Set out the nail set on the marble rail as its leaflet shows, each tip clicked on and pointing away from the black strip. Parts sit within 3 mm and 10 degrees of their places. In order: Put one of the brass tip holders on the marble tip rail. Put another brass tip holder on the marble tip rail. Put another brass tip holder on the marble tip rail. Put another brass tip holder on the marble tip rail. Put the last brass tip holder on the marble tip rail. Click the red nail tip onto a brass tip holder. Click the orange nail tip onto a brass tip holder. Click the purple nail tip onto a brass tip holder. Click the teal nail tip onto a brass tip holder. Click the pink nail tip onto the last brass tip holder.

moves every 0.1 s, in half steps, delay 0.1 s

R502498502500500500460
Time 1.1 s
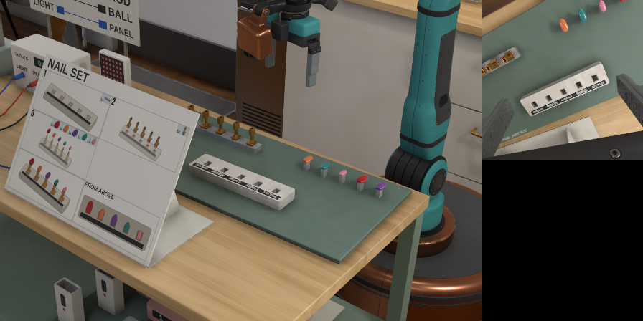C530 R530670625500600500564500423110

R499502506500498500460
R493510514500496500460
R482526530500492500460
R471546549500490500462
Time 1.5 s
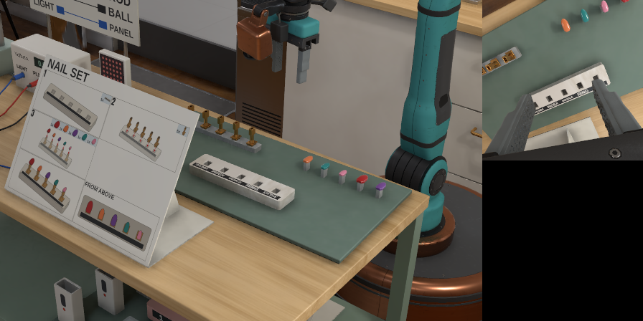C530 R530671626500600500565500424052

R461564566500490500500
R455576577500488500500
R453584577500488500500
R455590577500486502500
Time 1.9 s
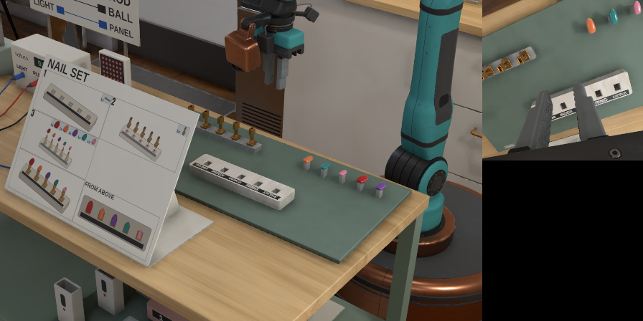C530 R523682637501600500570500429024

R458594570500488502500
R463598565500488502500
R470594551500488502500
R479586537500488502500
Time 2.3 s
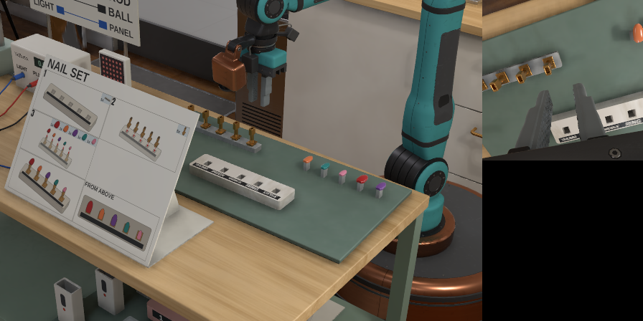C530 R515699649500600500575500434024

R490568521500488502500
R496548511500490500500
R501526504
R502510502500496500500
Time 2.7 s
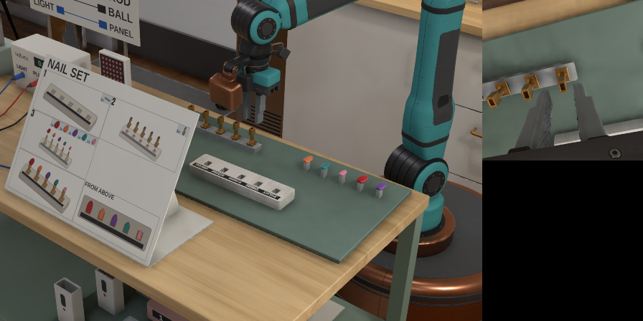C530 R513711653500600500580500440024

hold
R502498500
hold
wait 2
R502496502
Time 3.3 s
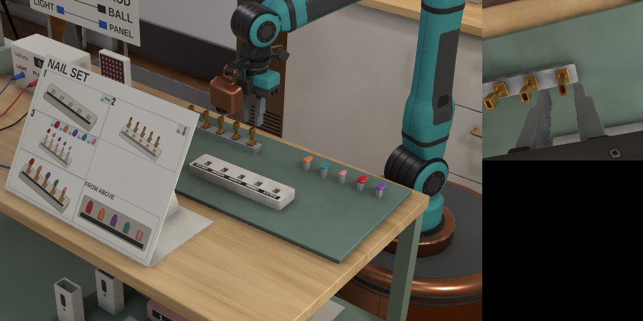C530 R513712653500600500580500441024

hold
R502494502
R502496502
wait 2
R502510500
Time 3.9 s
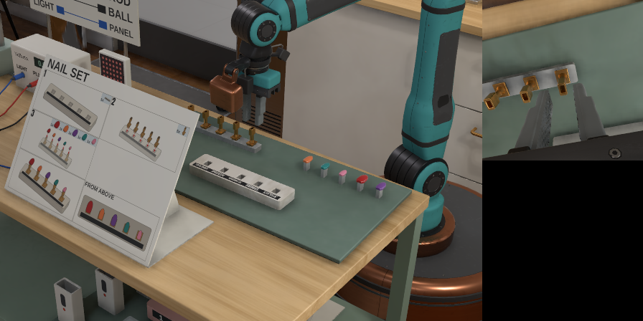C530 R513711653500600500580500441024

R502522500
R500532500
R500532502
R500526502
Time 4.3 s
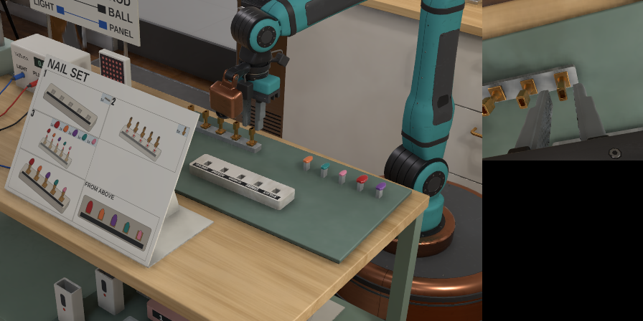C530 R513716653500600500580500441024

R502518502
R502508500
hold
hold
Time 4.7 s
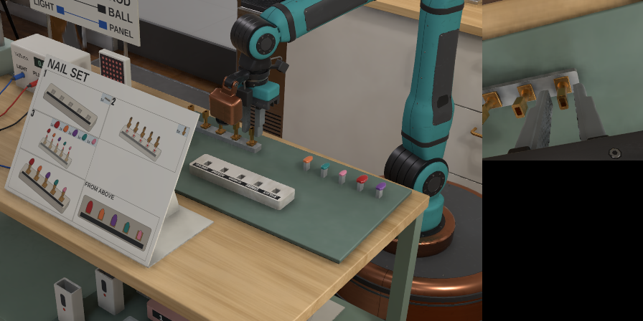C530 R513719653500600500580500441024

R502498502
hold
R502498502500500500476
hold
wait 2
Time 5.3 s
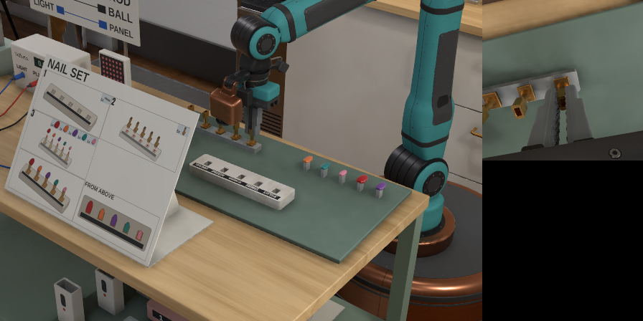C530 R513719653500600500580500441009

R502496500
R502488500
R502476500
R503458495
R505444485
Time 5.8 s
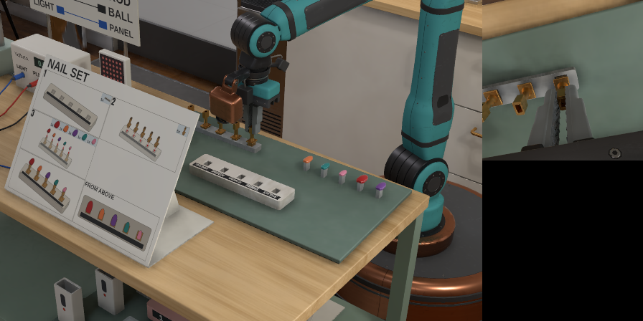C530 R513716653500600500580500441009

R510444453
R518454421
R526470390
R529484377
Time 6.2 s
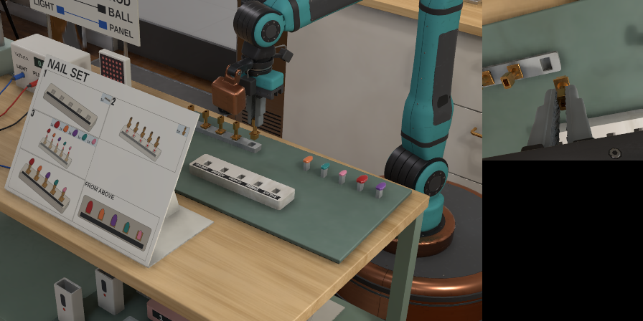C530 R515708644500600501580500441009

R530492371
R530498369
R530498369
R530500373
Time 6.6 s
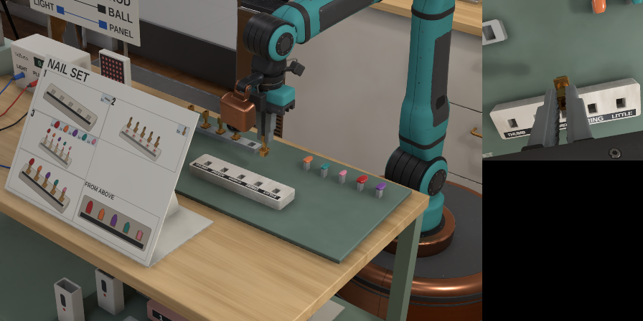C530 R520707621500600501580501441009

R527504388
R521508408
R515514437
R509516463
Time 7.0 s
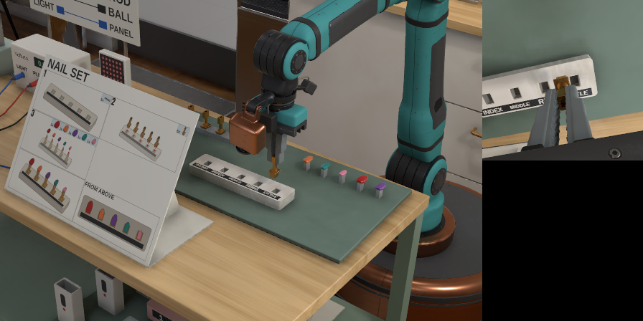C530 R524708602500600501580500441009

hold
hold
R500498502
hold
hold
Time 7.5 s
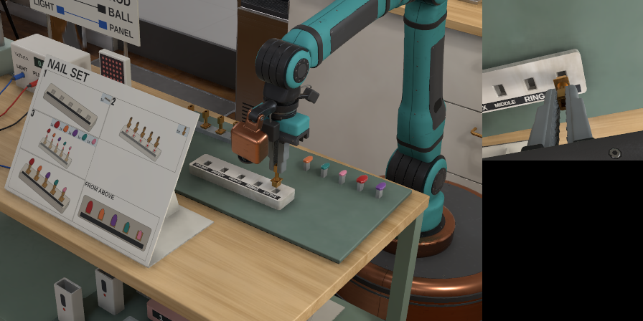C530 R524710599500600500580500441009

hold
hold
R501498504
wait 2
R501506504
R501514504
R501520504
R500520502
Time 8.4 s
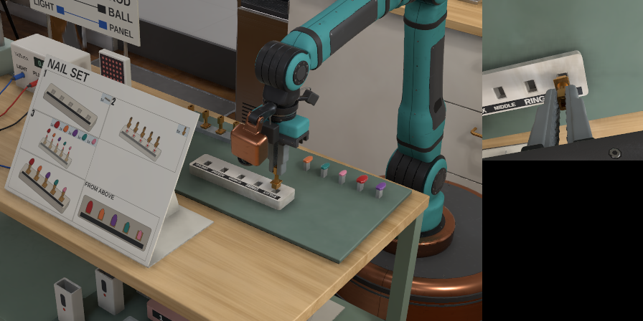C530 R524712599500600500580500441009

R500516502
R500514502
R500514502
R500510502
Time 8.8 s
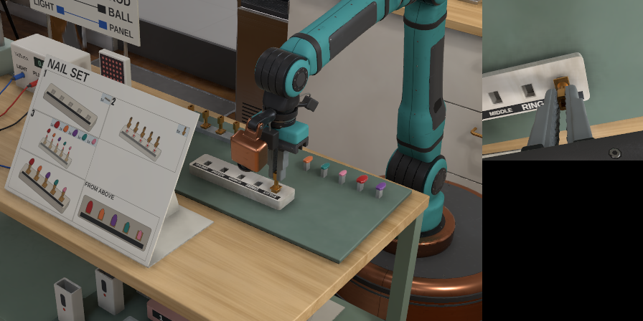C530 R524716599500600500580500441009

hold
hold
hold
R500500502500500500515
hold
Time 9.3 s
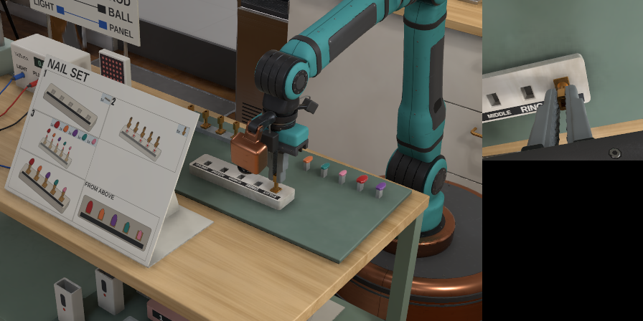C530 R524716599500600500580500441009

hold
hold
R500492502
R500482502
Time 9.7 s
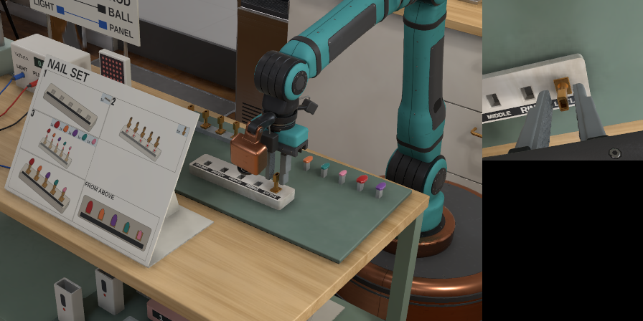C530 R524717599500600500580500441024

R501470506
R500458510
R492456530
R479464557
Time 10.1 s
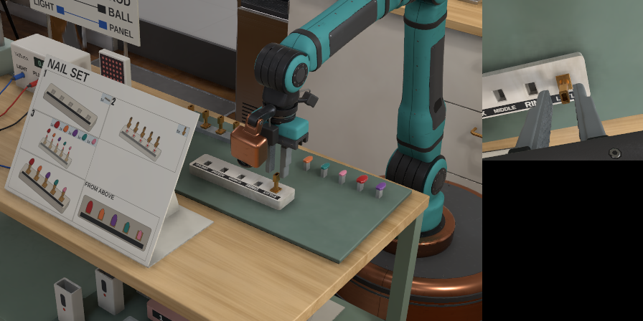C530 R524711601500600500580500441024

R470478590
R464488612
R460494623
R459496625
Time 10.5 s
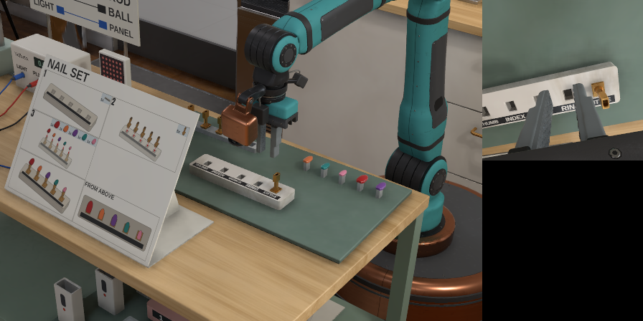C530 R519708615501600500580499441024

R457498626500500502500
R459498625
R459498625
R459500625
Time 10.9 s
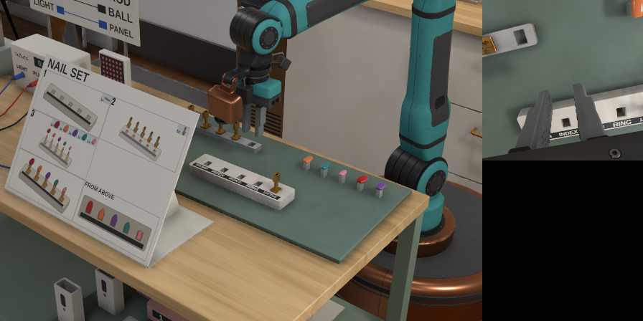C530 R511708639500600499580499440024

R461504615
R466508601
R476512572
R487516544
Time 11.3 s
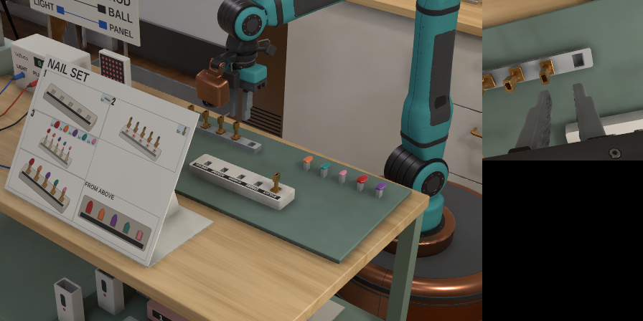C530 R505709656500600499580499440024

R494516520
hold
R500504502
hold
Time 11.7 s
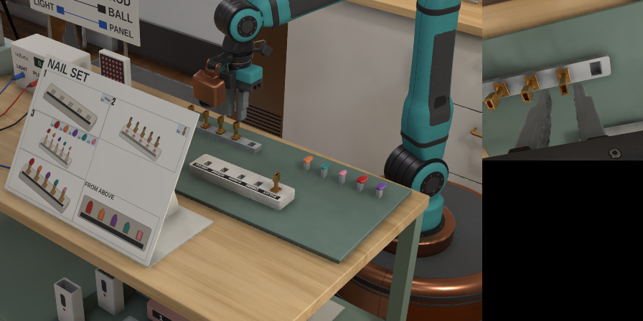C530 R504712660500600500580500441024

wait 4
R504496499
hold
hold
R502498500
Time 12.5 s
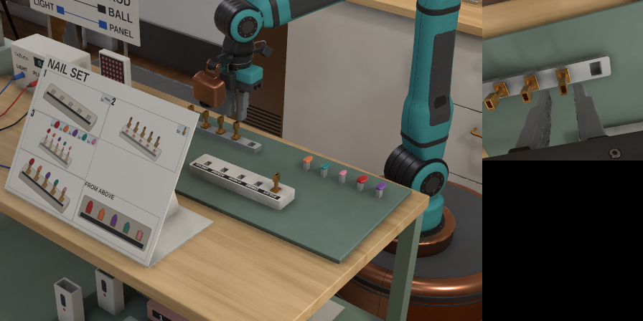C530 R504712660500600500580500441024

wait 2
R502510500
R502522500
R502530500
R502530500
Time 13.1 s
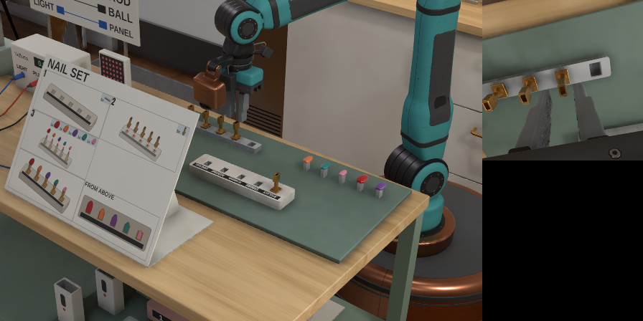C530 R504714659500600500580500441024

R502524502
R502516502
R500508502
hold
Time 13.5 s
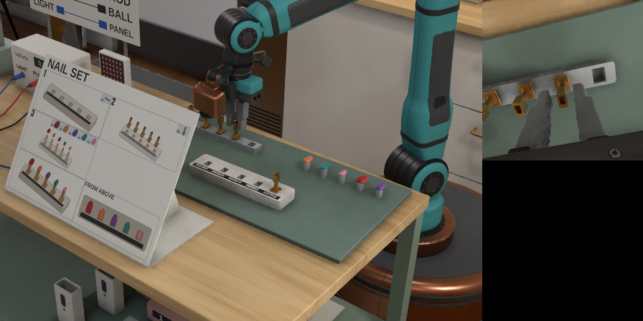C530 R504719659500600500580500441024

hold
hold
R502496500500500500476
hold
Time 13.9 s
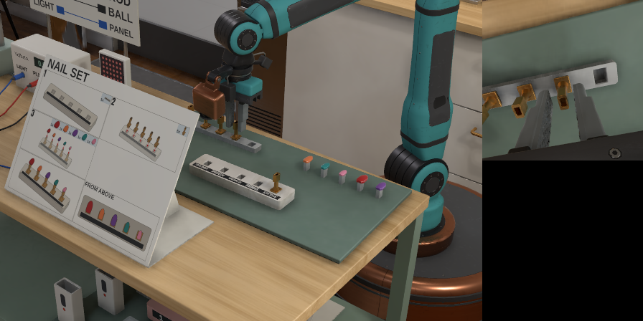C530 R504719659500600500580500441024

hold
hold
R502496502
R502488502
R502476500
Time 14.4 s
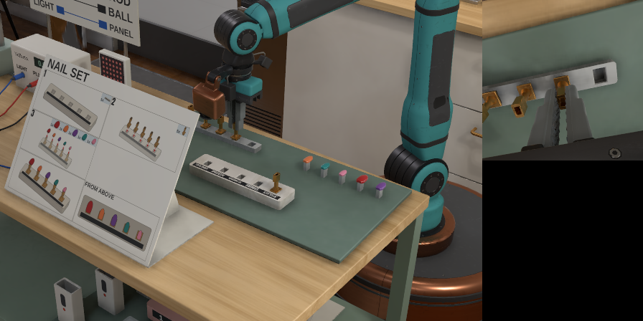C530 R504719659500600500580500441009

R503458495
R506444482
R512444452
R520454418
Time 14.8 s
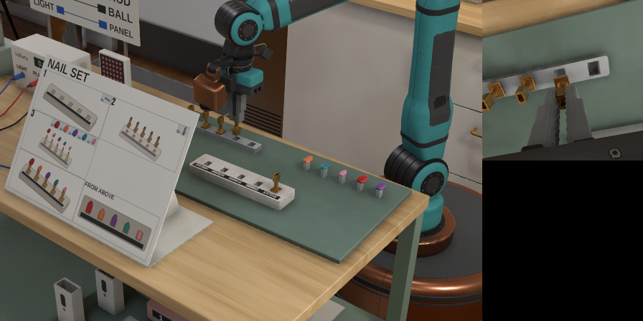C530 R504712658500600500580500441009

R526472390
R529484375
R530492371
R530496369
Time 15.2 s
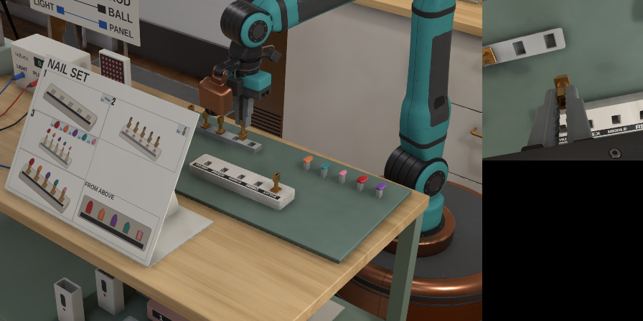C530 R508707639500600500580501441009

R530498371
R531500375
R527504388
R523510405
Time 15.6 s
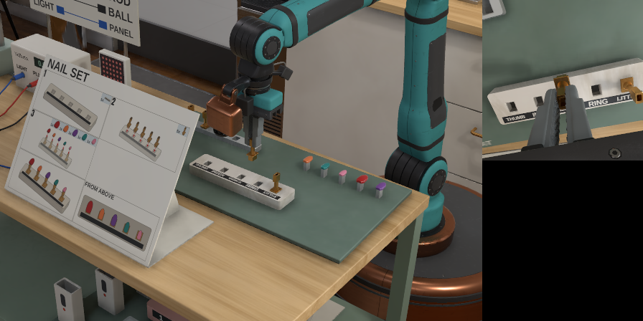C530 R513707617500600501580501441009

R515514436
R509516463
hold
hold
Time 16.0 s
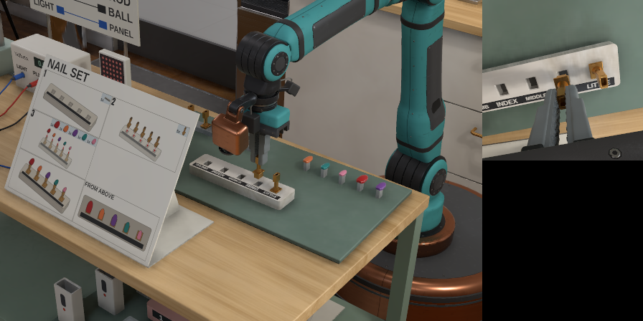C530 R515710606500600500580500441009

hold
R500498502
hold
hold
R500498502
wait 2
R500508502
R499516504
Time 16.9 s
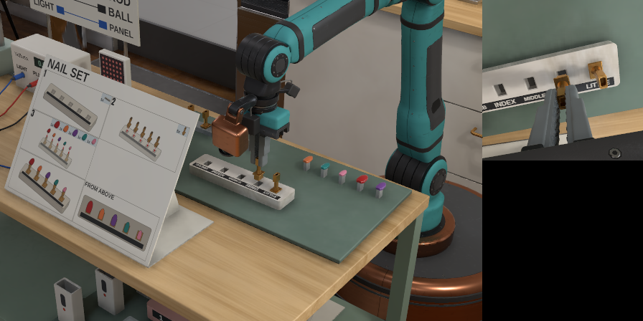C530 R515711606500600500580500441009

R499522504
R500518502
R502516502
R502514502
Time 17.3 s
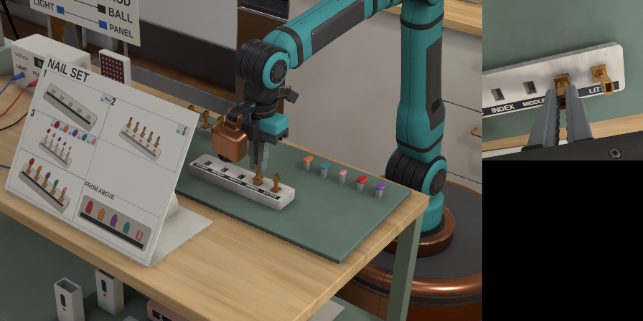C530 R515714606500600500580500441009

R500514502
R500508502
R500504502
hold
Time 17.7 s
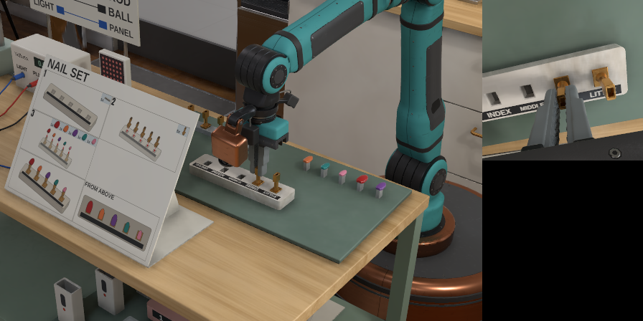C530 R515717606500600500580500441009

hold
R500498502
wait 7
R500498502500500500515
hold
hold
hold
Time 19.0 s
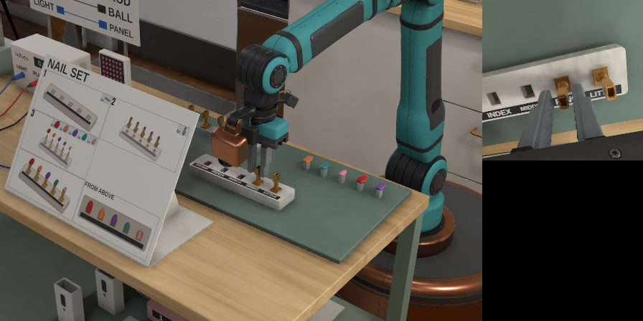C530 R515717606500600500580500440024

R502494502
R502488502
R500478502
R499466506
R495456517
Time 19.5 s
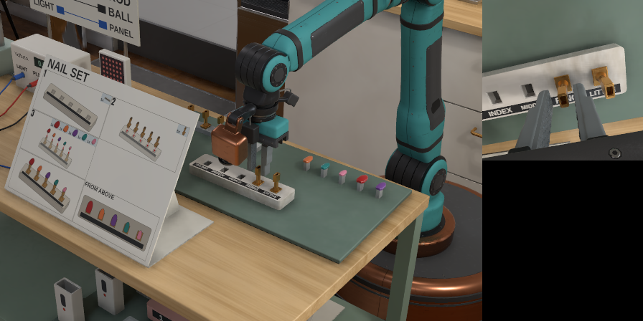C530 R515715606500600500580500441024

R485460546
R475472577
R465484605
R462492620
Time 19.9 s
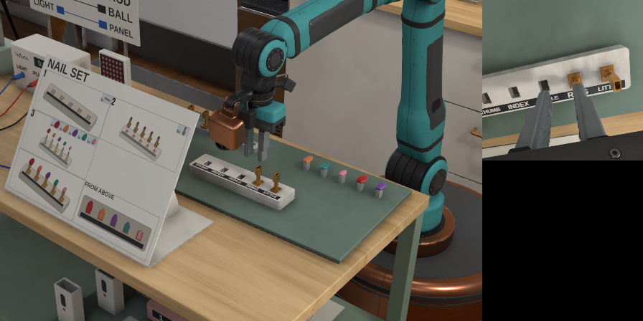C530 R513709612500600500580500441024

R459496625
R459496627
R459498625
R459498627
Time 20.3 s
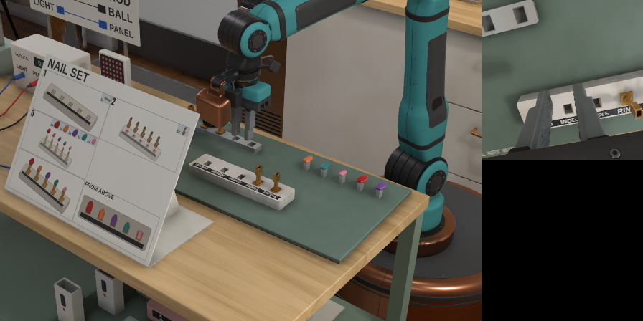C530 R506708633500600499580499440024

R459500625
R460500621
R465506605
R473510587
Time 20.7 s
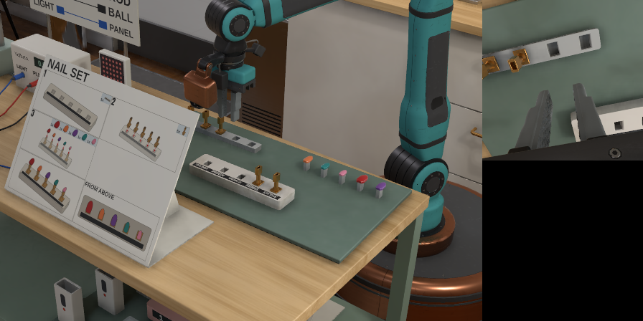C530 R498709654501600499580499441024

R483516557
R492516530
R498512511
hold
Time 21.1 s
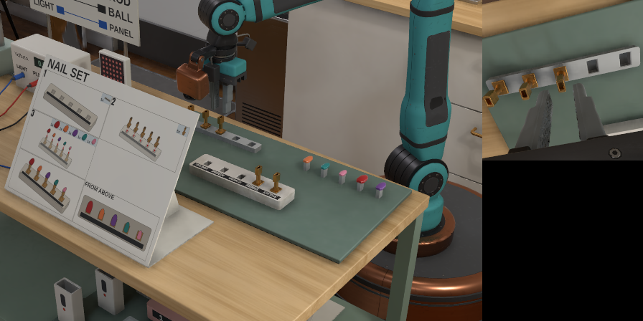C530 R495711666500600499580499441024

hold
R502498500
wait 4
R504496499
hold
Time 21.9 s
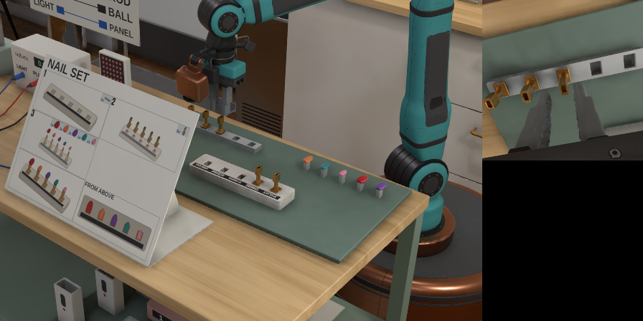C530 R494712666500600500580500441024

hold
hold
R502500500
R502510500
R504522501
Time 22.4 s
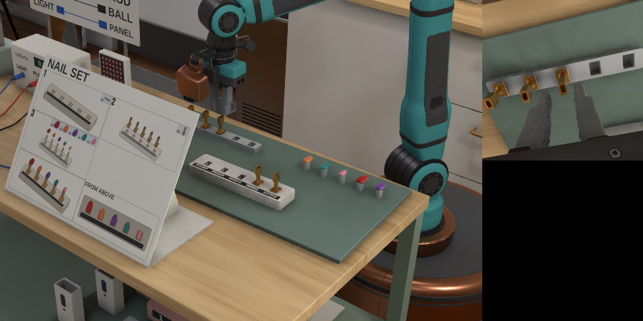C530 R495712666500600500580500441024

R504530501
R502530502
R502524500
R502516500
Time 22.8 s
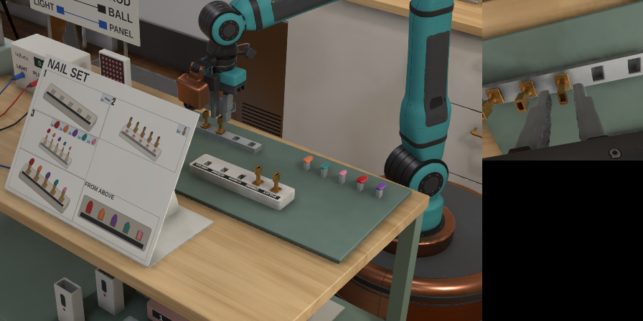C530 R495717666500600500580500441024

R502506500
hold
hold
R502498502500500500476
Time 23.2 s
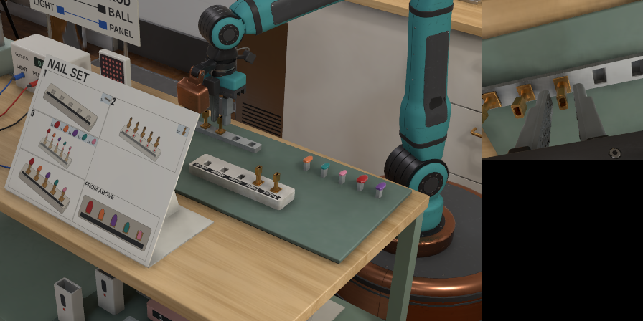C530 R495719666500600500580500441024

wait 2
R502498500
R502496500
R502488500
R502476500
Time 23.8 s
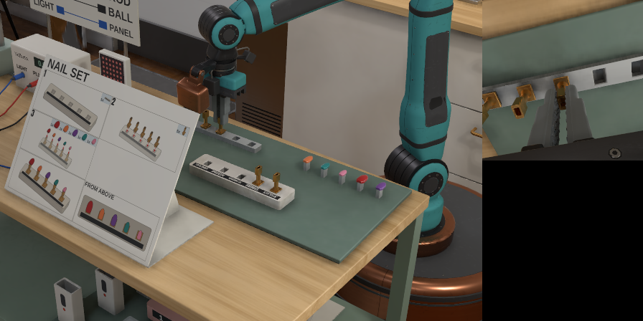C530 R495719666500600500580500441009

R503458495
R507444484
R512444452
R520452418
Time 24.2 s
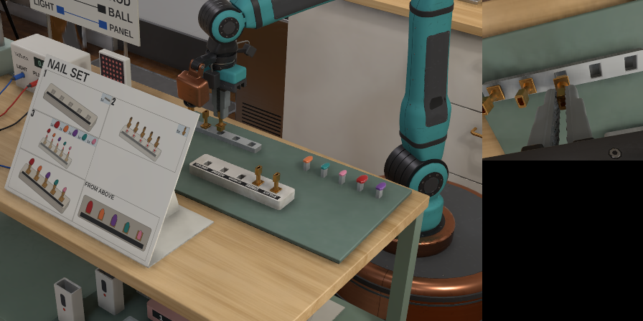C530 R495714665500600500580500440009

R526472388
R529484375
R532492371
R532496369
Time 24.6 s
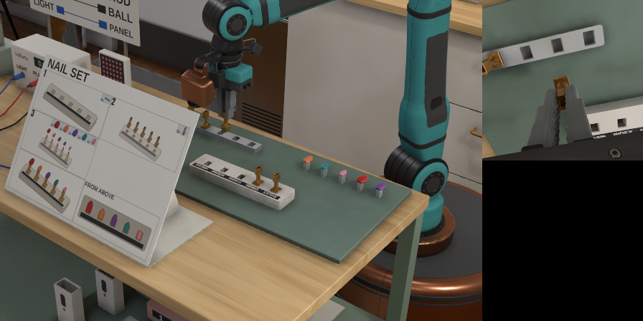C530 R498707649500600500580500441009

R530498369
R528500373
R525506386
R523510405
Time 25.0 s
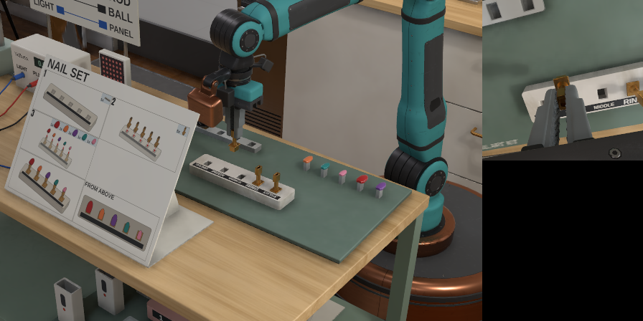C530 R503707626500600501580500441009

R515514437
R511514463
R505510487
hold
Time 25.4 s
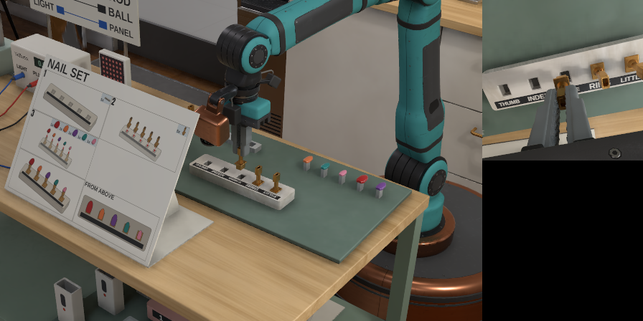C530 R506710613500600500580500441009

R500500502
R500498502
hold
R502500502
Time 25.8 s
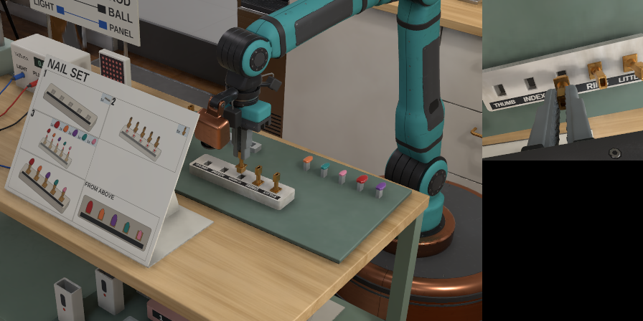C530 R506711612500600500580500441009

R500506502
R500514502
R500520502
R500518502
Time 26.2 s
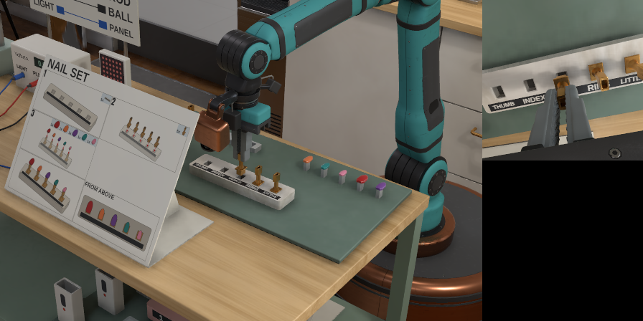C530 R506712612500600500580500441009

R500516502
R500514502
R502512502
R502508502500500502500
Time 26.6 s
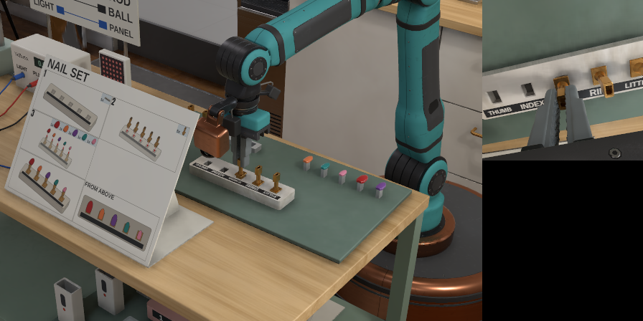C530 R506716612500600500580500440009

hold
hold
R500500502
hold
hold
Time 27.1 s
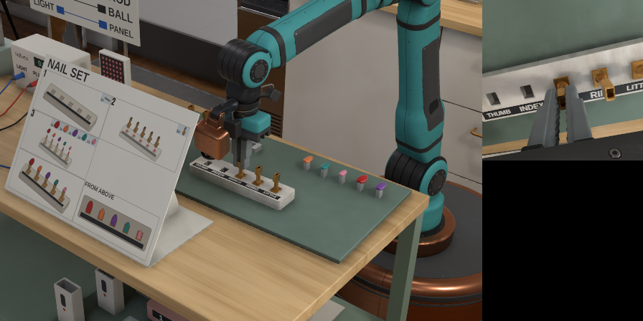C530 R506717613500600500580500441009

R500500502500500500515
hold
hold
hold
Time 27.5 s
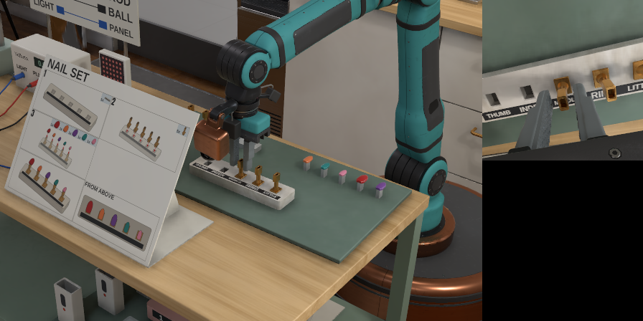C530 R506717613500600500580500440024

R502492502
R502482500
R501470504
R500458508
R492458530
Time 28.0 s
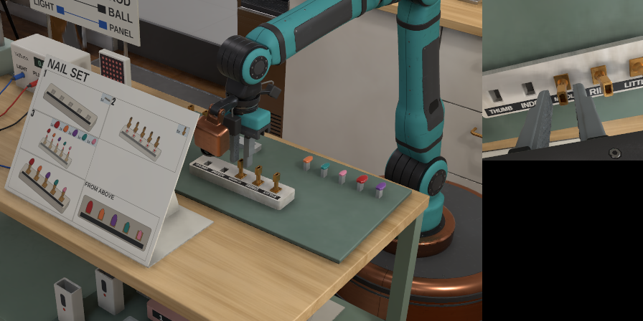C530 R506714613500600500580500441024

R481464557
R470476588
R464488612
R460494623
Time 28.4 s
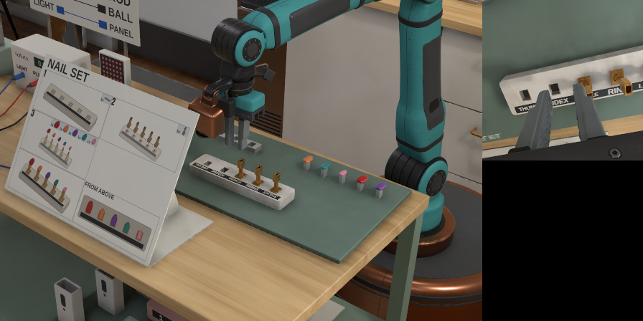C530 R502709623500600500580500441024

R459498625
R459498625
R459498625
R461498627
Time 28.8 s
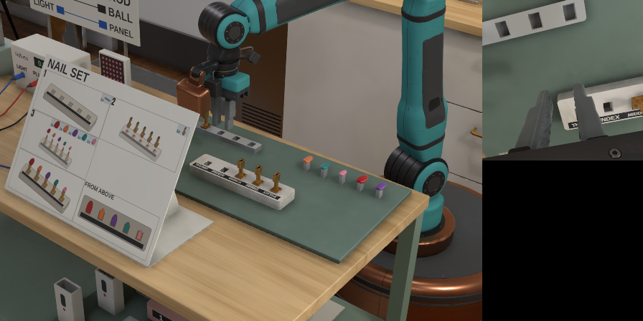C530 R495708644500600499580499440024

R459500625
R463502614
R468508599
R477514574
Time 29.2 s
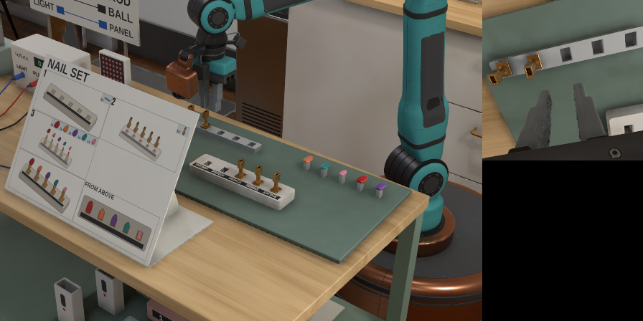C530 R488709665500600499580499441024

R487518546
R494514522
R499508506
hold
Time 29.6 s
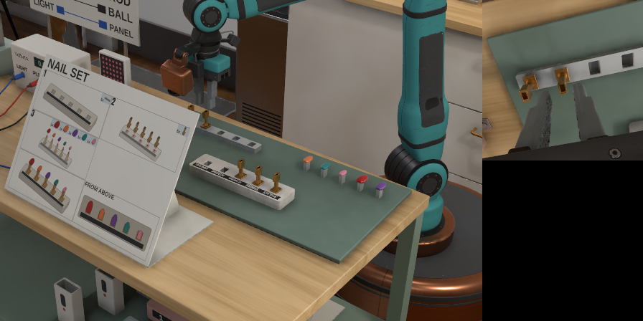C530 R486712673500600500580500441024

hold
hold
R504508499
R506520499
R506530499
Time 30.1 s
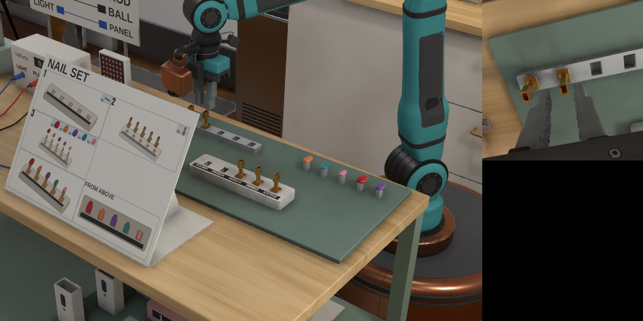C530 R485712673500600500580500441024

R504530499
R502522500
R502514500
R502508500
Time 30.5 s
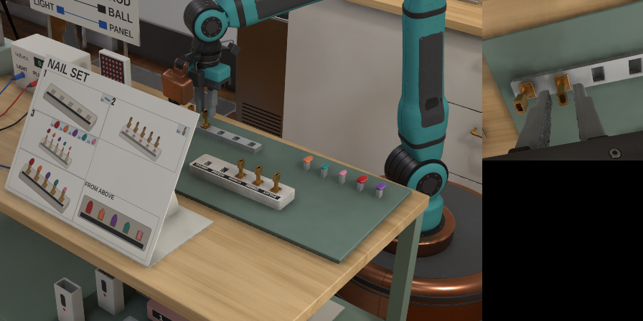C530 R486718673500600500580500440024

R502502500
hold
hold
R502496502500500500476
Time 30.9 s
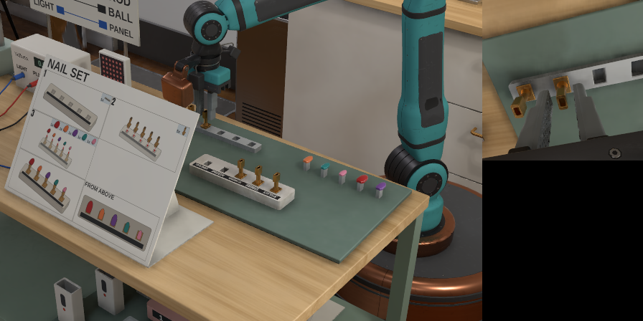C530 R486719673500600500580500441024

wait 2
R502498500
R502496500
R502488500
R504476499
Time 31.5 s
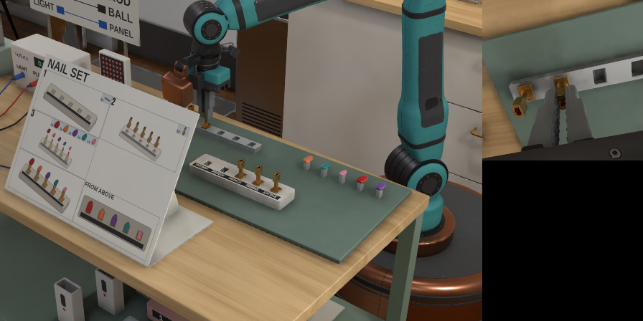C530 R486719673500600500580500441009

R505458493
R506444482
R512442452
R520452420
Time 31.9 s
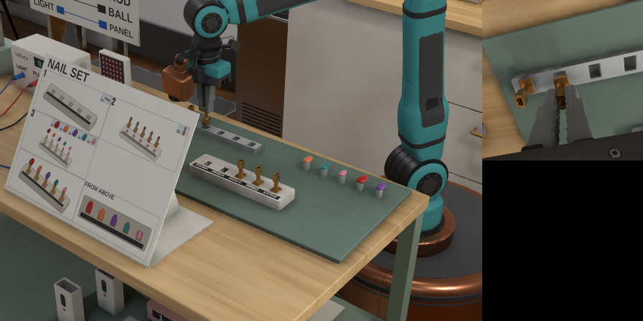C530 R486713672500600500580500440009

R526470388
R529484375
R530492369
R530498369
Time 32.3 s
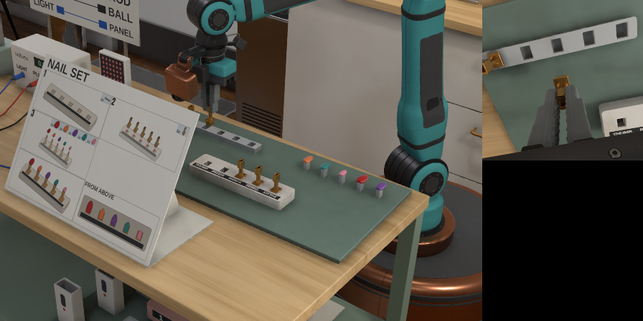C530 R489707656500600501580500441009

R530498369
R530500373
R527504386
R523508405
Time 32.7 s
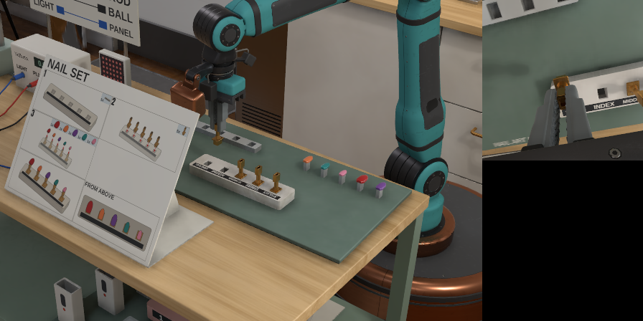C530 R494707633500600501580500441009

R515514437
R509516463
R503512487
hold
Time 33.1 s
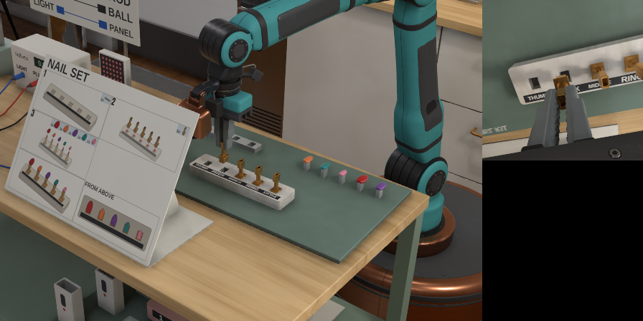C530 R497709620500600500580500441009

R502500500
hold
hold
R502506502
R502514502
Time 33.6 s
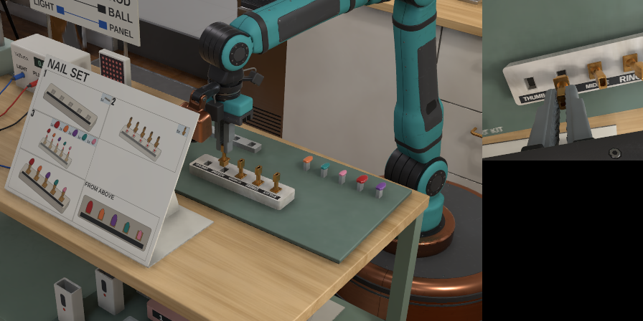C530 R497711619500600500580500441009

R502520502
R502518502
R502518502
R500516502
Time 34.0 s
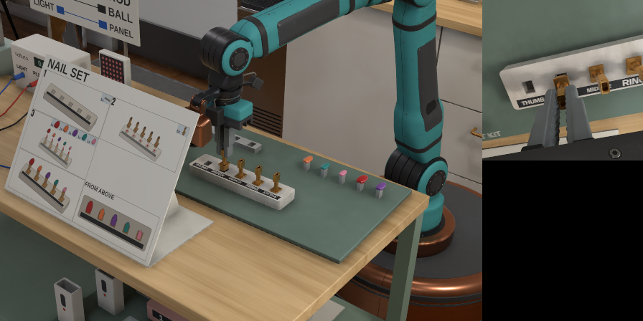C530 R497714619500600500580500441009

R500512500
R500508500
hold
R502500502
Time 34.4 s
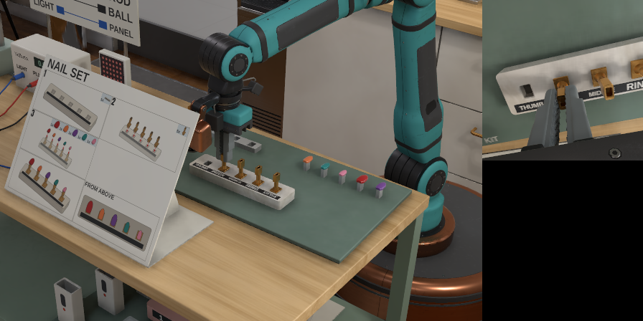C530 R497716619500600500580500440009

hold
hold
R502500502500500500515
hold
hold
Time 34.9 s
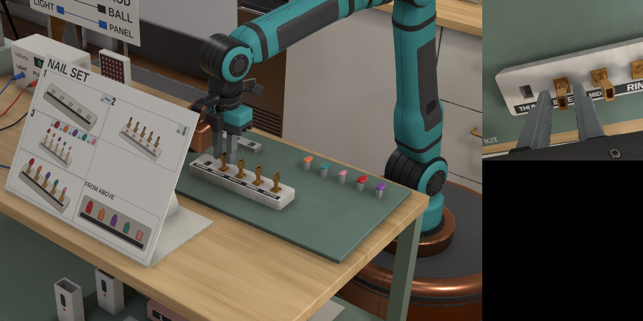C530 R497717619500600500580500440024

hold
R502492502
R502482502
R501468504
R498456509
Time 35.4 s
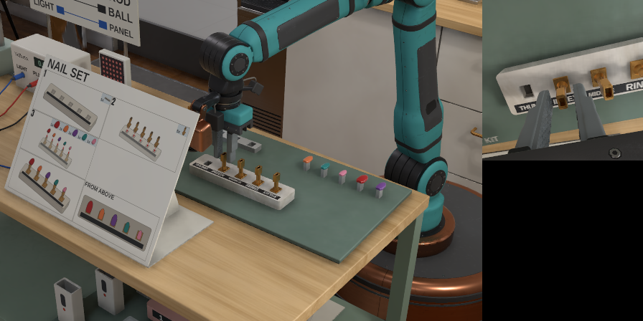C530 R497715619500600500580500441024

R492456528
R481466557
R472478590
R464486612
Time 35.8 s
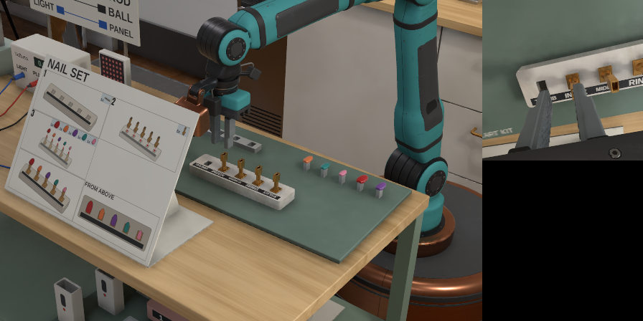C530 R495709625500600500580500441024

R460494621
R459498625
R457498626
R459496627
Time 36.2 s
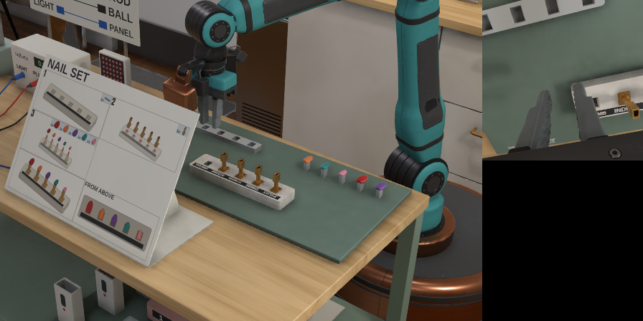C530 R487708648500600499580499441024

R459498625
R459500625
R463504614
R468508599
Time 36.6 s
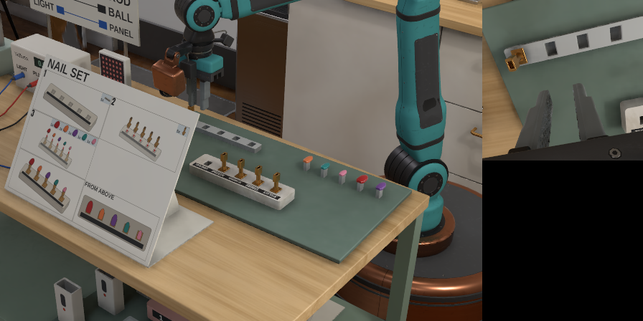C530 R480708670500600499580499440024

R476514572
R487518544
R496516521
hold
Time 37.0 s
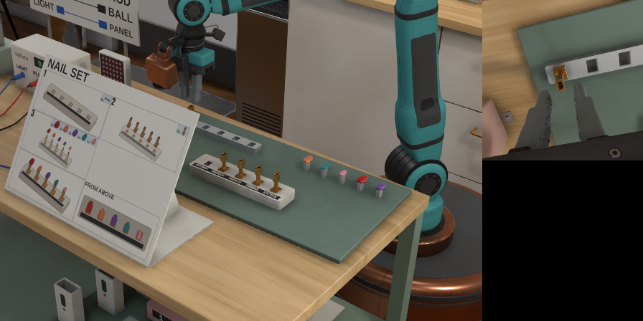C530 R477711679500600499580499440024

hold
hold
R502510500
R502522500
R502530500
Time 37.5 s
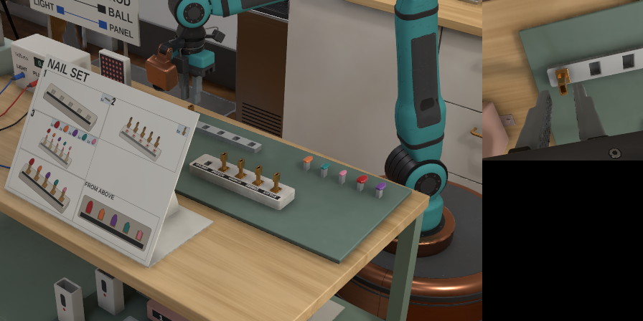C530 R477712680500600500580500440024

R502528500
R502522500
R502516500
R502508500
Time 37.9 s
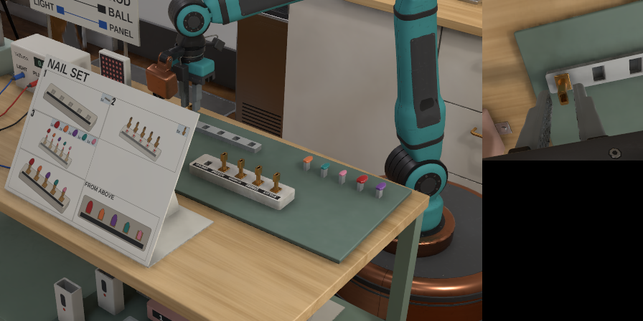C530 R477718680500600500580500440024

hold
hold
hold
R504496499500500500476
hold
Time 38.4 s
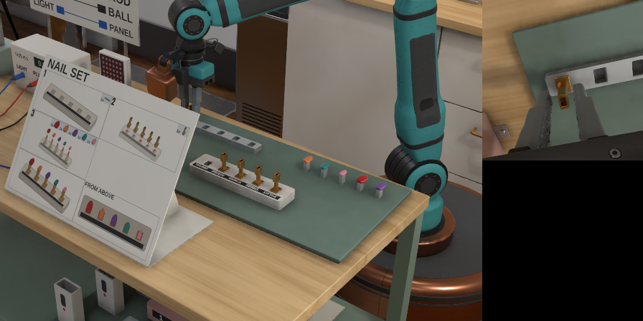C530 R476719680500600500580500441024

hold
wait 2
R502488502
R502476500
R503456495
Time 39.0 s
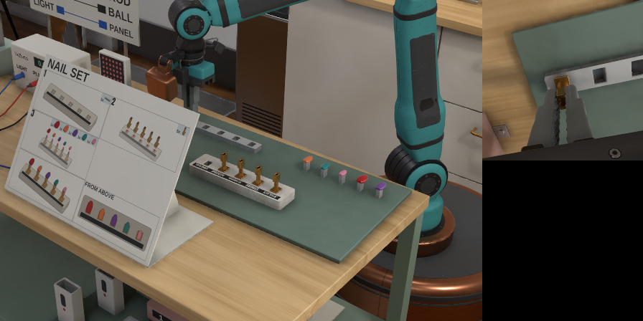C530 R477718680500600500580500441009

R506444482
R514444452
R522452418
R526470388
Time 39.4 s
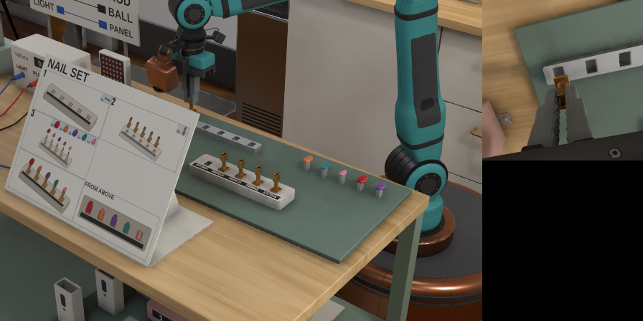C530 R477711677500600500580500441009

R529482375
R530494369
R532496369
R532498369
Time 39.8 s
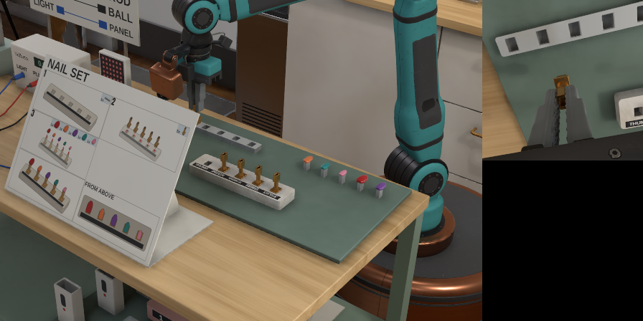C530 R481707657500600501580500441009

R530500373
R527504386
R523508405
R517512437
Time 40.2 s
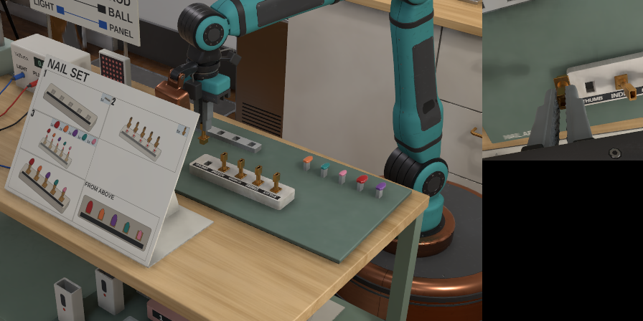C530 R486708635500600501580500441009

R511514463
R505510487
R503504495
hold
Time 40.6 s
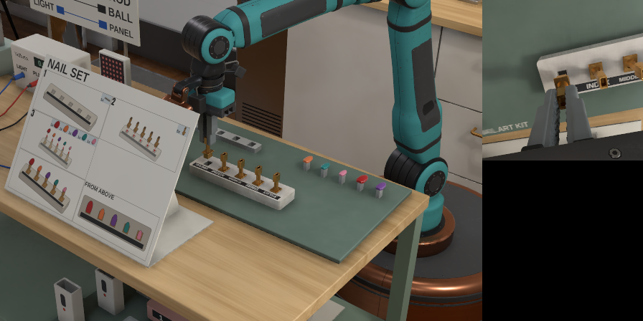C530 R488710626500600500580500441009

hold
R500506502
R500516502
R500520502
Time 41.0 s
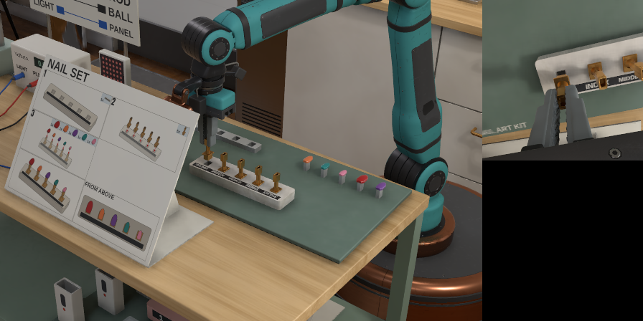C530 R488711626500600500580500441009

R500520502
R502516502
R502516502
R502512500
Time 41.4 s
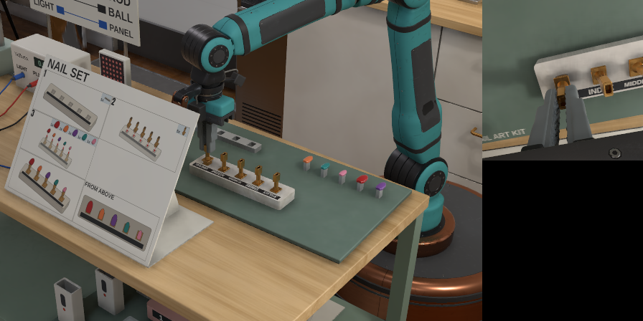C530 R488715626500600500580500440009

R500508500
hold
hold
R502500502500500500520
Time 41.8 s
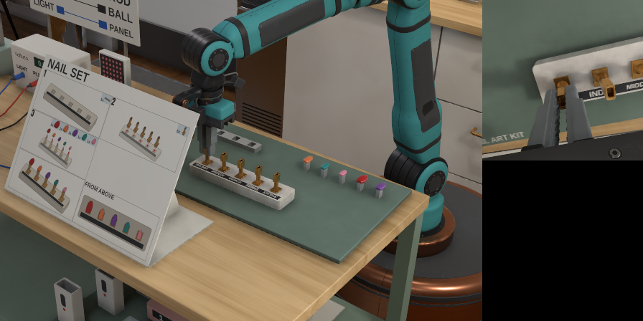C530 R488716626500600500580500440009

hold
hold
hold
R502496502
R502488500
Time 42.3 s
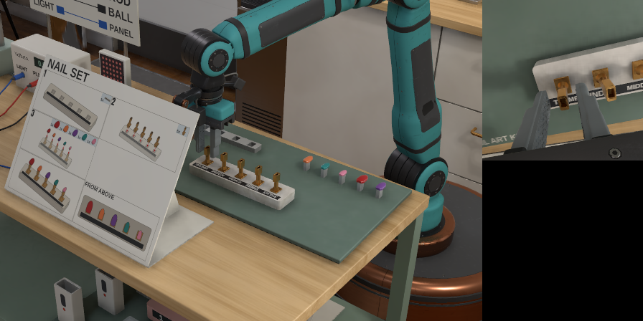C530 R488717626500600500580500440029

R502476500
R506462499
R516454499
R545460492
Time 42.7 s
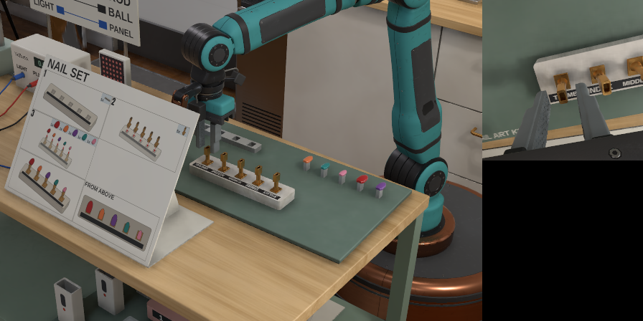C530 R488713626500600500580500441029

R577470488
R607484482
R622490478
R630496477
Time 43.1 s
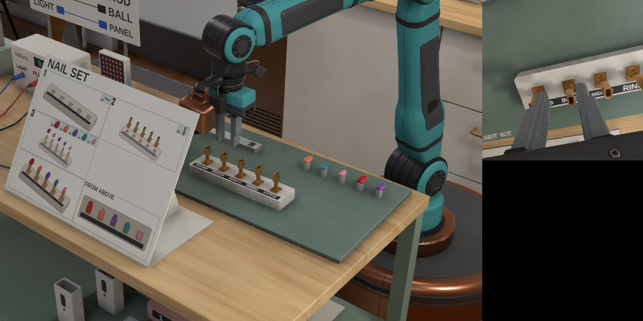C530 R501708623500600500580500440029

R632496476
R630498477
R630498477
R630498477
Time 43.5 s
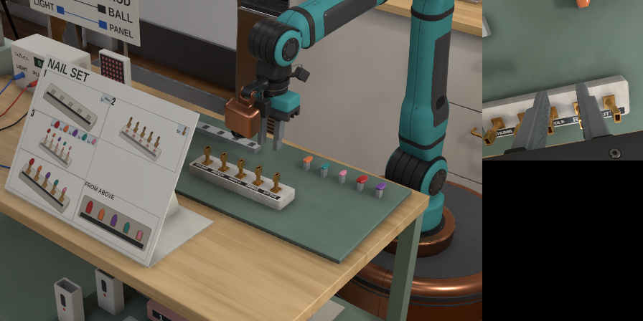C530 R524708619500600500580500441029

R632498476
R632498476
R630500477
R628508479
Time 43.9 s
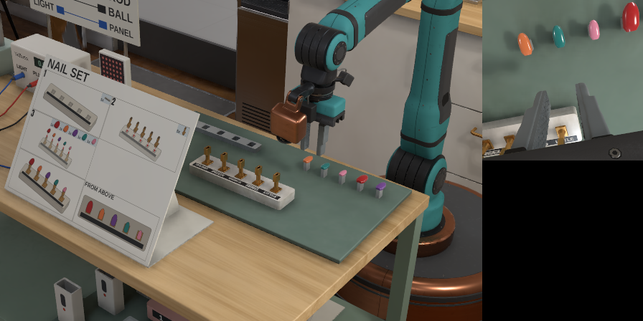C530 R546708615500600500580500441029

R622518478
R603532482
R575544486
R542542493
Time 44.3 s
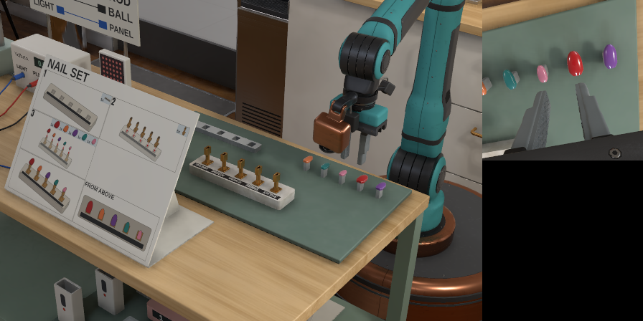C530 R568713611500600500580500441029

R520534498
R506518501
hold
hold
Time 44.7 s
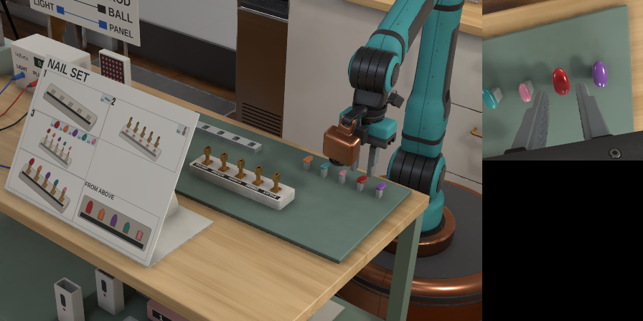C530 R570718610500600500580500441029

hold
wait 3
R499498504
hold
hold
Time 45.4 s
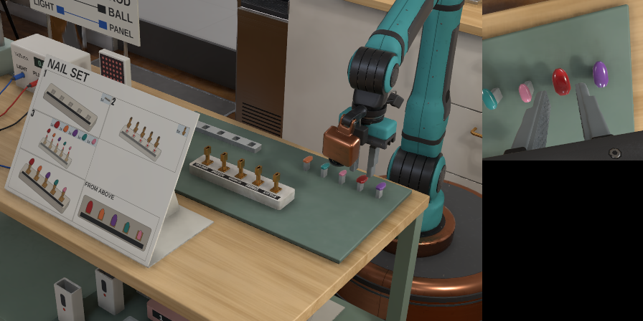C530 R570718610500600500580500441029

hold
hold
R502508500
R502518500
R502526500
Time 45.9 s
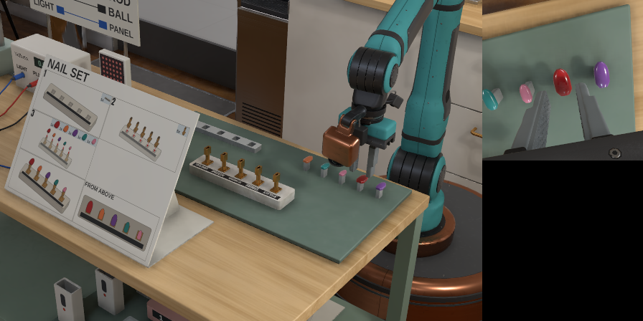C530 R570719610500600500580500440029

R500526502
R500520502
R500514502
hold
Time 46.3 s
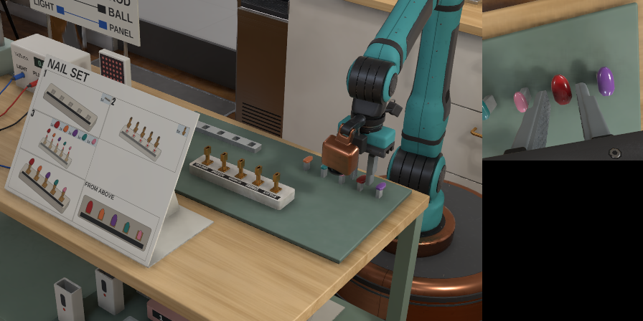C530 R570723610500600500580500441029

hold
hold
R500498502500500500493
hold
R500498502500500500493
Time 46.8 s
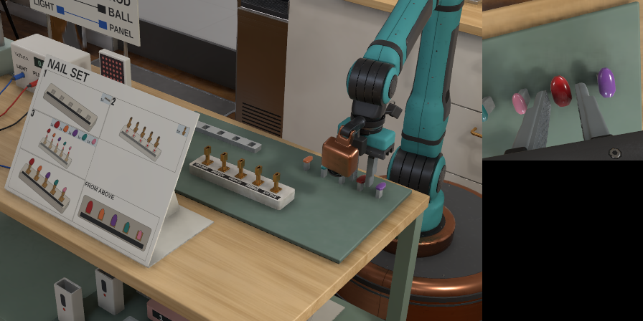C530 R570724610500600500580500441022

hold
R502498502500500502493
hold
R502496502
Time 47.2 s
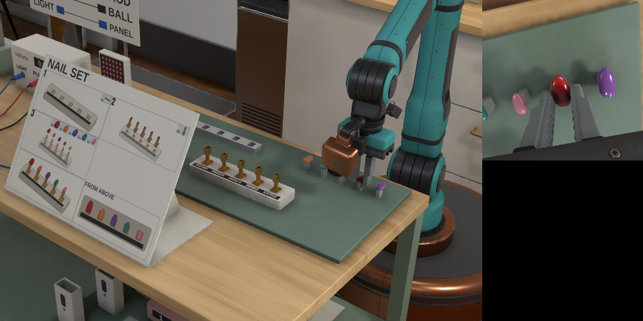C530 R570724610500600500580500440018

R500486502
R498474502
R493450504
R479434506
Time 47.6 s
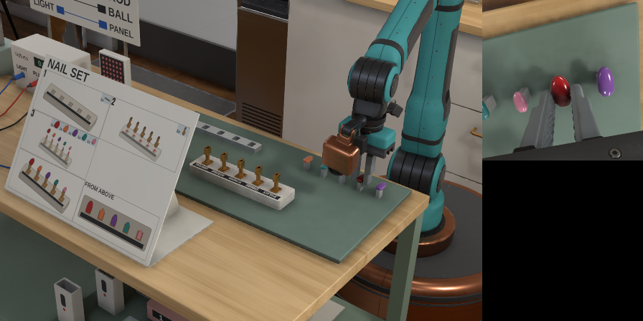C530 R570722610500600500580501441018

R448426513
R414430518
R385446524
R371462527500500500500
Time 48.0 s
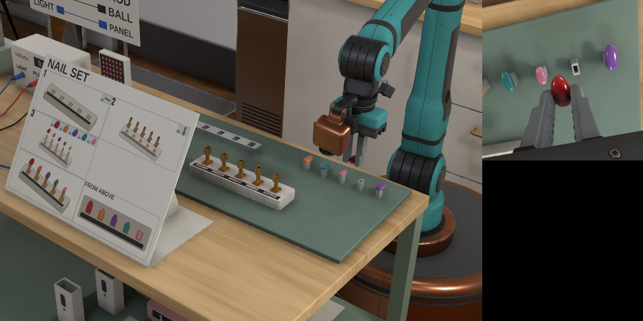C530 R562711612500600500580500440018

R365478528
R363488529
R361494527
R361498527
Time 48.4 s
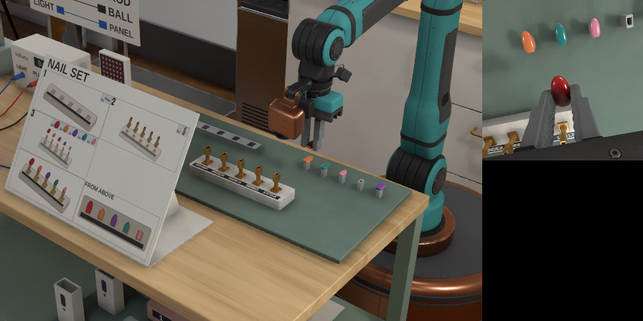C530 R540706616501600500580499440018

R361500527
R361500529
R361500529
R365500528
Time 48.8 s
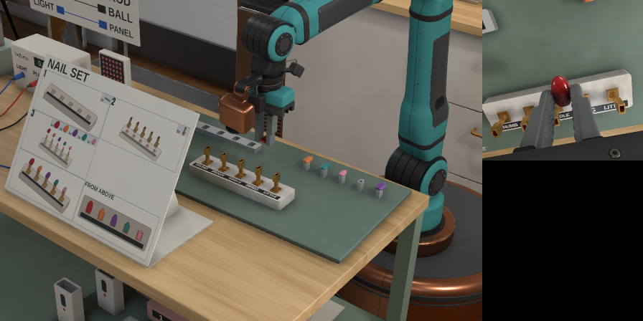C530 R516706621501600500580499440018

R378504524
R396508522
R430514515
R459518509
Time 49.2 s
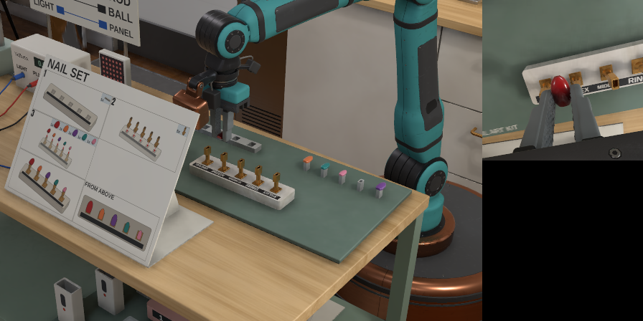C530 R494707625500600500580500440018

R484512503
hold
hold
hold
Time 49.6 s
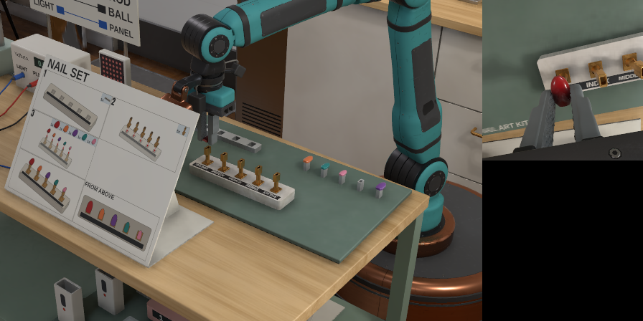C530 R488709626500600500580500440018

hold
hold
R502498500
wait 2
R504506499
R504514499
R504520499
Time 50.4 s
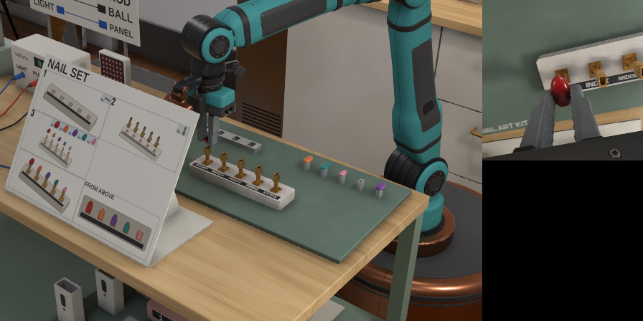C530 R488710626500600500580500440018

R502518500
R502514502
R502514502
R502516502
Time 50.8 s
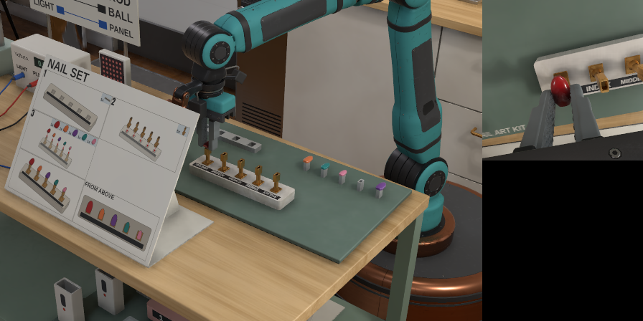C530 R488713626500600500580500440018

R502516500
R502514500
R502510500
R502504500
R502500500
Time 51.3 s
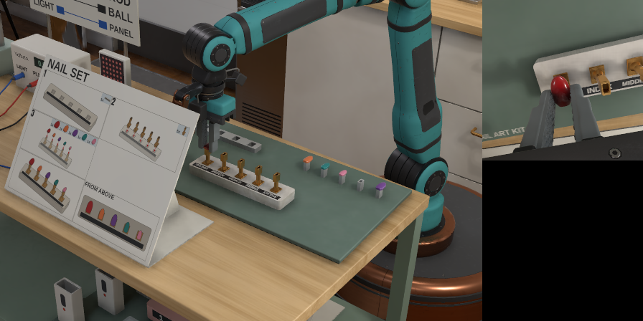C530 R488714626499600500580500440018

hold
hold
R502498502
hold
hold
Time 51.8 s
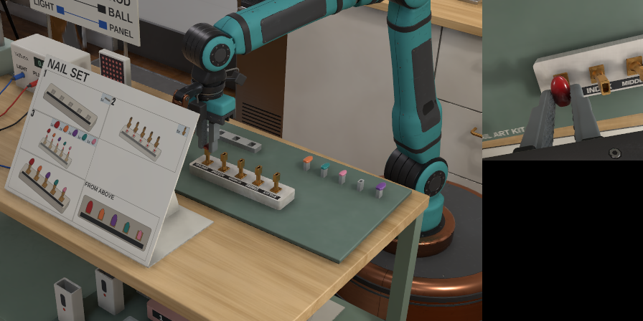C530 R488714626500600500580500441018

hold
R502498500500500500511
hold
hold
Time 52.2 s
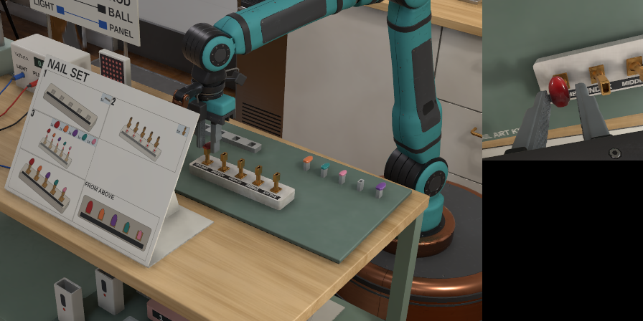C530 R488714626500600500580500440029

R502496502
hold
R502488502
R502480502
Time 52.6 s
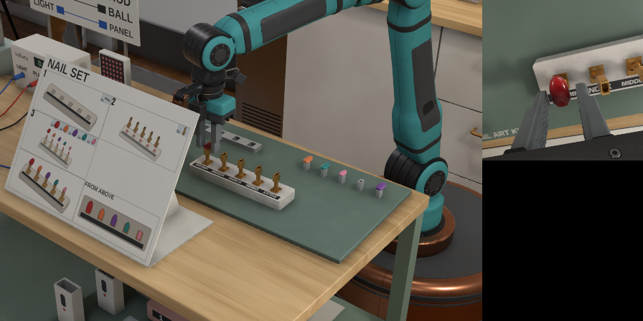C530 R488714626500600500580500440029

R511468502
R525460503
R559464506
R592472509
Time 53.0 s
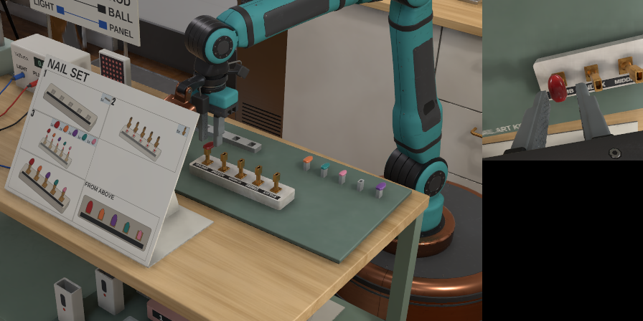C530 R491709626500600500580500441029

R621486511
R635492512
R639498511
R639502511
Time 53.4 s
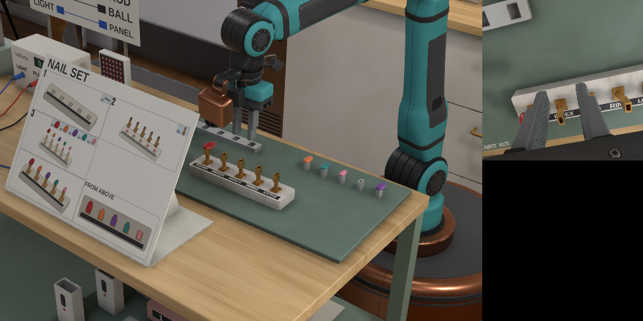C530 R511706627499600500580501441029

R637512512
R633522513
R613538511
R586550509
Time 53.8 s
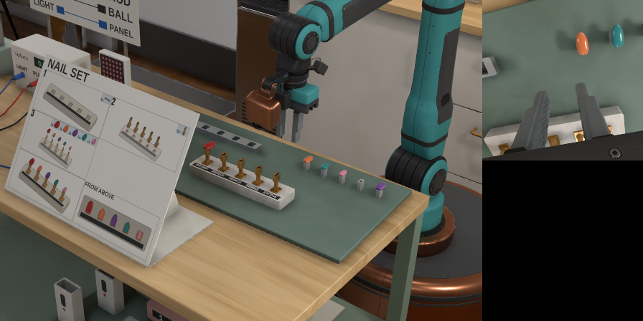C530 R534709629499600500580501441029

R550552506
R526542505
R509524502
hold
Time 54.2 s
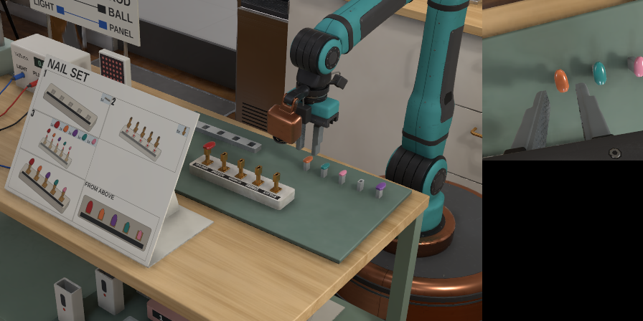C530 R543718630500600500580501440029

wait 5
R500498502
hold
hold
hold
R501508504
R501516504
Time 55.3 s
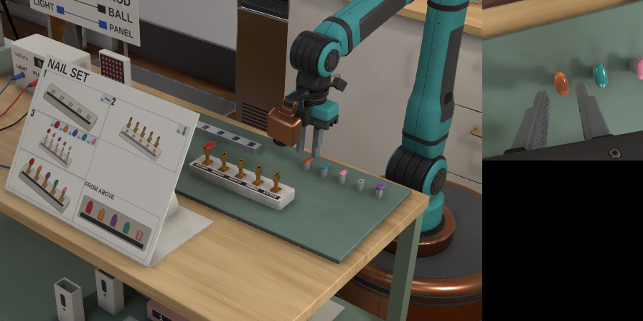C530 R543718630500600500580500440029

R501524504
R502524502
R502520502
R502514500
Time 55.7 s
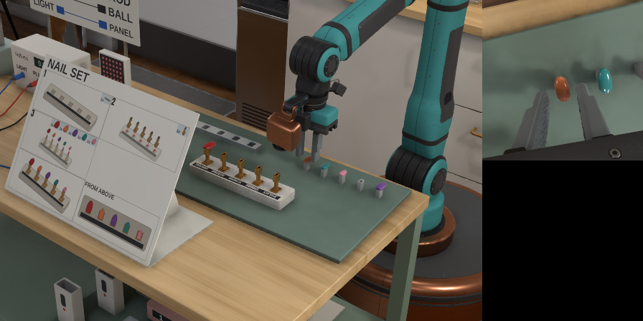C530 R543722630500600500580500440029

hold
hold
R500498502
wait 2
R500498502500500500493
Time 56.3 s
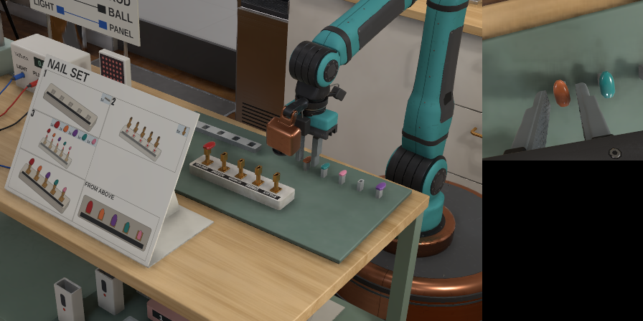C530 R543724630500600500580500440029

hold
R502498502500500500493
R502498502500500500493
R502498502500500500493
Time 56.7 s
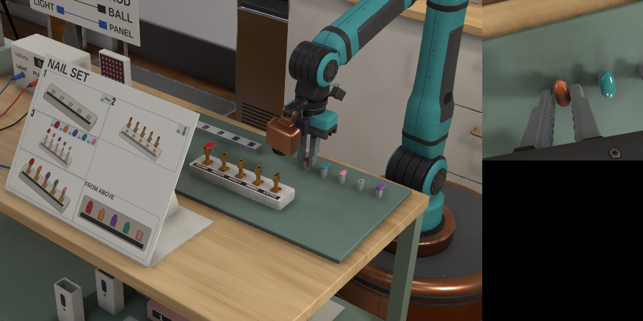C530 R543724630500600500580500440015

R500498502500500500494
hold
R500498502498500500495
R502492502
R502480502
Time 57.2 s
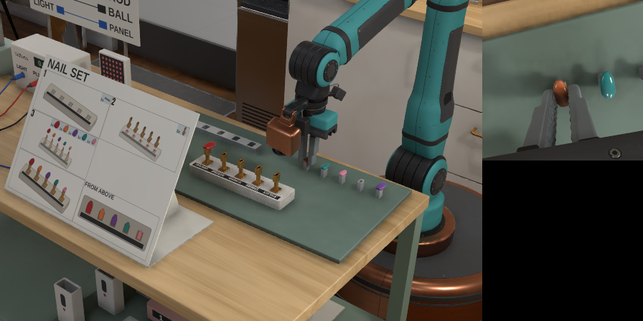C530 R543724630500600500580500440014

R496462501
R487440499
R463428491
R431426484
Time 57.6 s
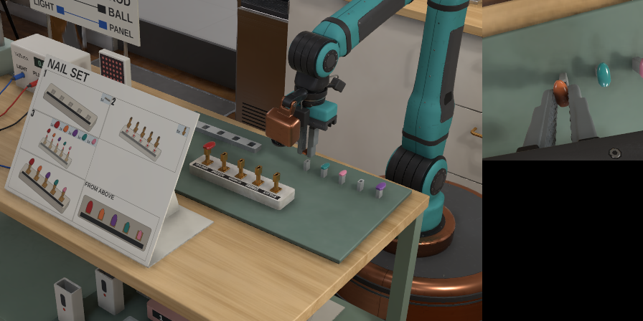C530 R542717630500600499580500441014

R397438475
R375454471
R367472469
R365484469
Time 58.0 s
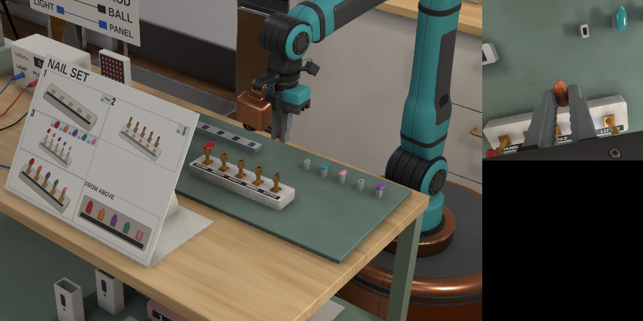C530 R524707626500600499580499440014

R371494470
R384502473
R412510480
R447516489
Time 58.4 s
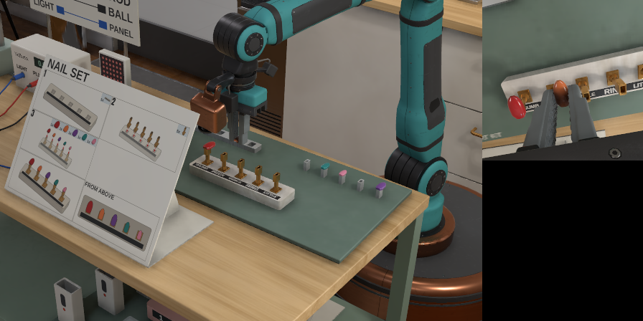C530 R502707620500600500580499441014

R474516495
hold
hold
hold
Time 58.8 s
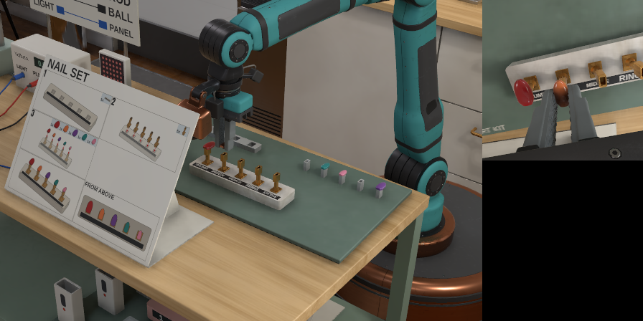C530 R497709619500600500580500440014

hold
R502508500
R502516500
R502520500
R502516500
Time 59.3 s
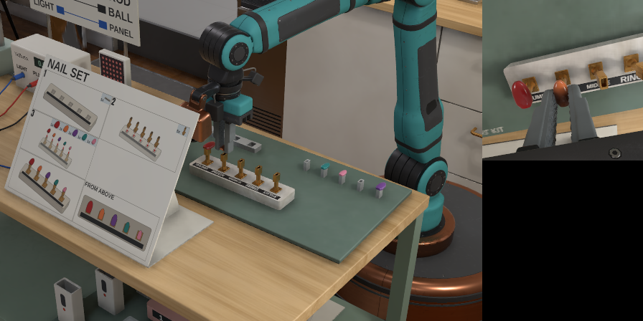C530 R497711619500600500580500440014

R502514502
R502514502
R500516502
R500516500
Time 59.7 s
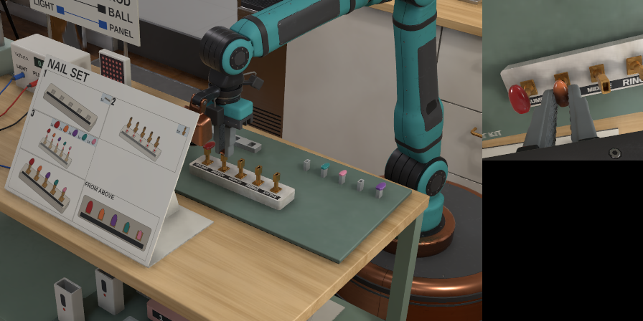C530 R497713619500600499580500440014

R500516500
R502510502
R502504502
R502500502
hold
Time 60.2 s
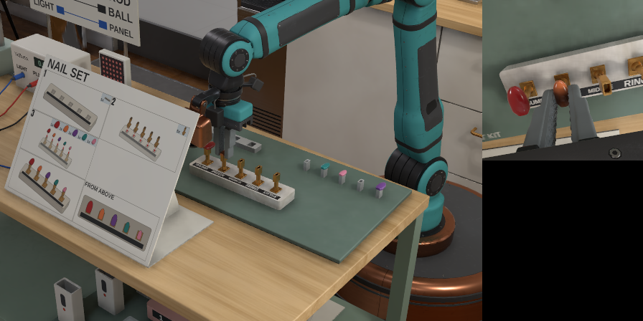C530 R497714619500600499580500440014

hold
R502498502
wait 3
R502498502500500500512
hold
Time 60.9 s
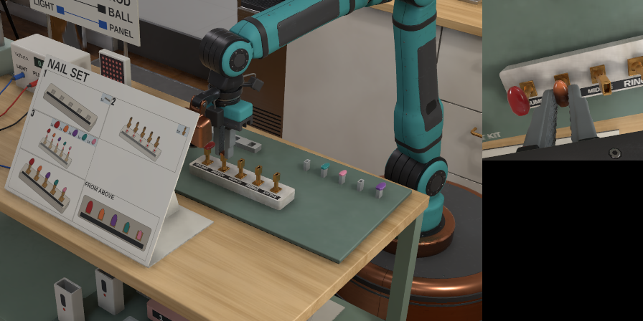C530 R497714619500600500580500440014

hold
R500490500
R500480500
R508468498
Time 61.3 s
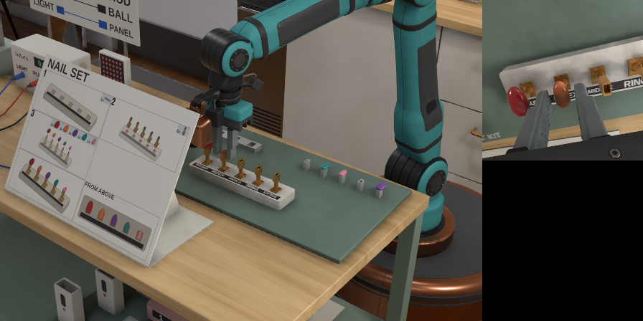C530 R497714619500600500580500440026

R520462498
R550464494
R579472487
R608484481
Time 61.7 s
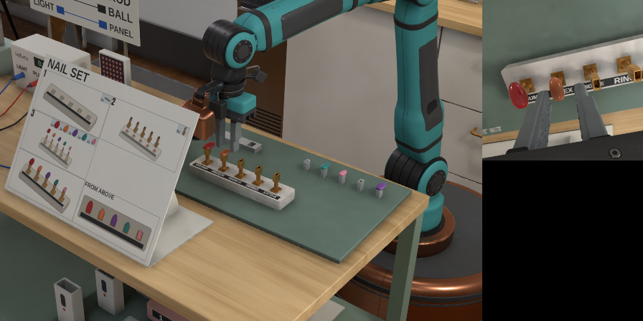C530 R500708619500600500580500441026

R622492478
R628496477
R628498477
R630498477
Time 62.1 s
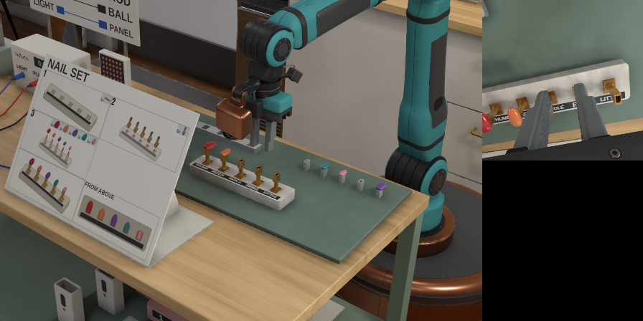C530 R520707615499600500580500441026

R630498477
R630498477
R628498477
R628500479
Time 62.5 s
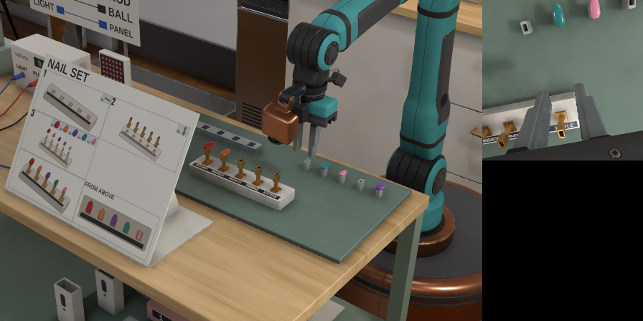C530 R545707610499600500580501441026

R628504479
R626514479
R622524478
R601538483
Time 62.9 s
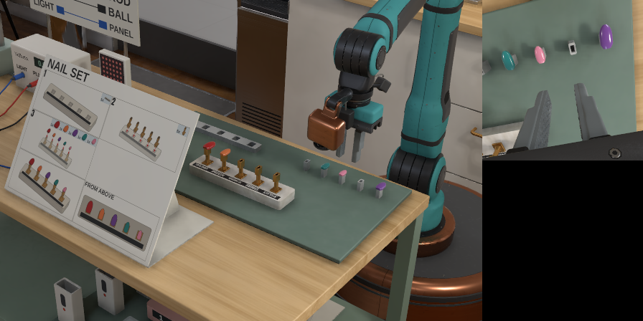C530 R564708606499600500580501441026

R575548486
R543548493
R520538498
R506522501
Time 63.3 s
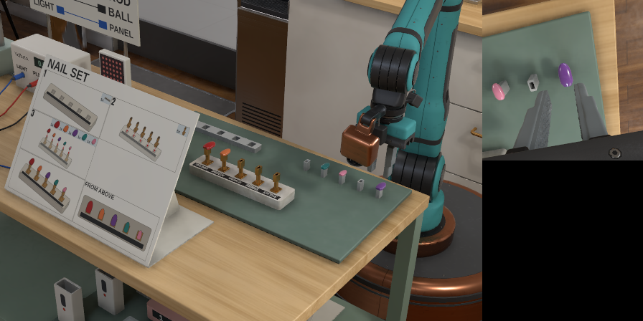C530 R578715604499600500580501441026

hold
hold
hold
R500508502
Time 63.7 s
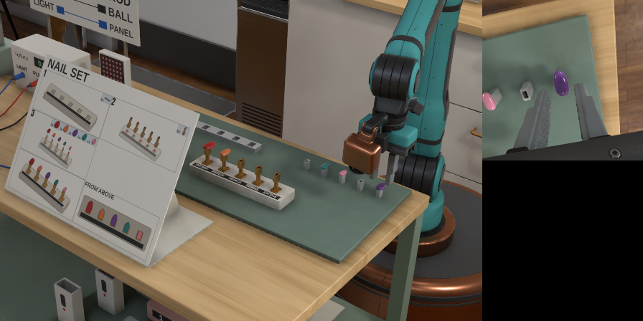C530 R579719603500600500580500440026

R500516502
R500524502
R500524502
R500520502
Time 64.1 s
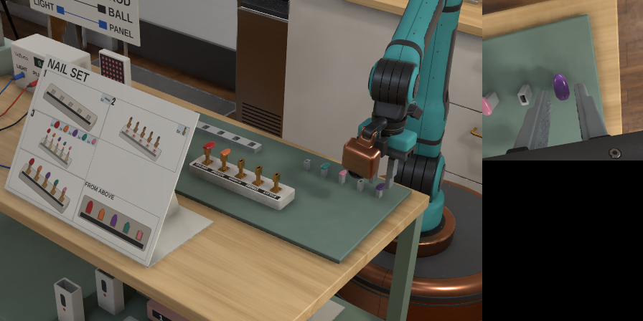C530 R579722603500600500580500440026

R500514502
hold
hold
hold
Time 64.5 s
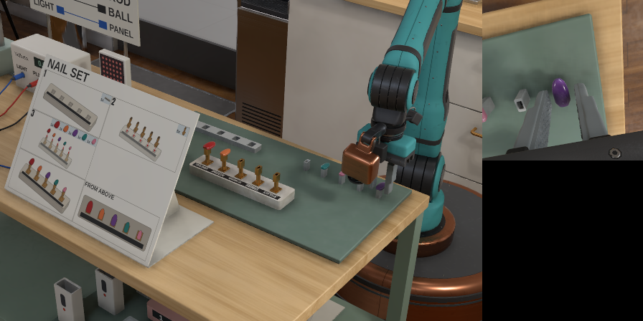C530 R579724603500600500580500440026

R500498502500500500493
hold
R500498502500500500493
hold
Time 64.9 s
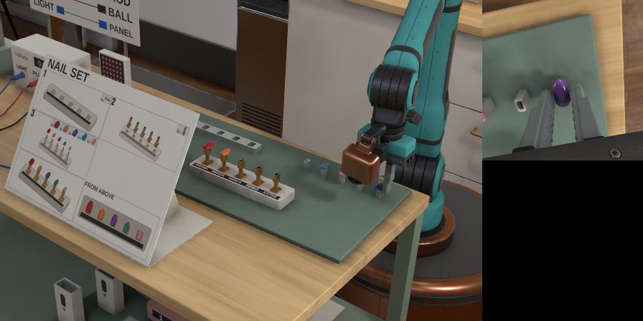C530 R579724603500600500580500440016

R500496502500500500494
hold
R500496502500500500494
R502488502500500500504
R500476502
R496456503
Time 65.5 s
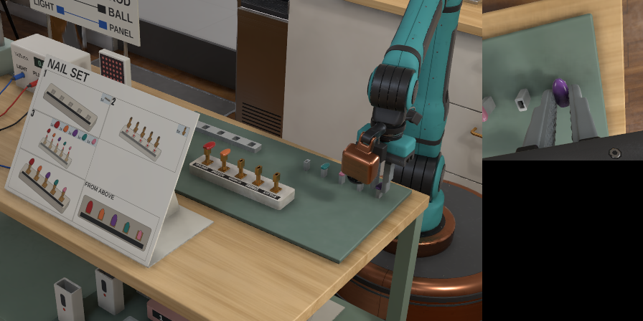C530 R579724603500600500580500440015

R486442503
R460432506
R431430511
R401440515
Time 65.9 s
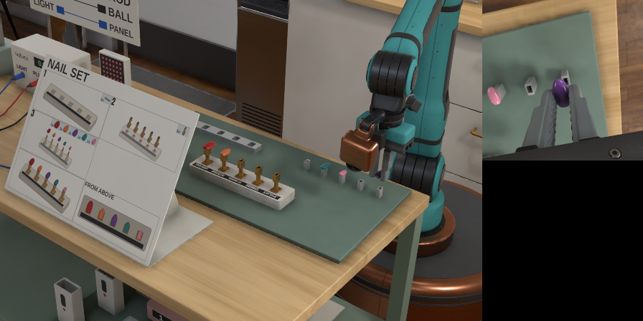C530 R577716604500600500580500441015

R383456517
R375474518
R373482519
R371490519
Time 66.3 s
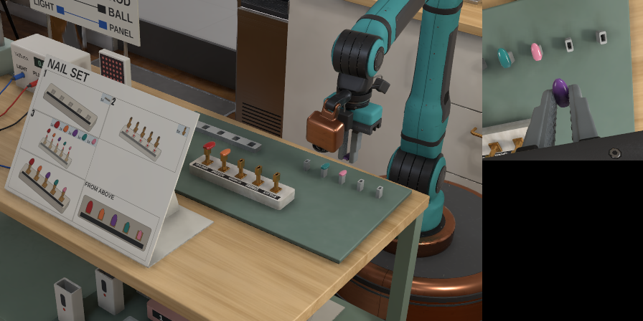C530 R558707606501600500580499440015

R371494517
R371498517
R371498517
R373500519
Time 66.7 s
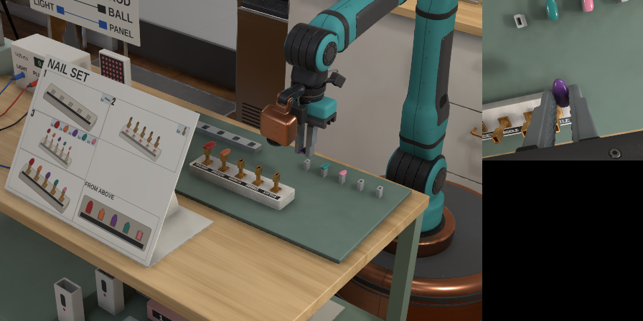C530 R536706609501600500580499440015

R377502518
R391506517
R411510513
R441514510
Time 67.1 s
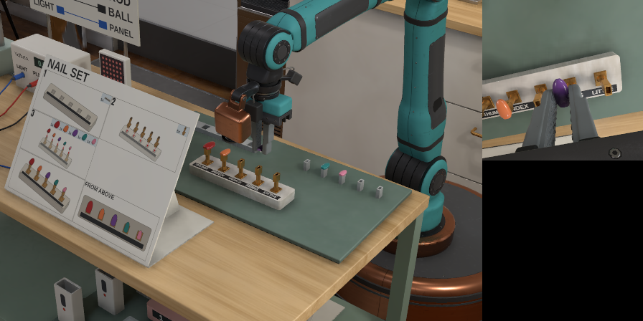C530 R514706611500600500580499440015

R466514505
R486510503
hold
hold
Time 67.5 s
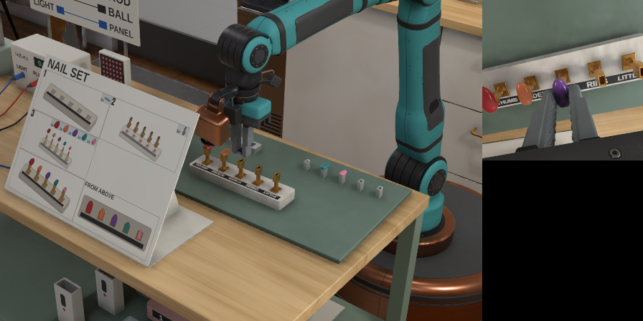C530 R506709613500600500580500440015

R502498502
hold
R502500502
R502506502500500502500
R502516502503500504500
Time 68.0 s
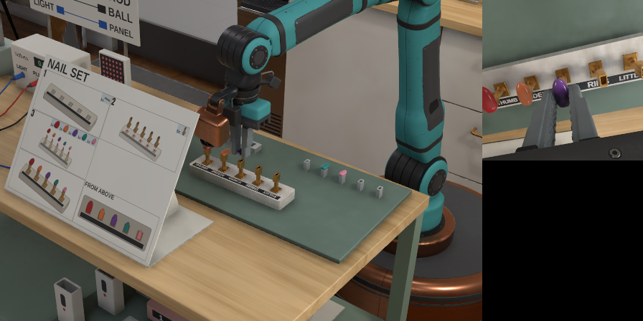C530 R506710613500600500580500440015

R502518502
R502518502
R500514502
R500514502
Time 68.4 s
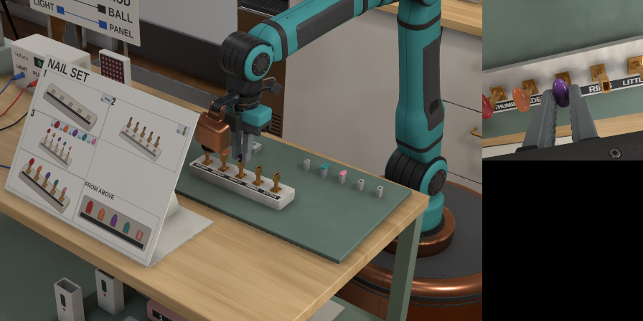C530 R506713613498600501580502440015

R500516502
R500518502
R500518502
hold
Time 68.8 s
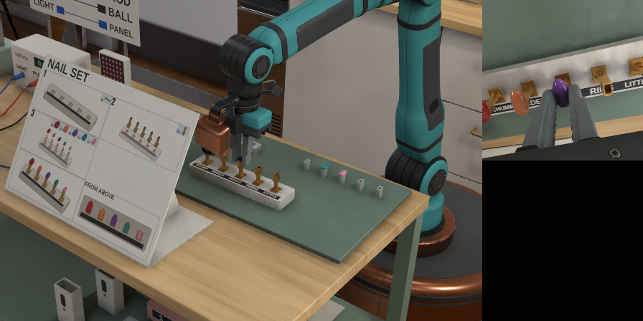C530 R506714613498600501580502441015

R502504502
R502500502
R502498502
hold
hold
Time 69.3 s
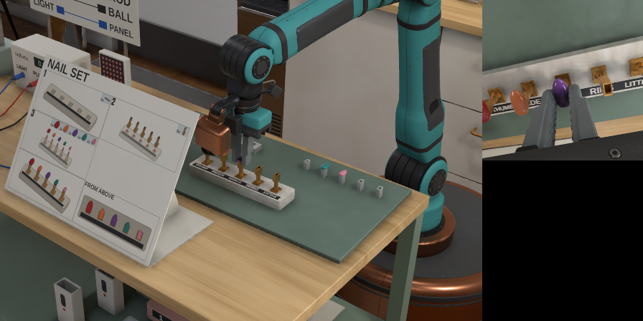C530 R506714613498600501580502441015

R500498502500500500511
hold
hold
R502498502
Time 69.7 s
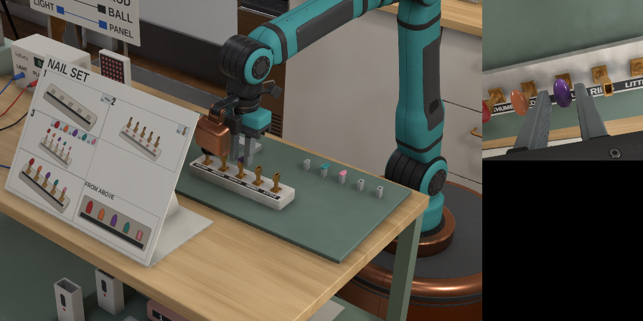C530 R506714613498600501580502441026

R502492502
R502484502
R505472503
R511462504
R533460509
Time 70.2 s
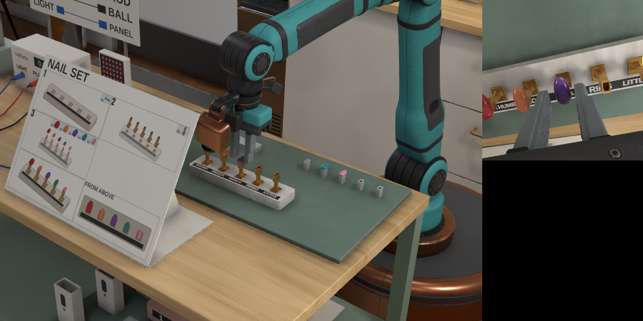C530 R506712613498600501580502441026

R563466515
R593478523
R612488527498500498500
R623498529
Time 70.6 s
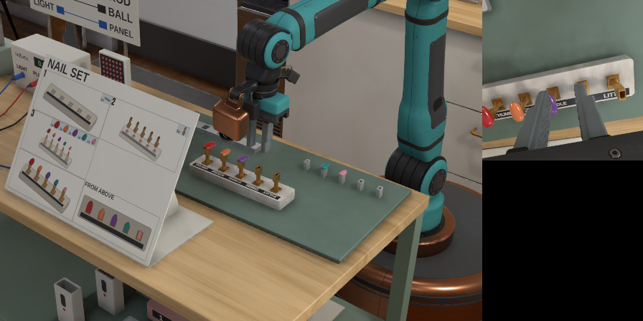C530 R517707615498600501580502441026

R625504531
R623512531
R619522530500500498500
R602536528
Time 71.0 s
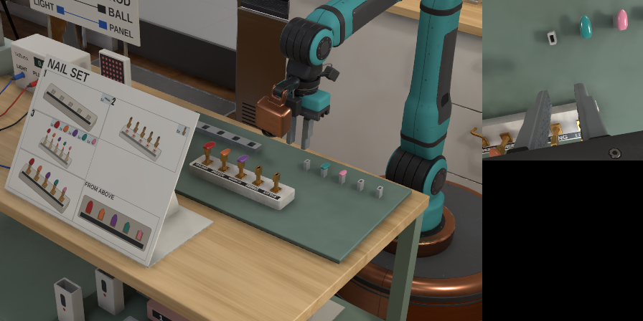C530 R539708620498600501580502440026

R578548520
R548550512
R524542507500500498500
R509526502
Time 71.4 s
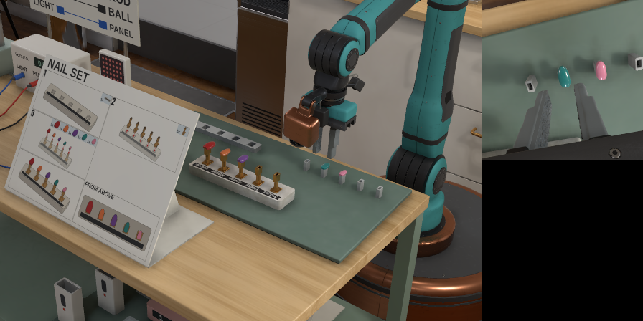C530 R552717624499600500580501440026

hold
hold
R502498502
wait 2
R500508502
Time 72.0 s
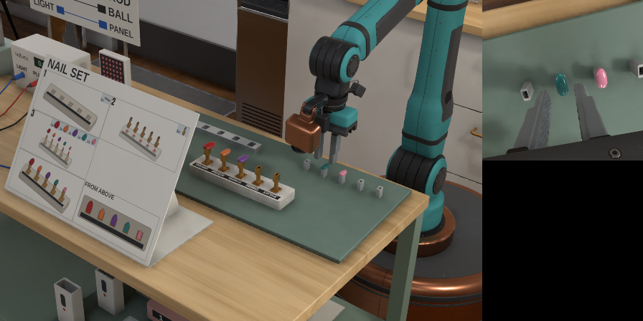C530 R552719624500600500580500440026

R500516502
R500524502
R500524502
R500518502
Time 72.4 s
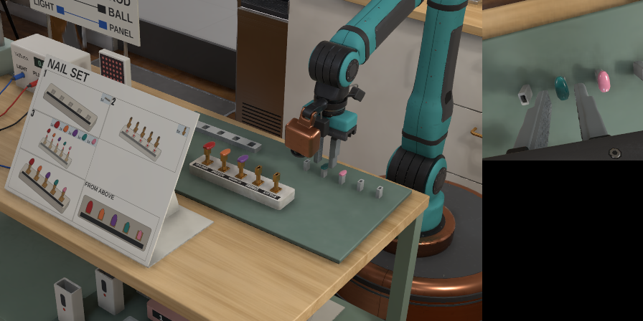C530 R552722624500600500580500440026

R500512502
R502506502
hold
hold
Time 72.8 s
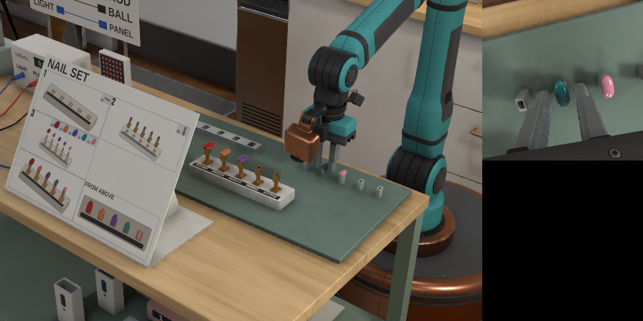C530 R552724624500600500580500440026

hold
R500498502500500500493
hold
hold
R500498502498500500493
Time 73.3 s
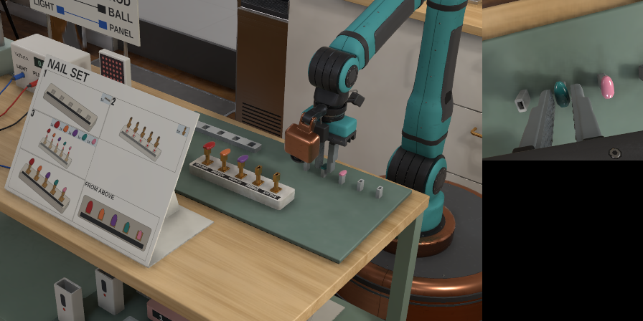C530 R552724624500600500580500440019

hold
R500496502500500500495
hold
R502498502500500500495
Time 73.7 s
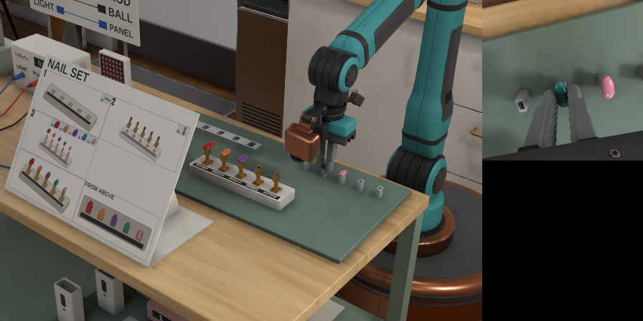C530 R552724624500600500580500440013

R502496502500500500504
R502488502
R500476500
R496456499
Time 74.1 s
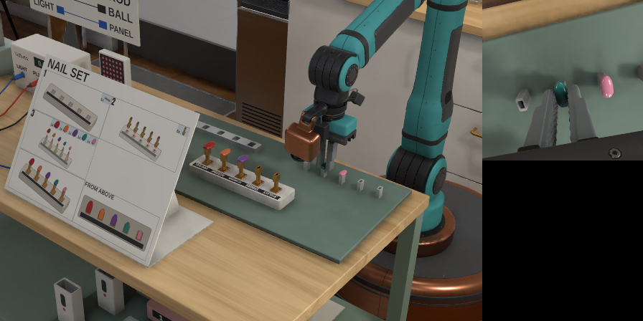C530 R552723624500600500580500440013

R487440495
R462428484
R434428469
R409440456
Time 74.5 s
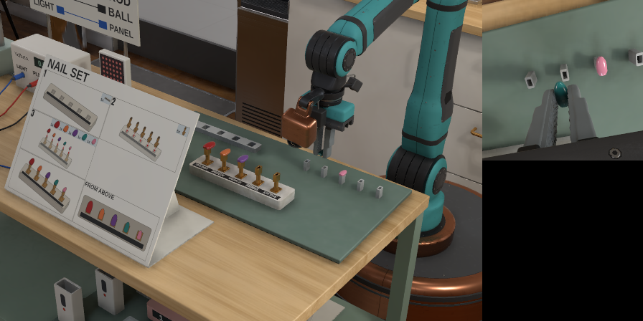C530 R548713622500600500580500441013

R393458449
R386476446
R386488446
R398498452
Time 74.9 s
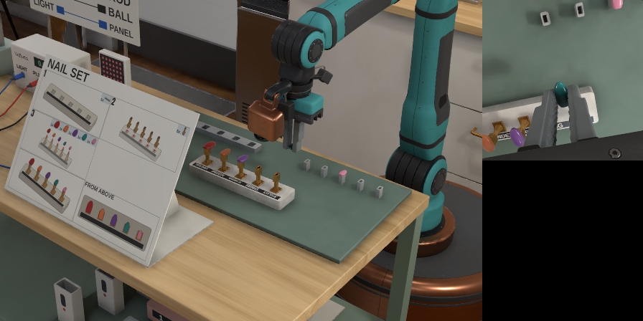C530 R530706613500600500580500441013

R416506460
R446514475
R470516486
R489512496
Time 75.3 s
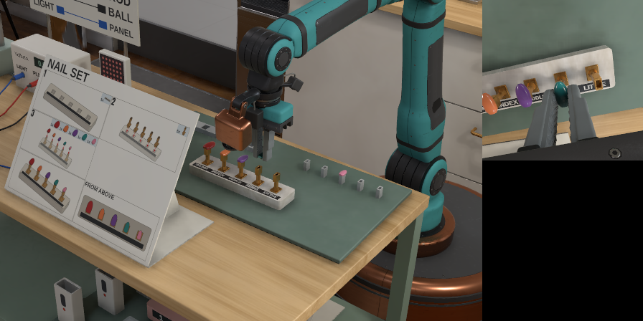C530 R516708606500600501580500441013

hold
hold
hold
R500506502
R500516502
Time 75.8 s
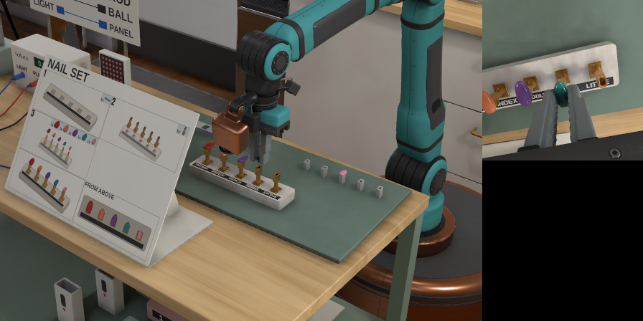C530 R515710606500600500580500440013

R500520502
R502518502
R502514502
R502514502
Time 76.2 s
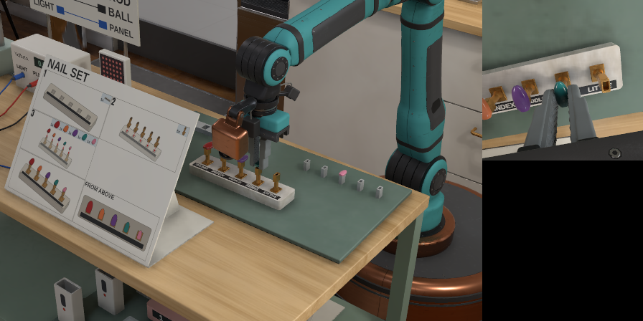C530 R515713606500600500580500440013

R500516500
R500516500
R500514500
hold
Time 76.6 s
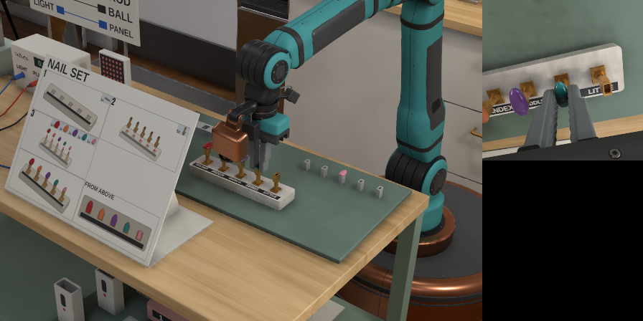C530 R515714606500600500580500440013

R500504502
R500500502
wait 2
R502498502
hold
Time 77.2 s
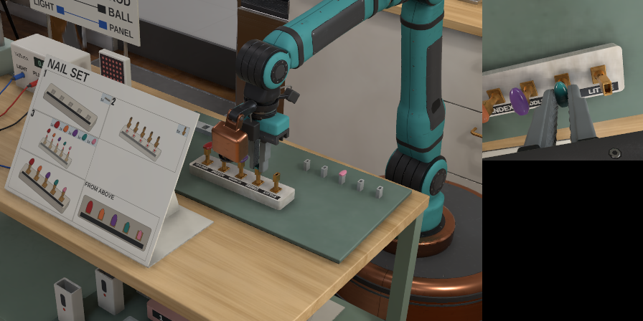C530 R515714606500600500580500440013

hold
hold
R500498502500500500511
hold
hold
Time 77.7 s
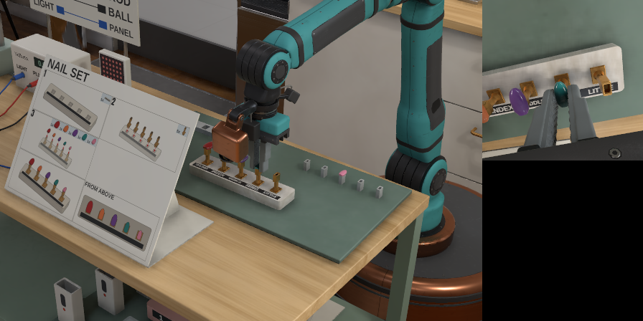C530 R515714606500600500580500440017

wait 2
R502490502
R502480502
R509468502
R515462505
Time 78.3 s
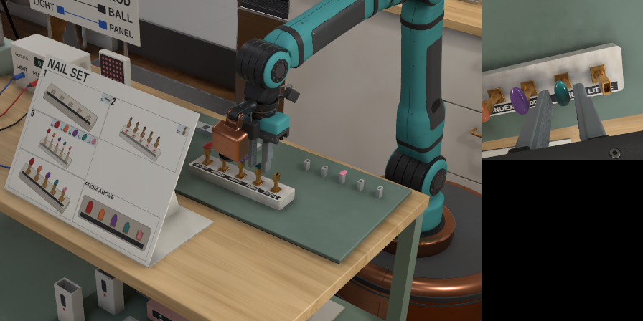C530 R515713606500600500580500440024

R543464511
R574472519
R602484528
R617492531
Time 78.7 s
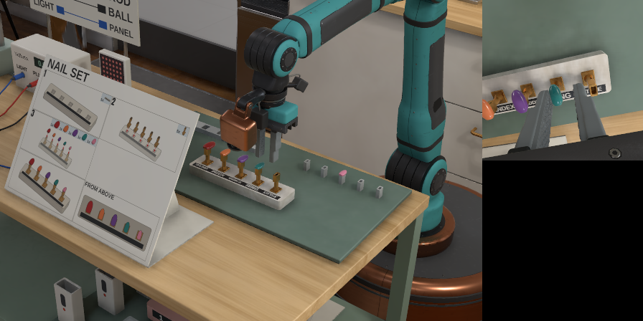C530 R521707607500600500580500440024

R621500532
R623504531
R621516530
R614526529
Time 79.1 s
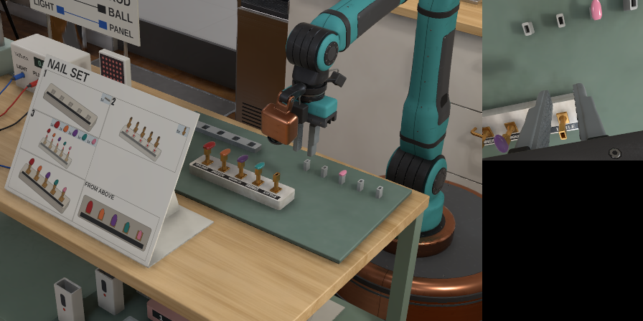C530 R542707612499600500580501441024

R595540525
R569548518
R539548510
R518536506
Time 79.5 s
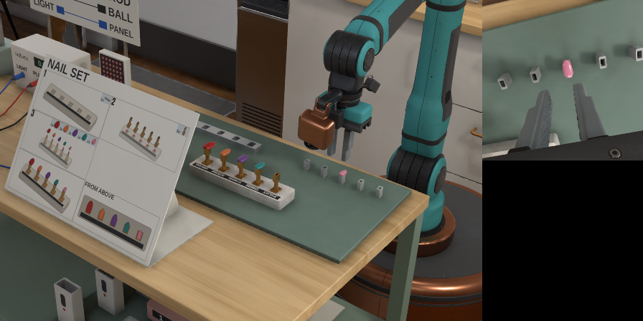C530 R559713616499600500580501441024

R505522503
hold
hold
hold
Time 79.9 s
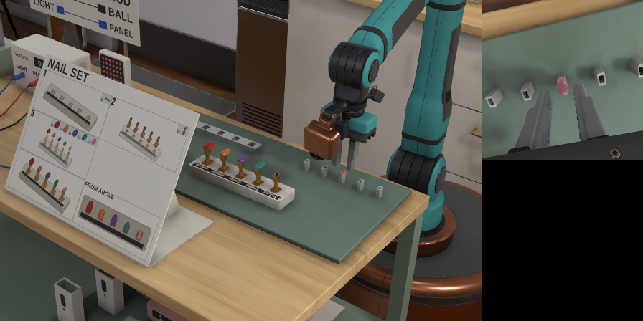C530 R561719617500600500580500440024

R500506502
R500514502
R500522502
R500522502
R500516502
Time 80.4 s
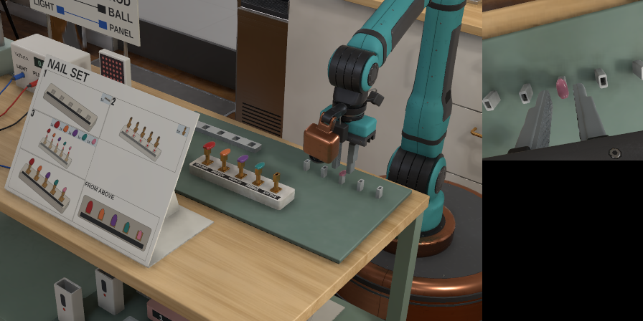C530 R561721617500600500580500440024

R500510502
hold
hold
hold
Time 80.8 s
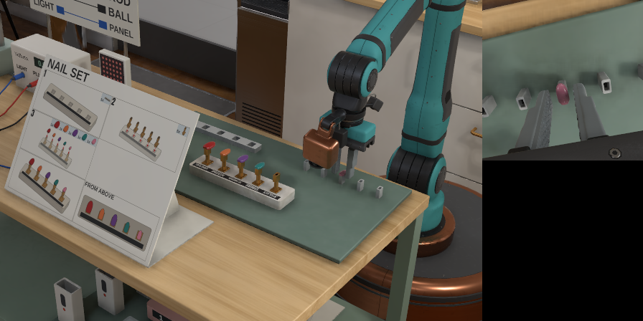C530 R561724617500600500580500440024

R502498502498500500493
hold
hold
R500498502500500500493
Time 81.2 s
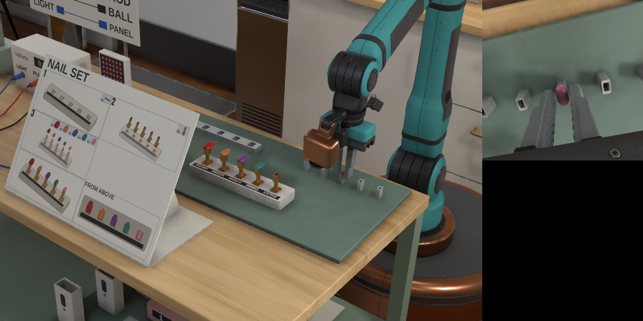C530 R561724617500600500580500440017

hold
R500498502500500500496
hold
R500498502500500500496
R500496502500500500504
R500488502
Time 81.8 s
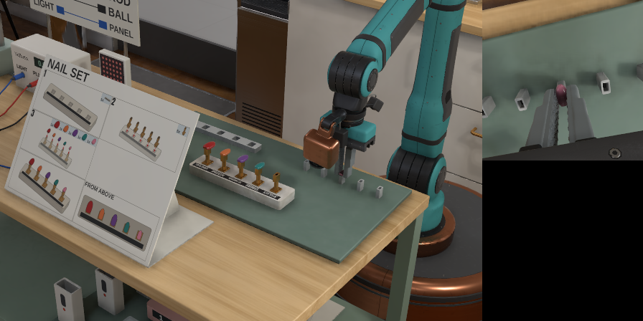C530 R561724617500600500580500441011

R498476502
R496456501
R487438495
R464428483
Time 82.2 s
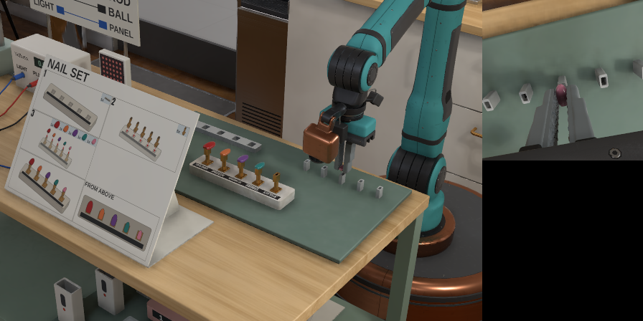C530 R560718617500600500580500441011

R434428469
R409442456
R393458449
R386476444
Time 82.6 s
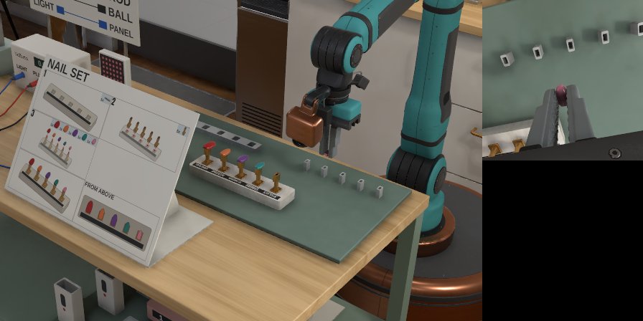C530 R549708611500600500580500440011

R386488446
R398498452
R416506460
R446512475
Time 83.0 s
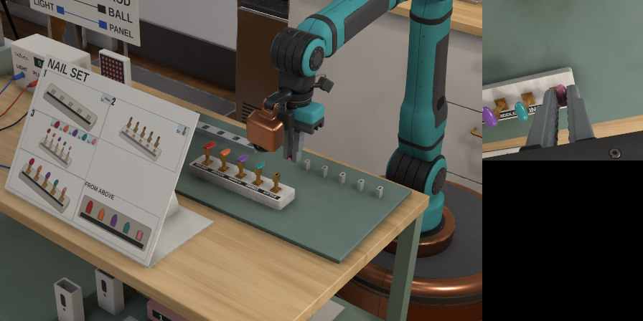C530 R528706601501600500580500440011

R470516486
R489512496
hold
hold
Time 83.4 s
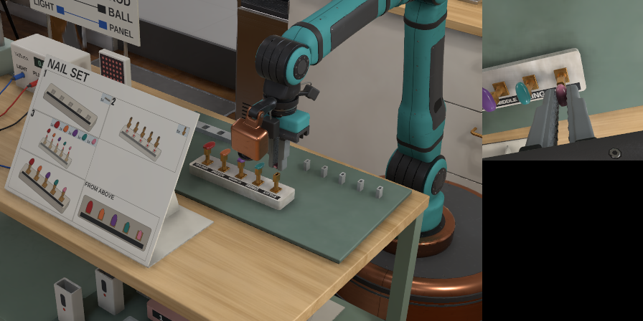C530 R524709599500600500580500441011

hold
R500498502494500491500
R501498504488500484500
R499506504
R501516504
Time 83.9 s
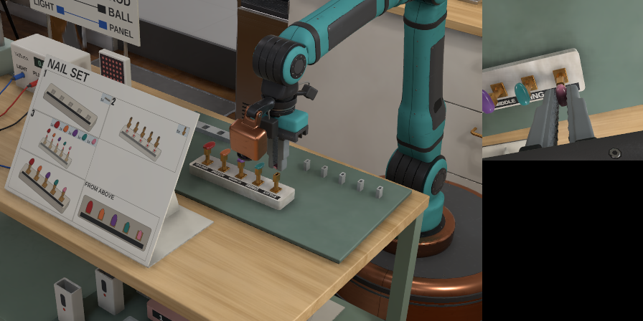C530 R524709599506600496580493441011

R502520502498500498500
R502520502
R502516502
R500514502
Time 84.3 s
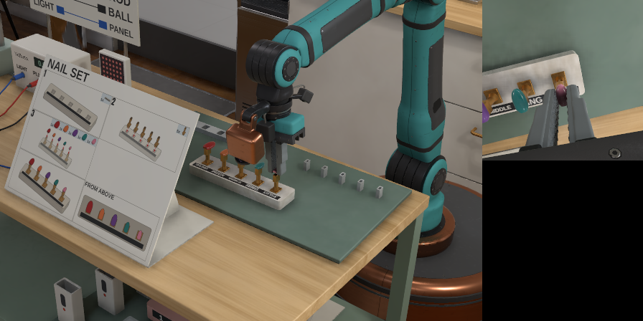C530 R524712599507600494580491441011

R500516502
R500520500
hold
hold
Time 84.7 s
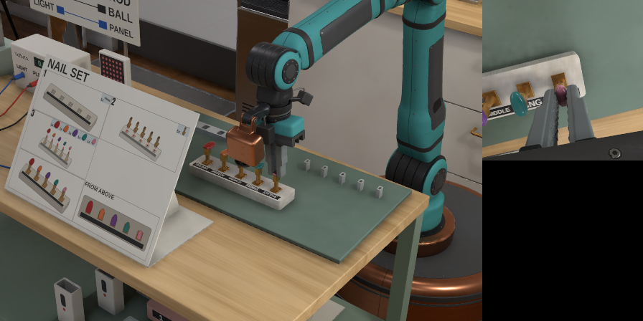C530 R524714599507600494580490441011

R500504502
R500500502
R500498502
hold
hold
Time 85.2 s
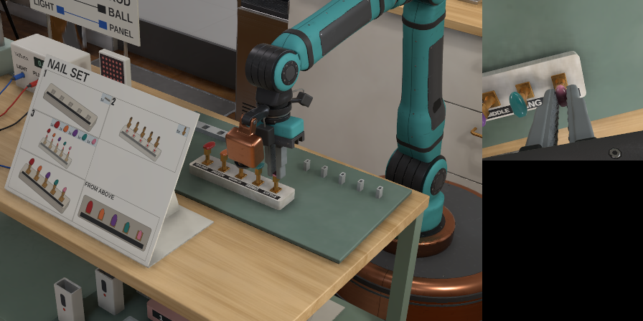C530 R524714599507600494580491441011

R503498504500500500523
hold
hold
hold
R500492502
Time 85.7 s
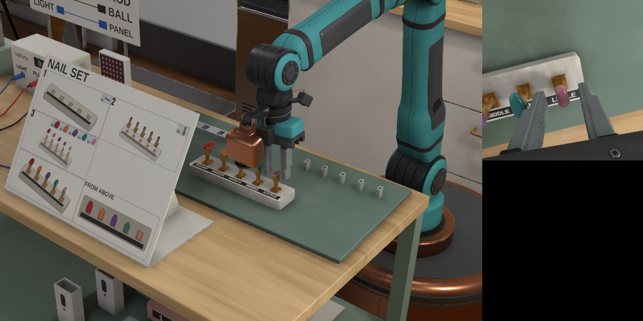C530 R524714599507600494580491441034

R500482502
R500462502
R502438502
R506412507
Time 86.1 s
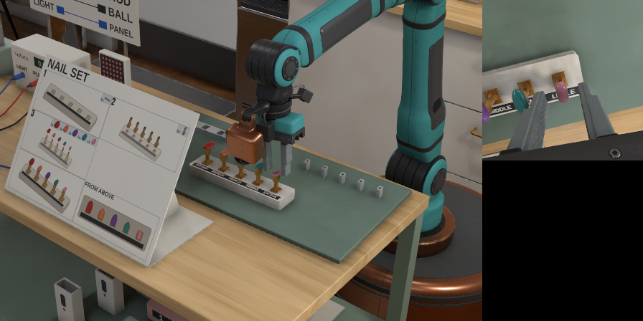C530 R524710599507600494580491441034

R511388514
R520384526
R529400541
R532434544
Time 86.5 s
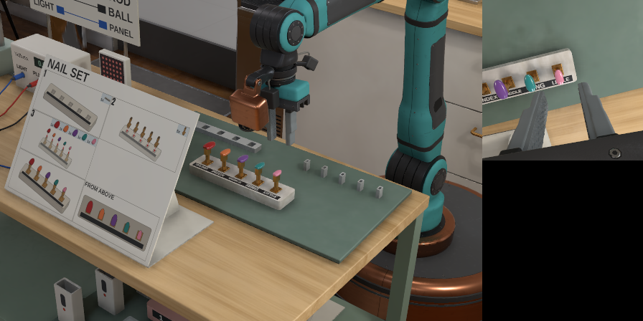C530 R526692602507600494580491441034

R529466541
R520486526
R511498514
hold
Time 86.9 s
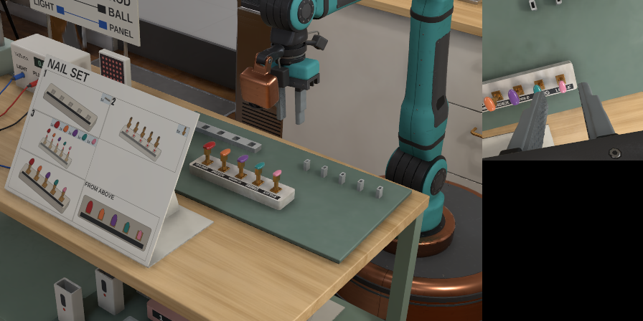C530 R531686608507600494580491441034

hold
hold
hold
hold
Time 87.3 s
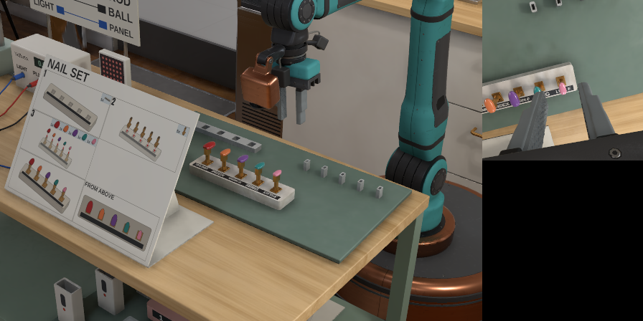C530 R531687608507600494580491441034

hold
hold
hold
hold
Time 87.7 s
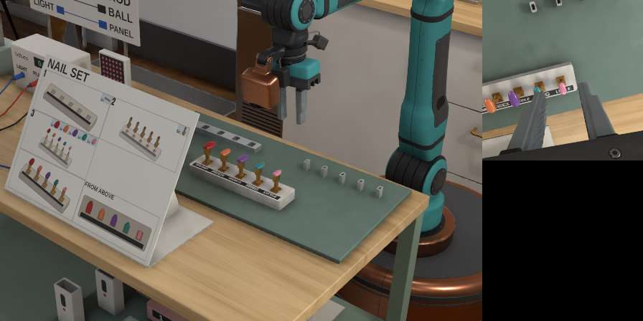C530 R531687608507600494580491441034

done
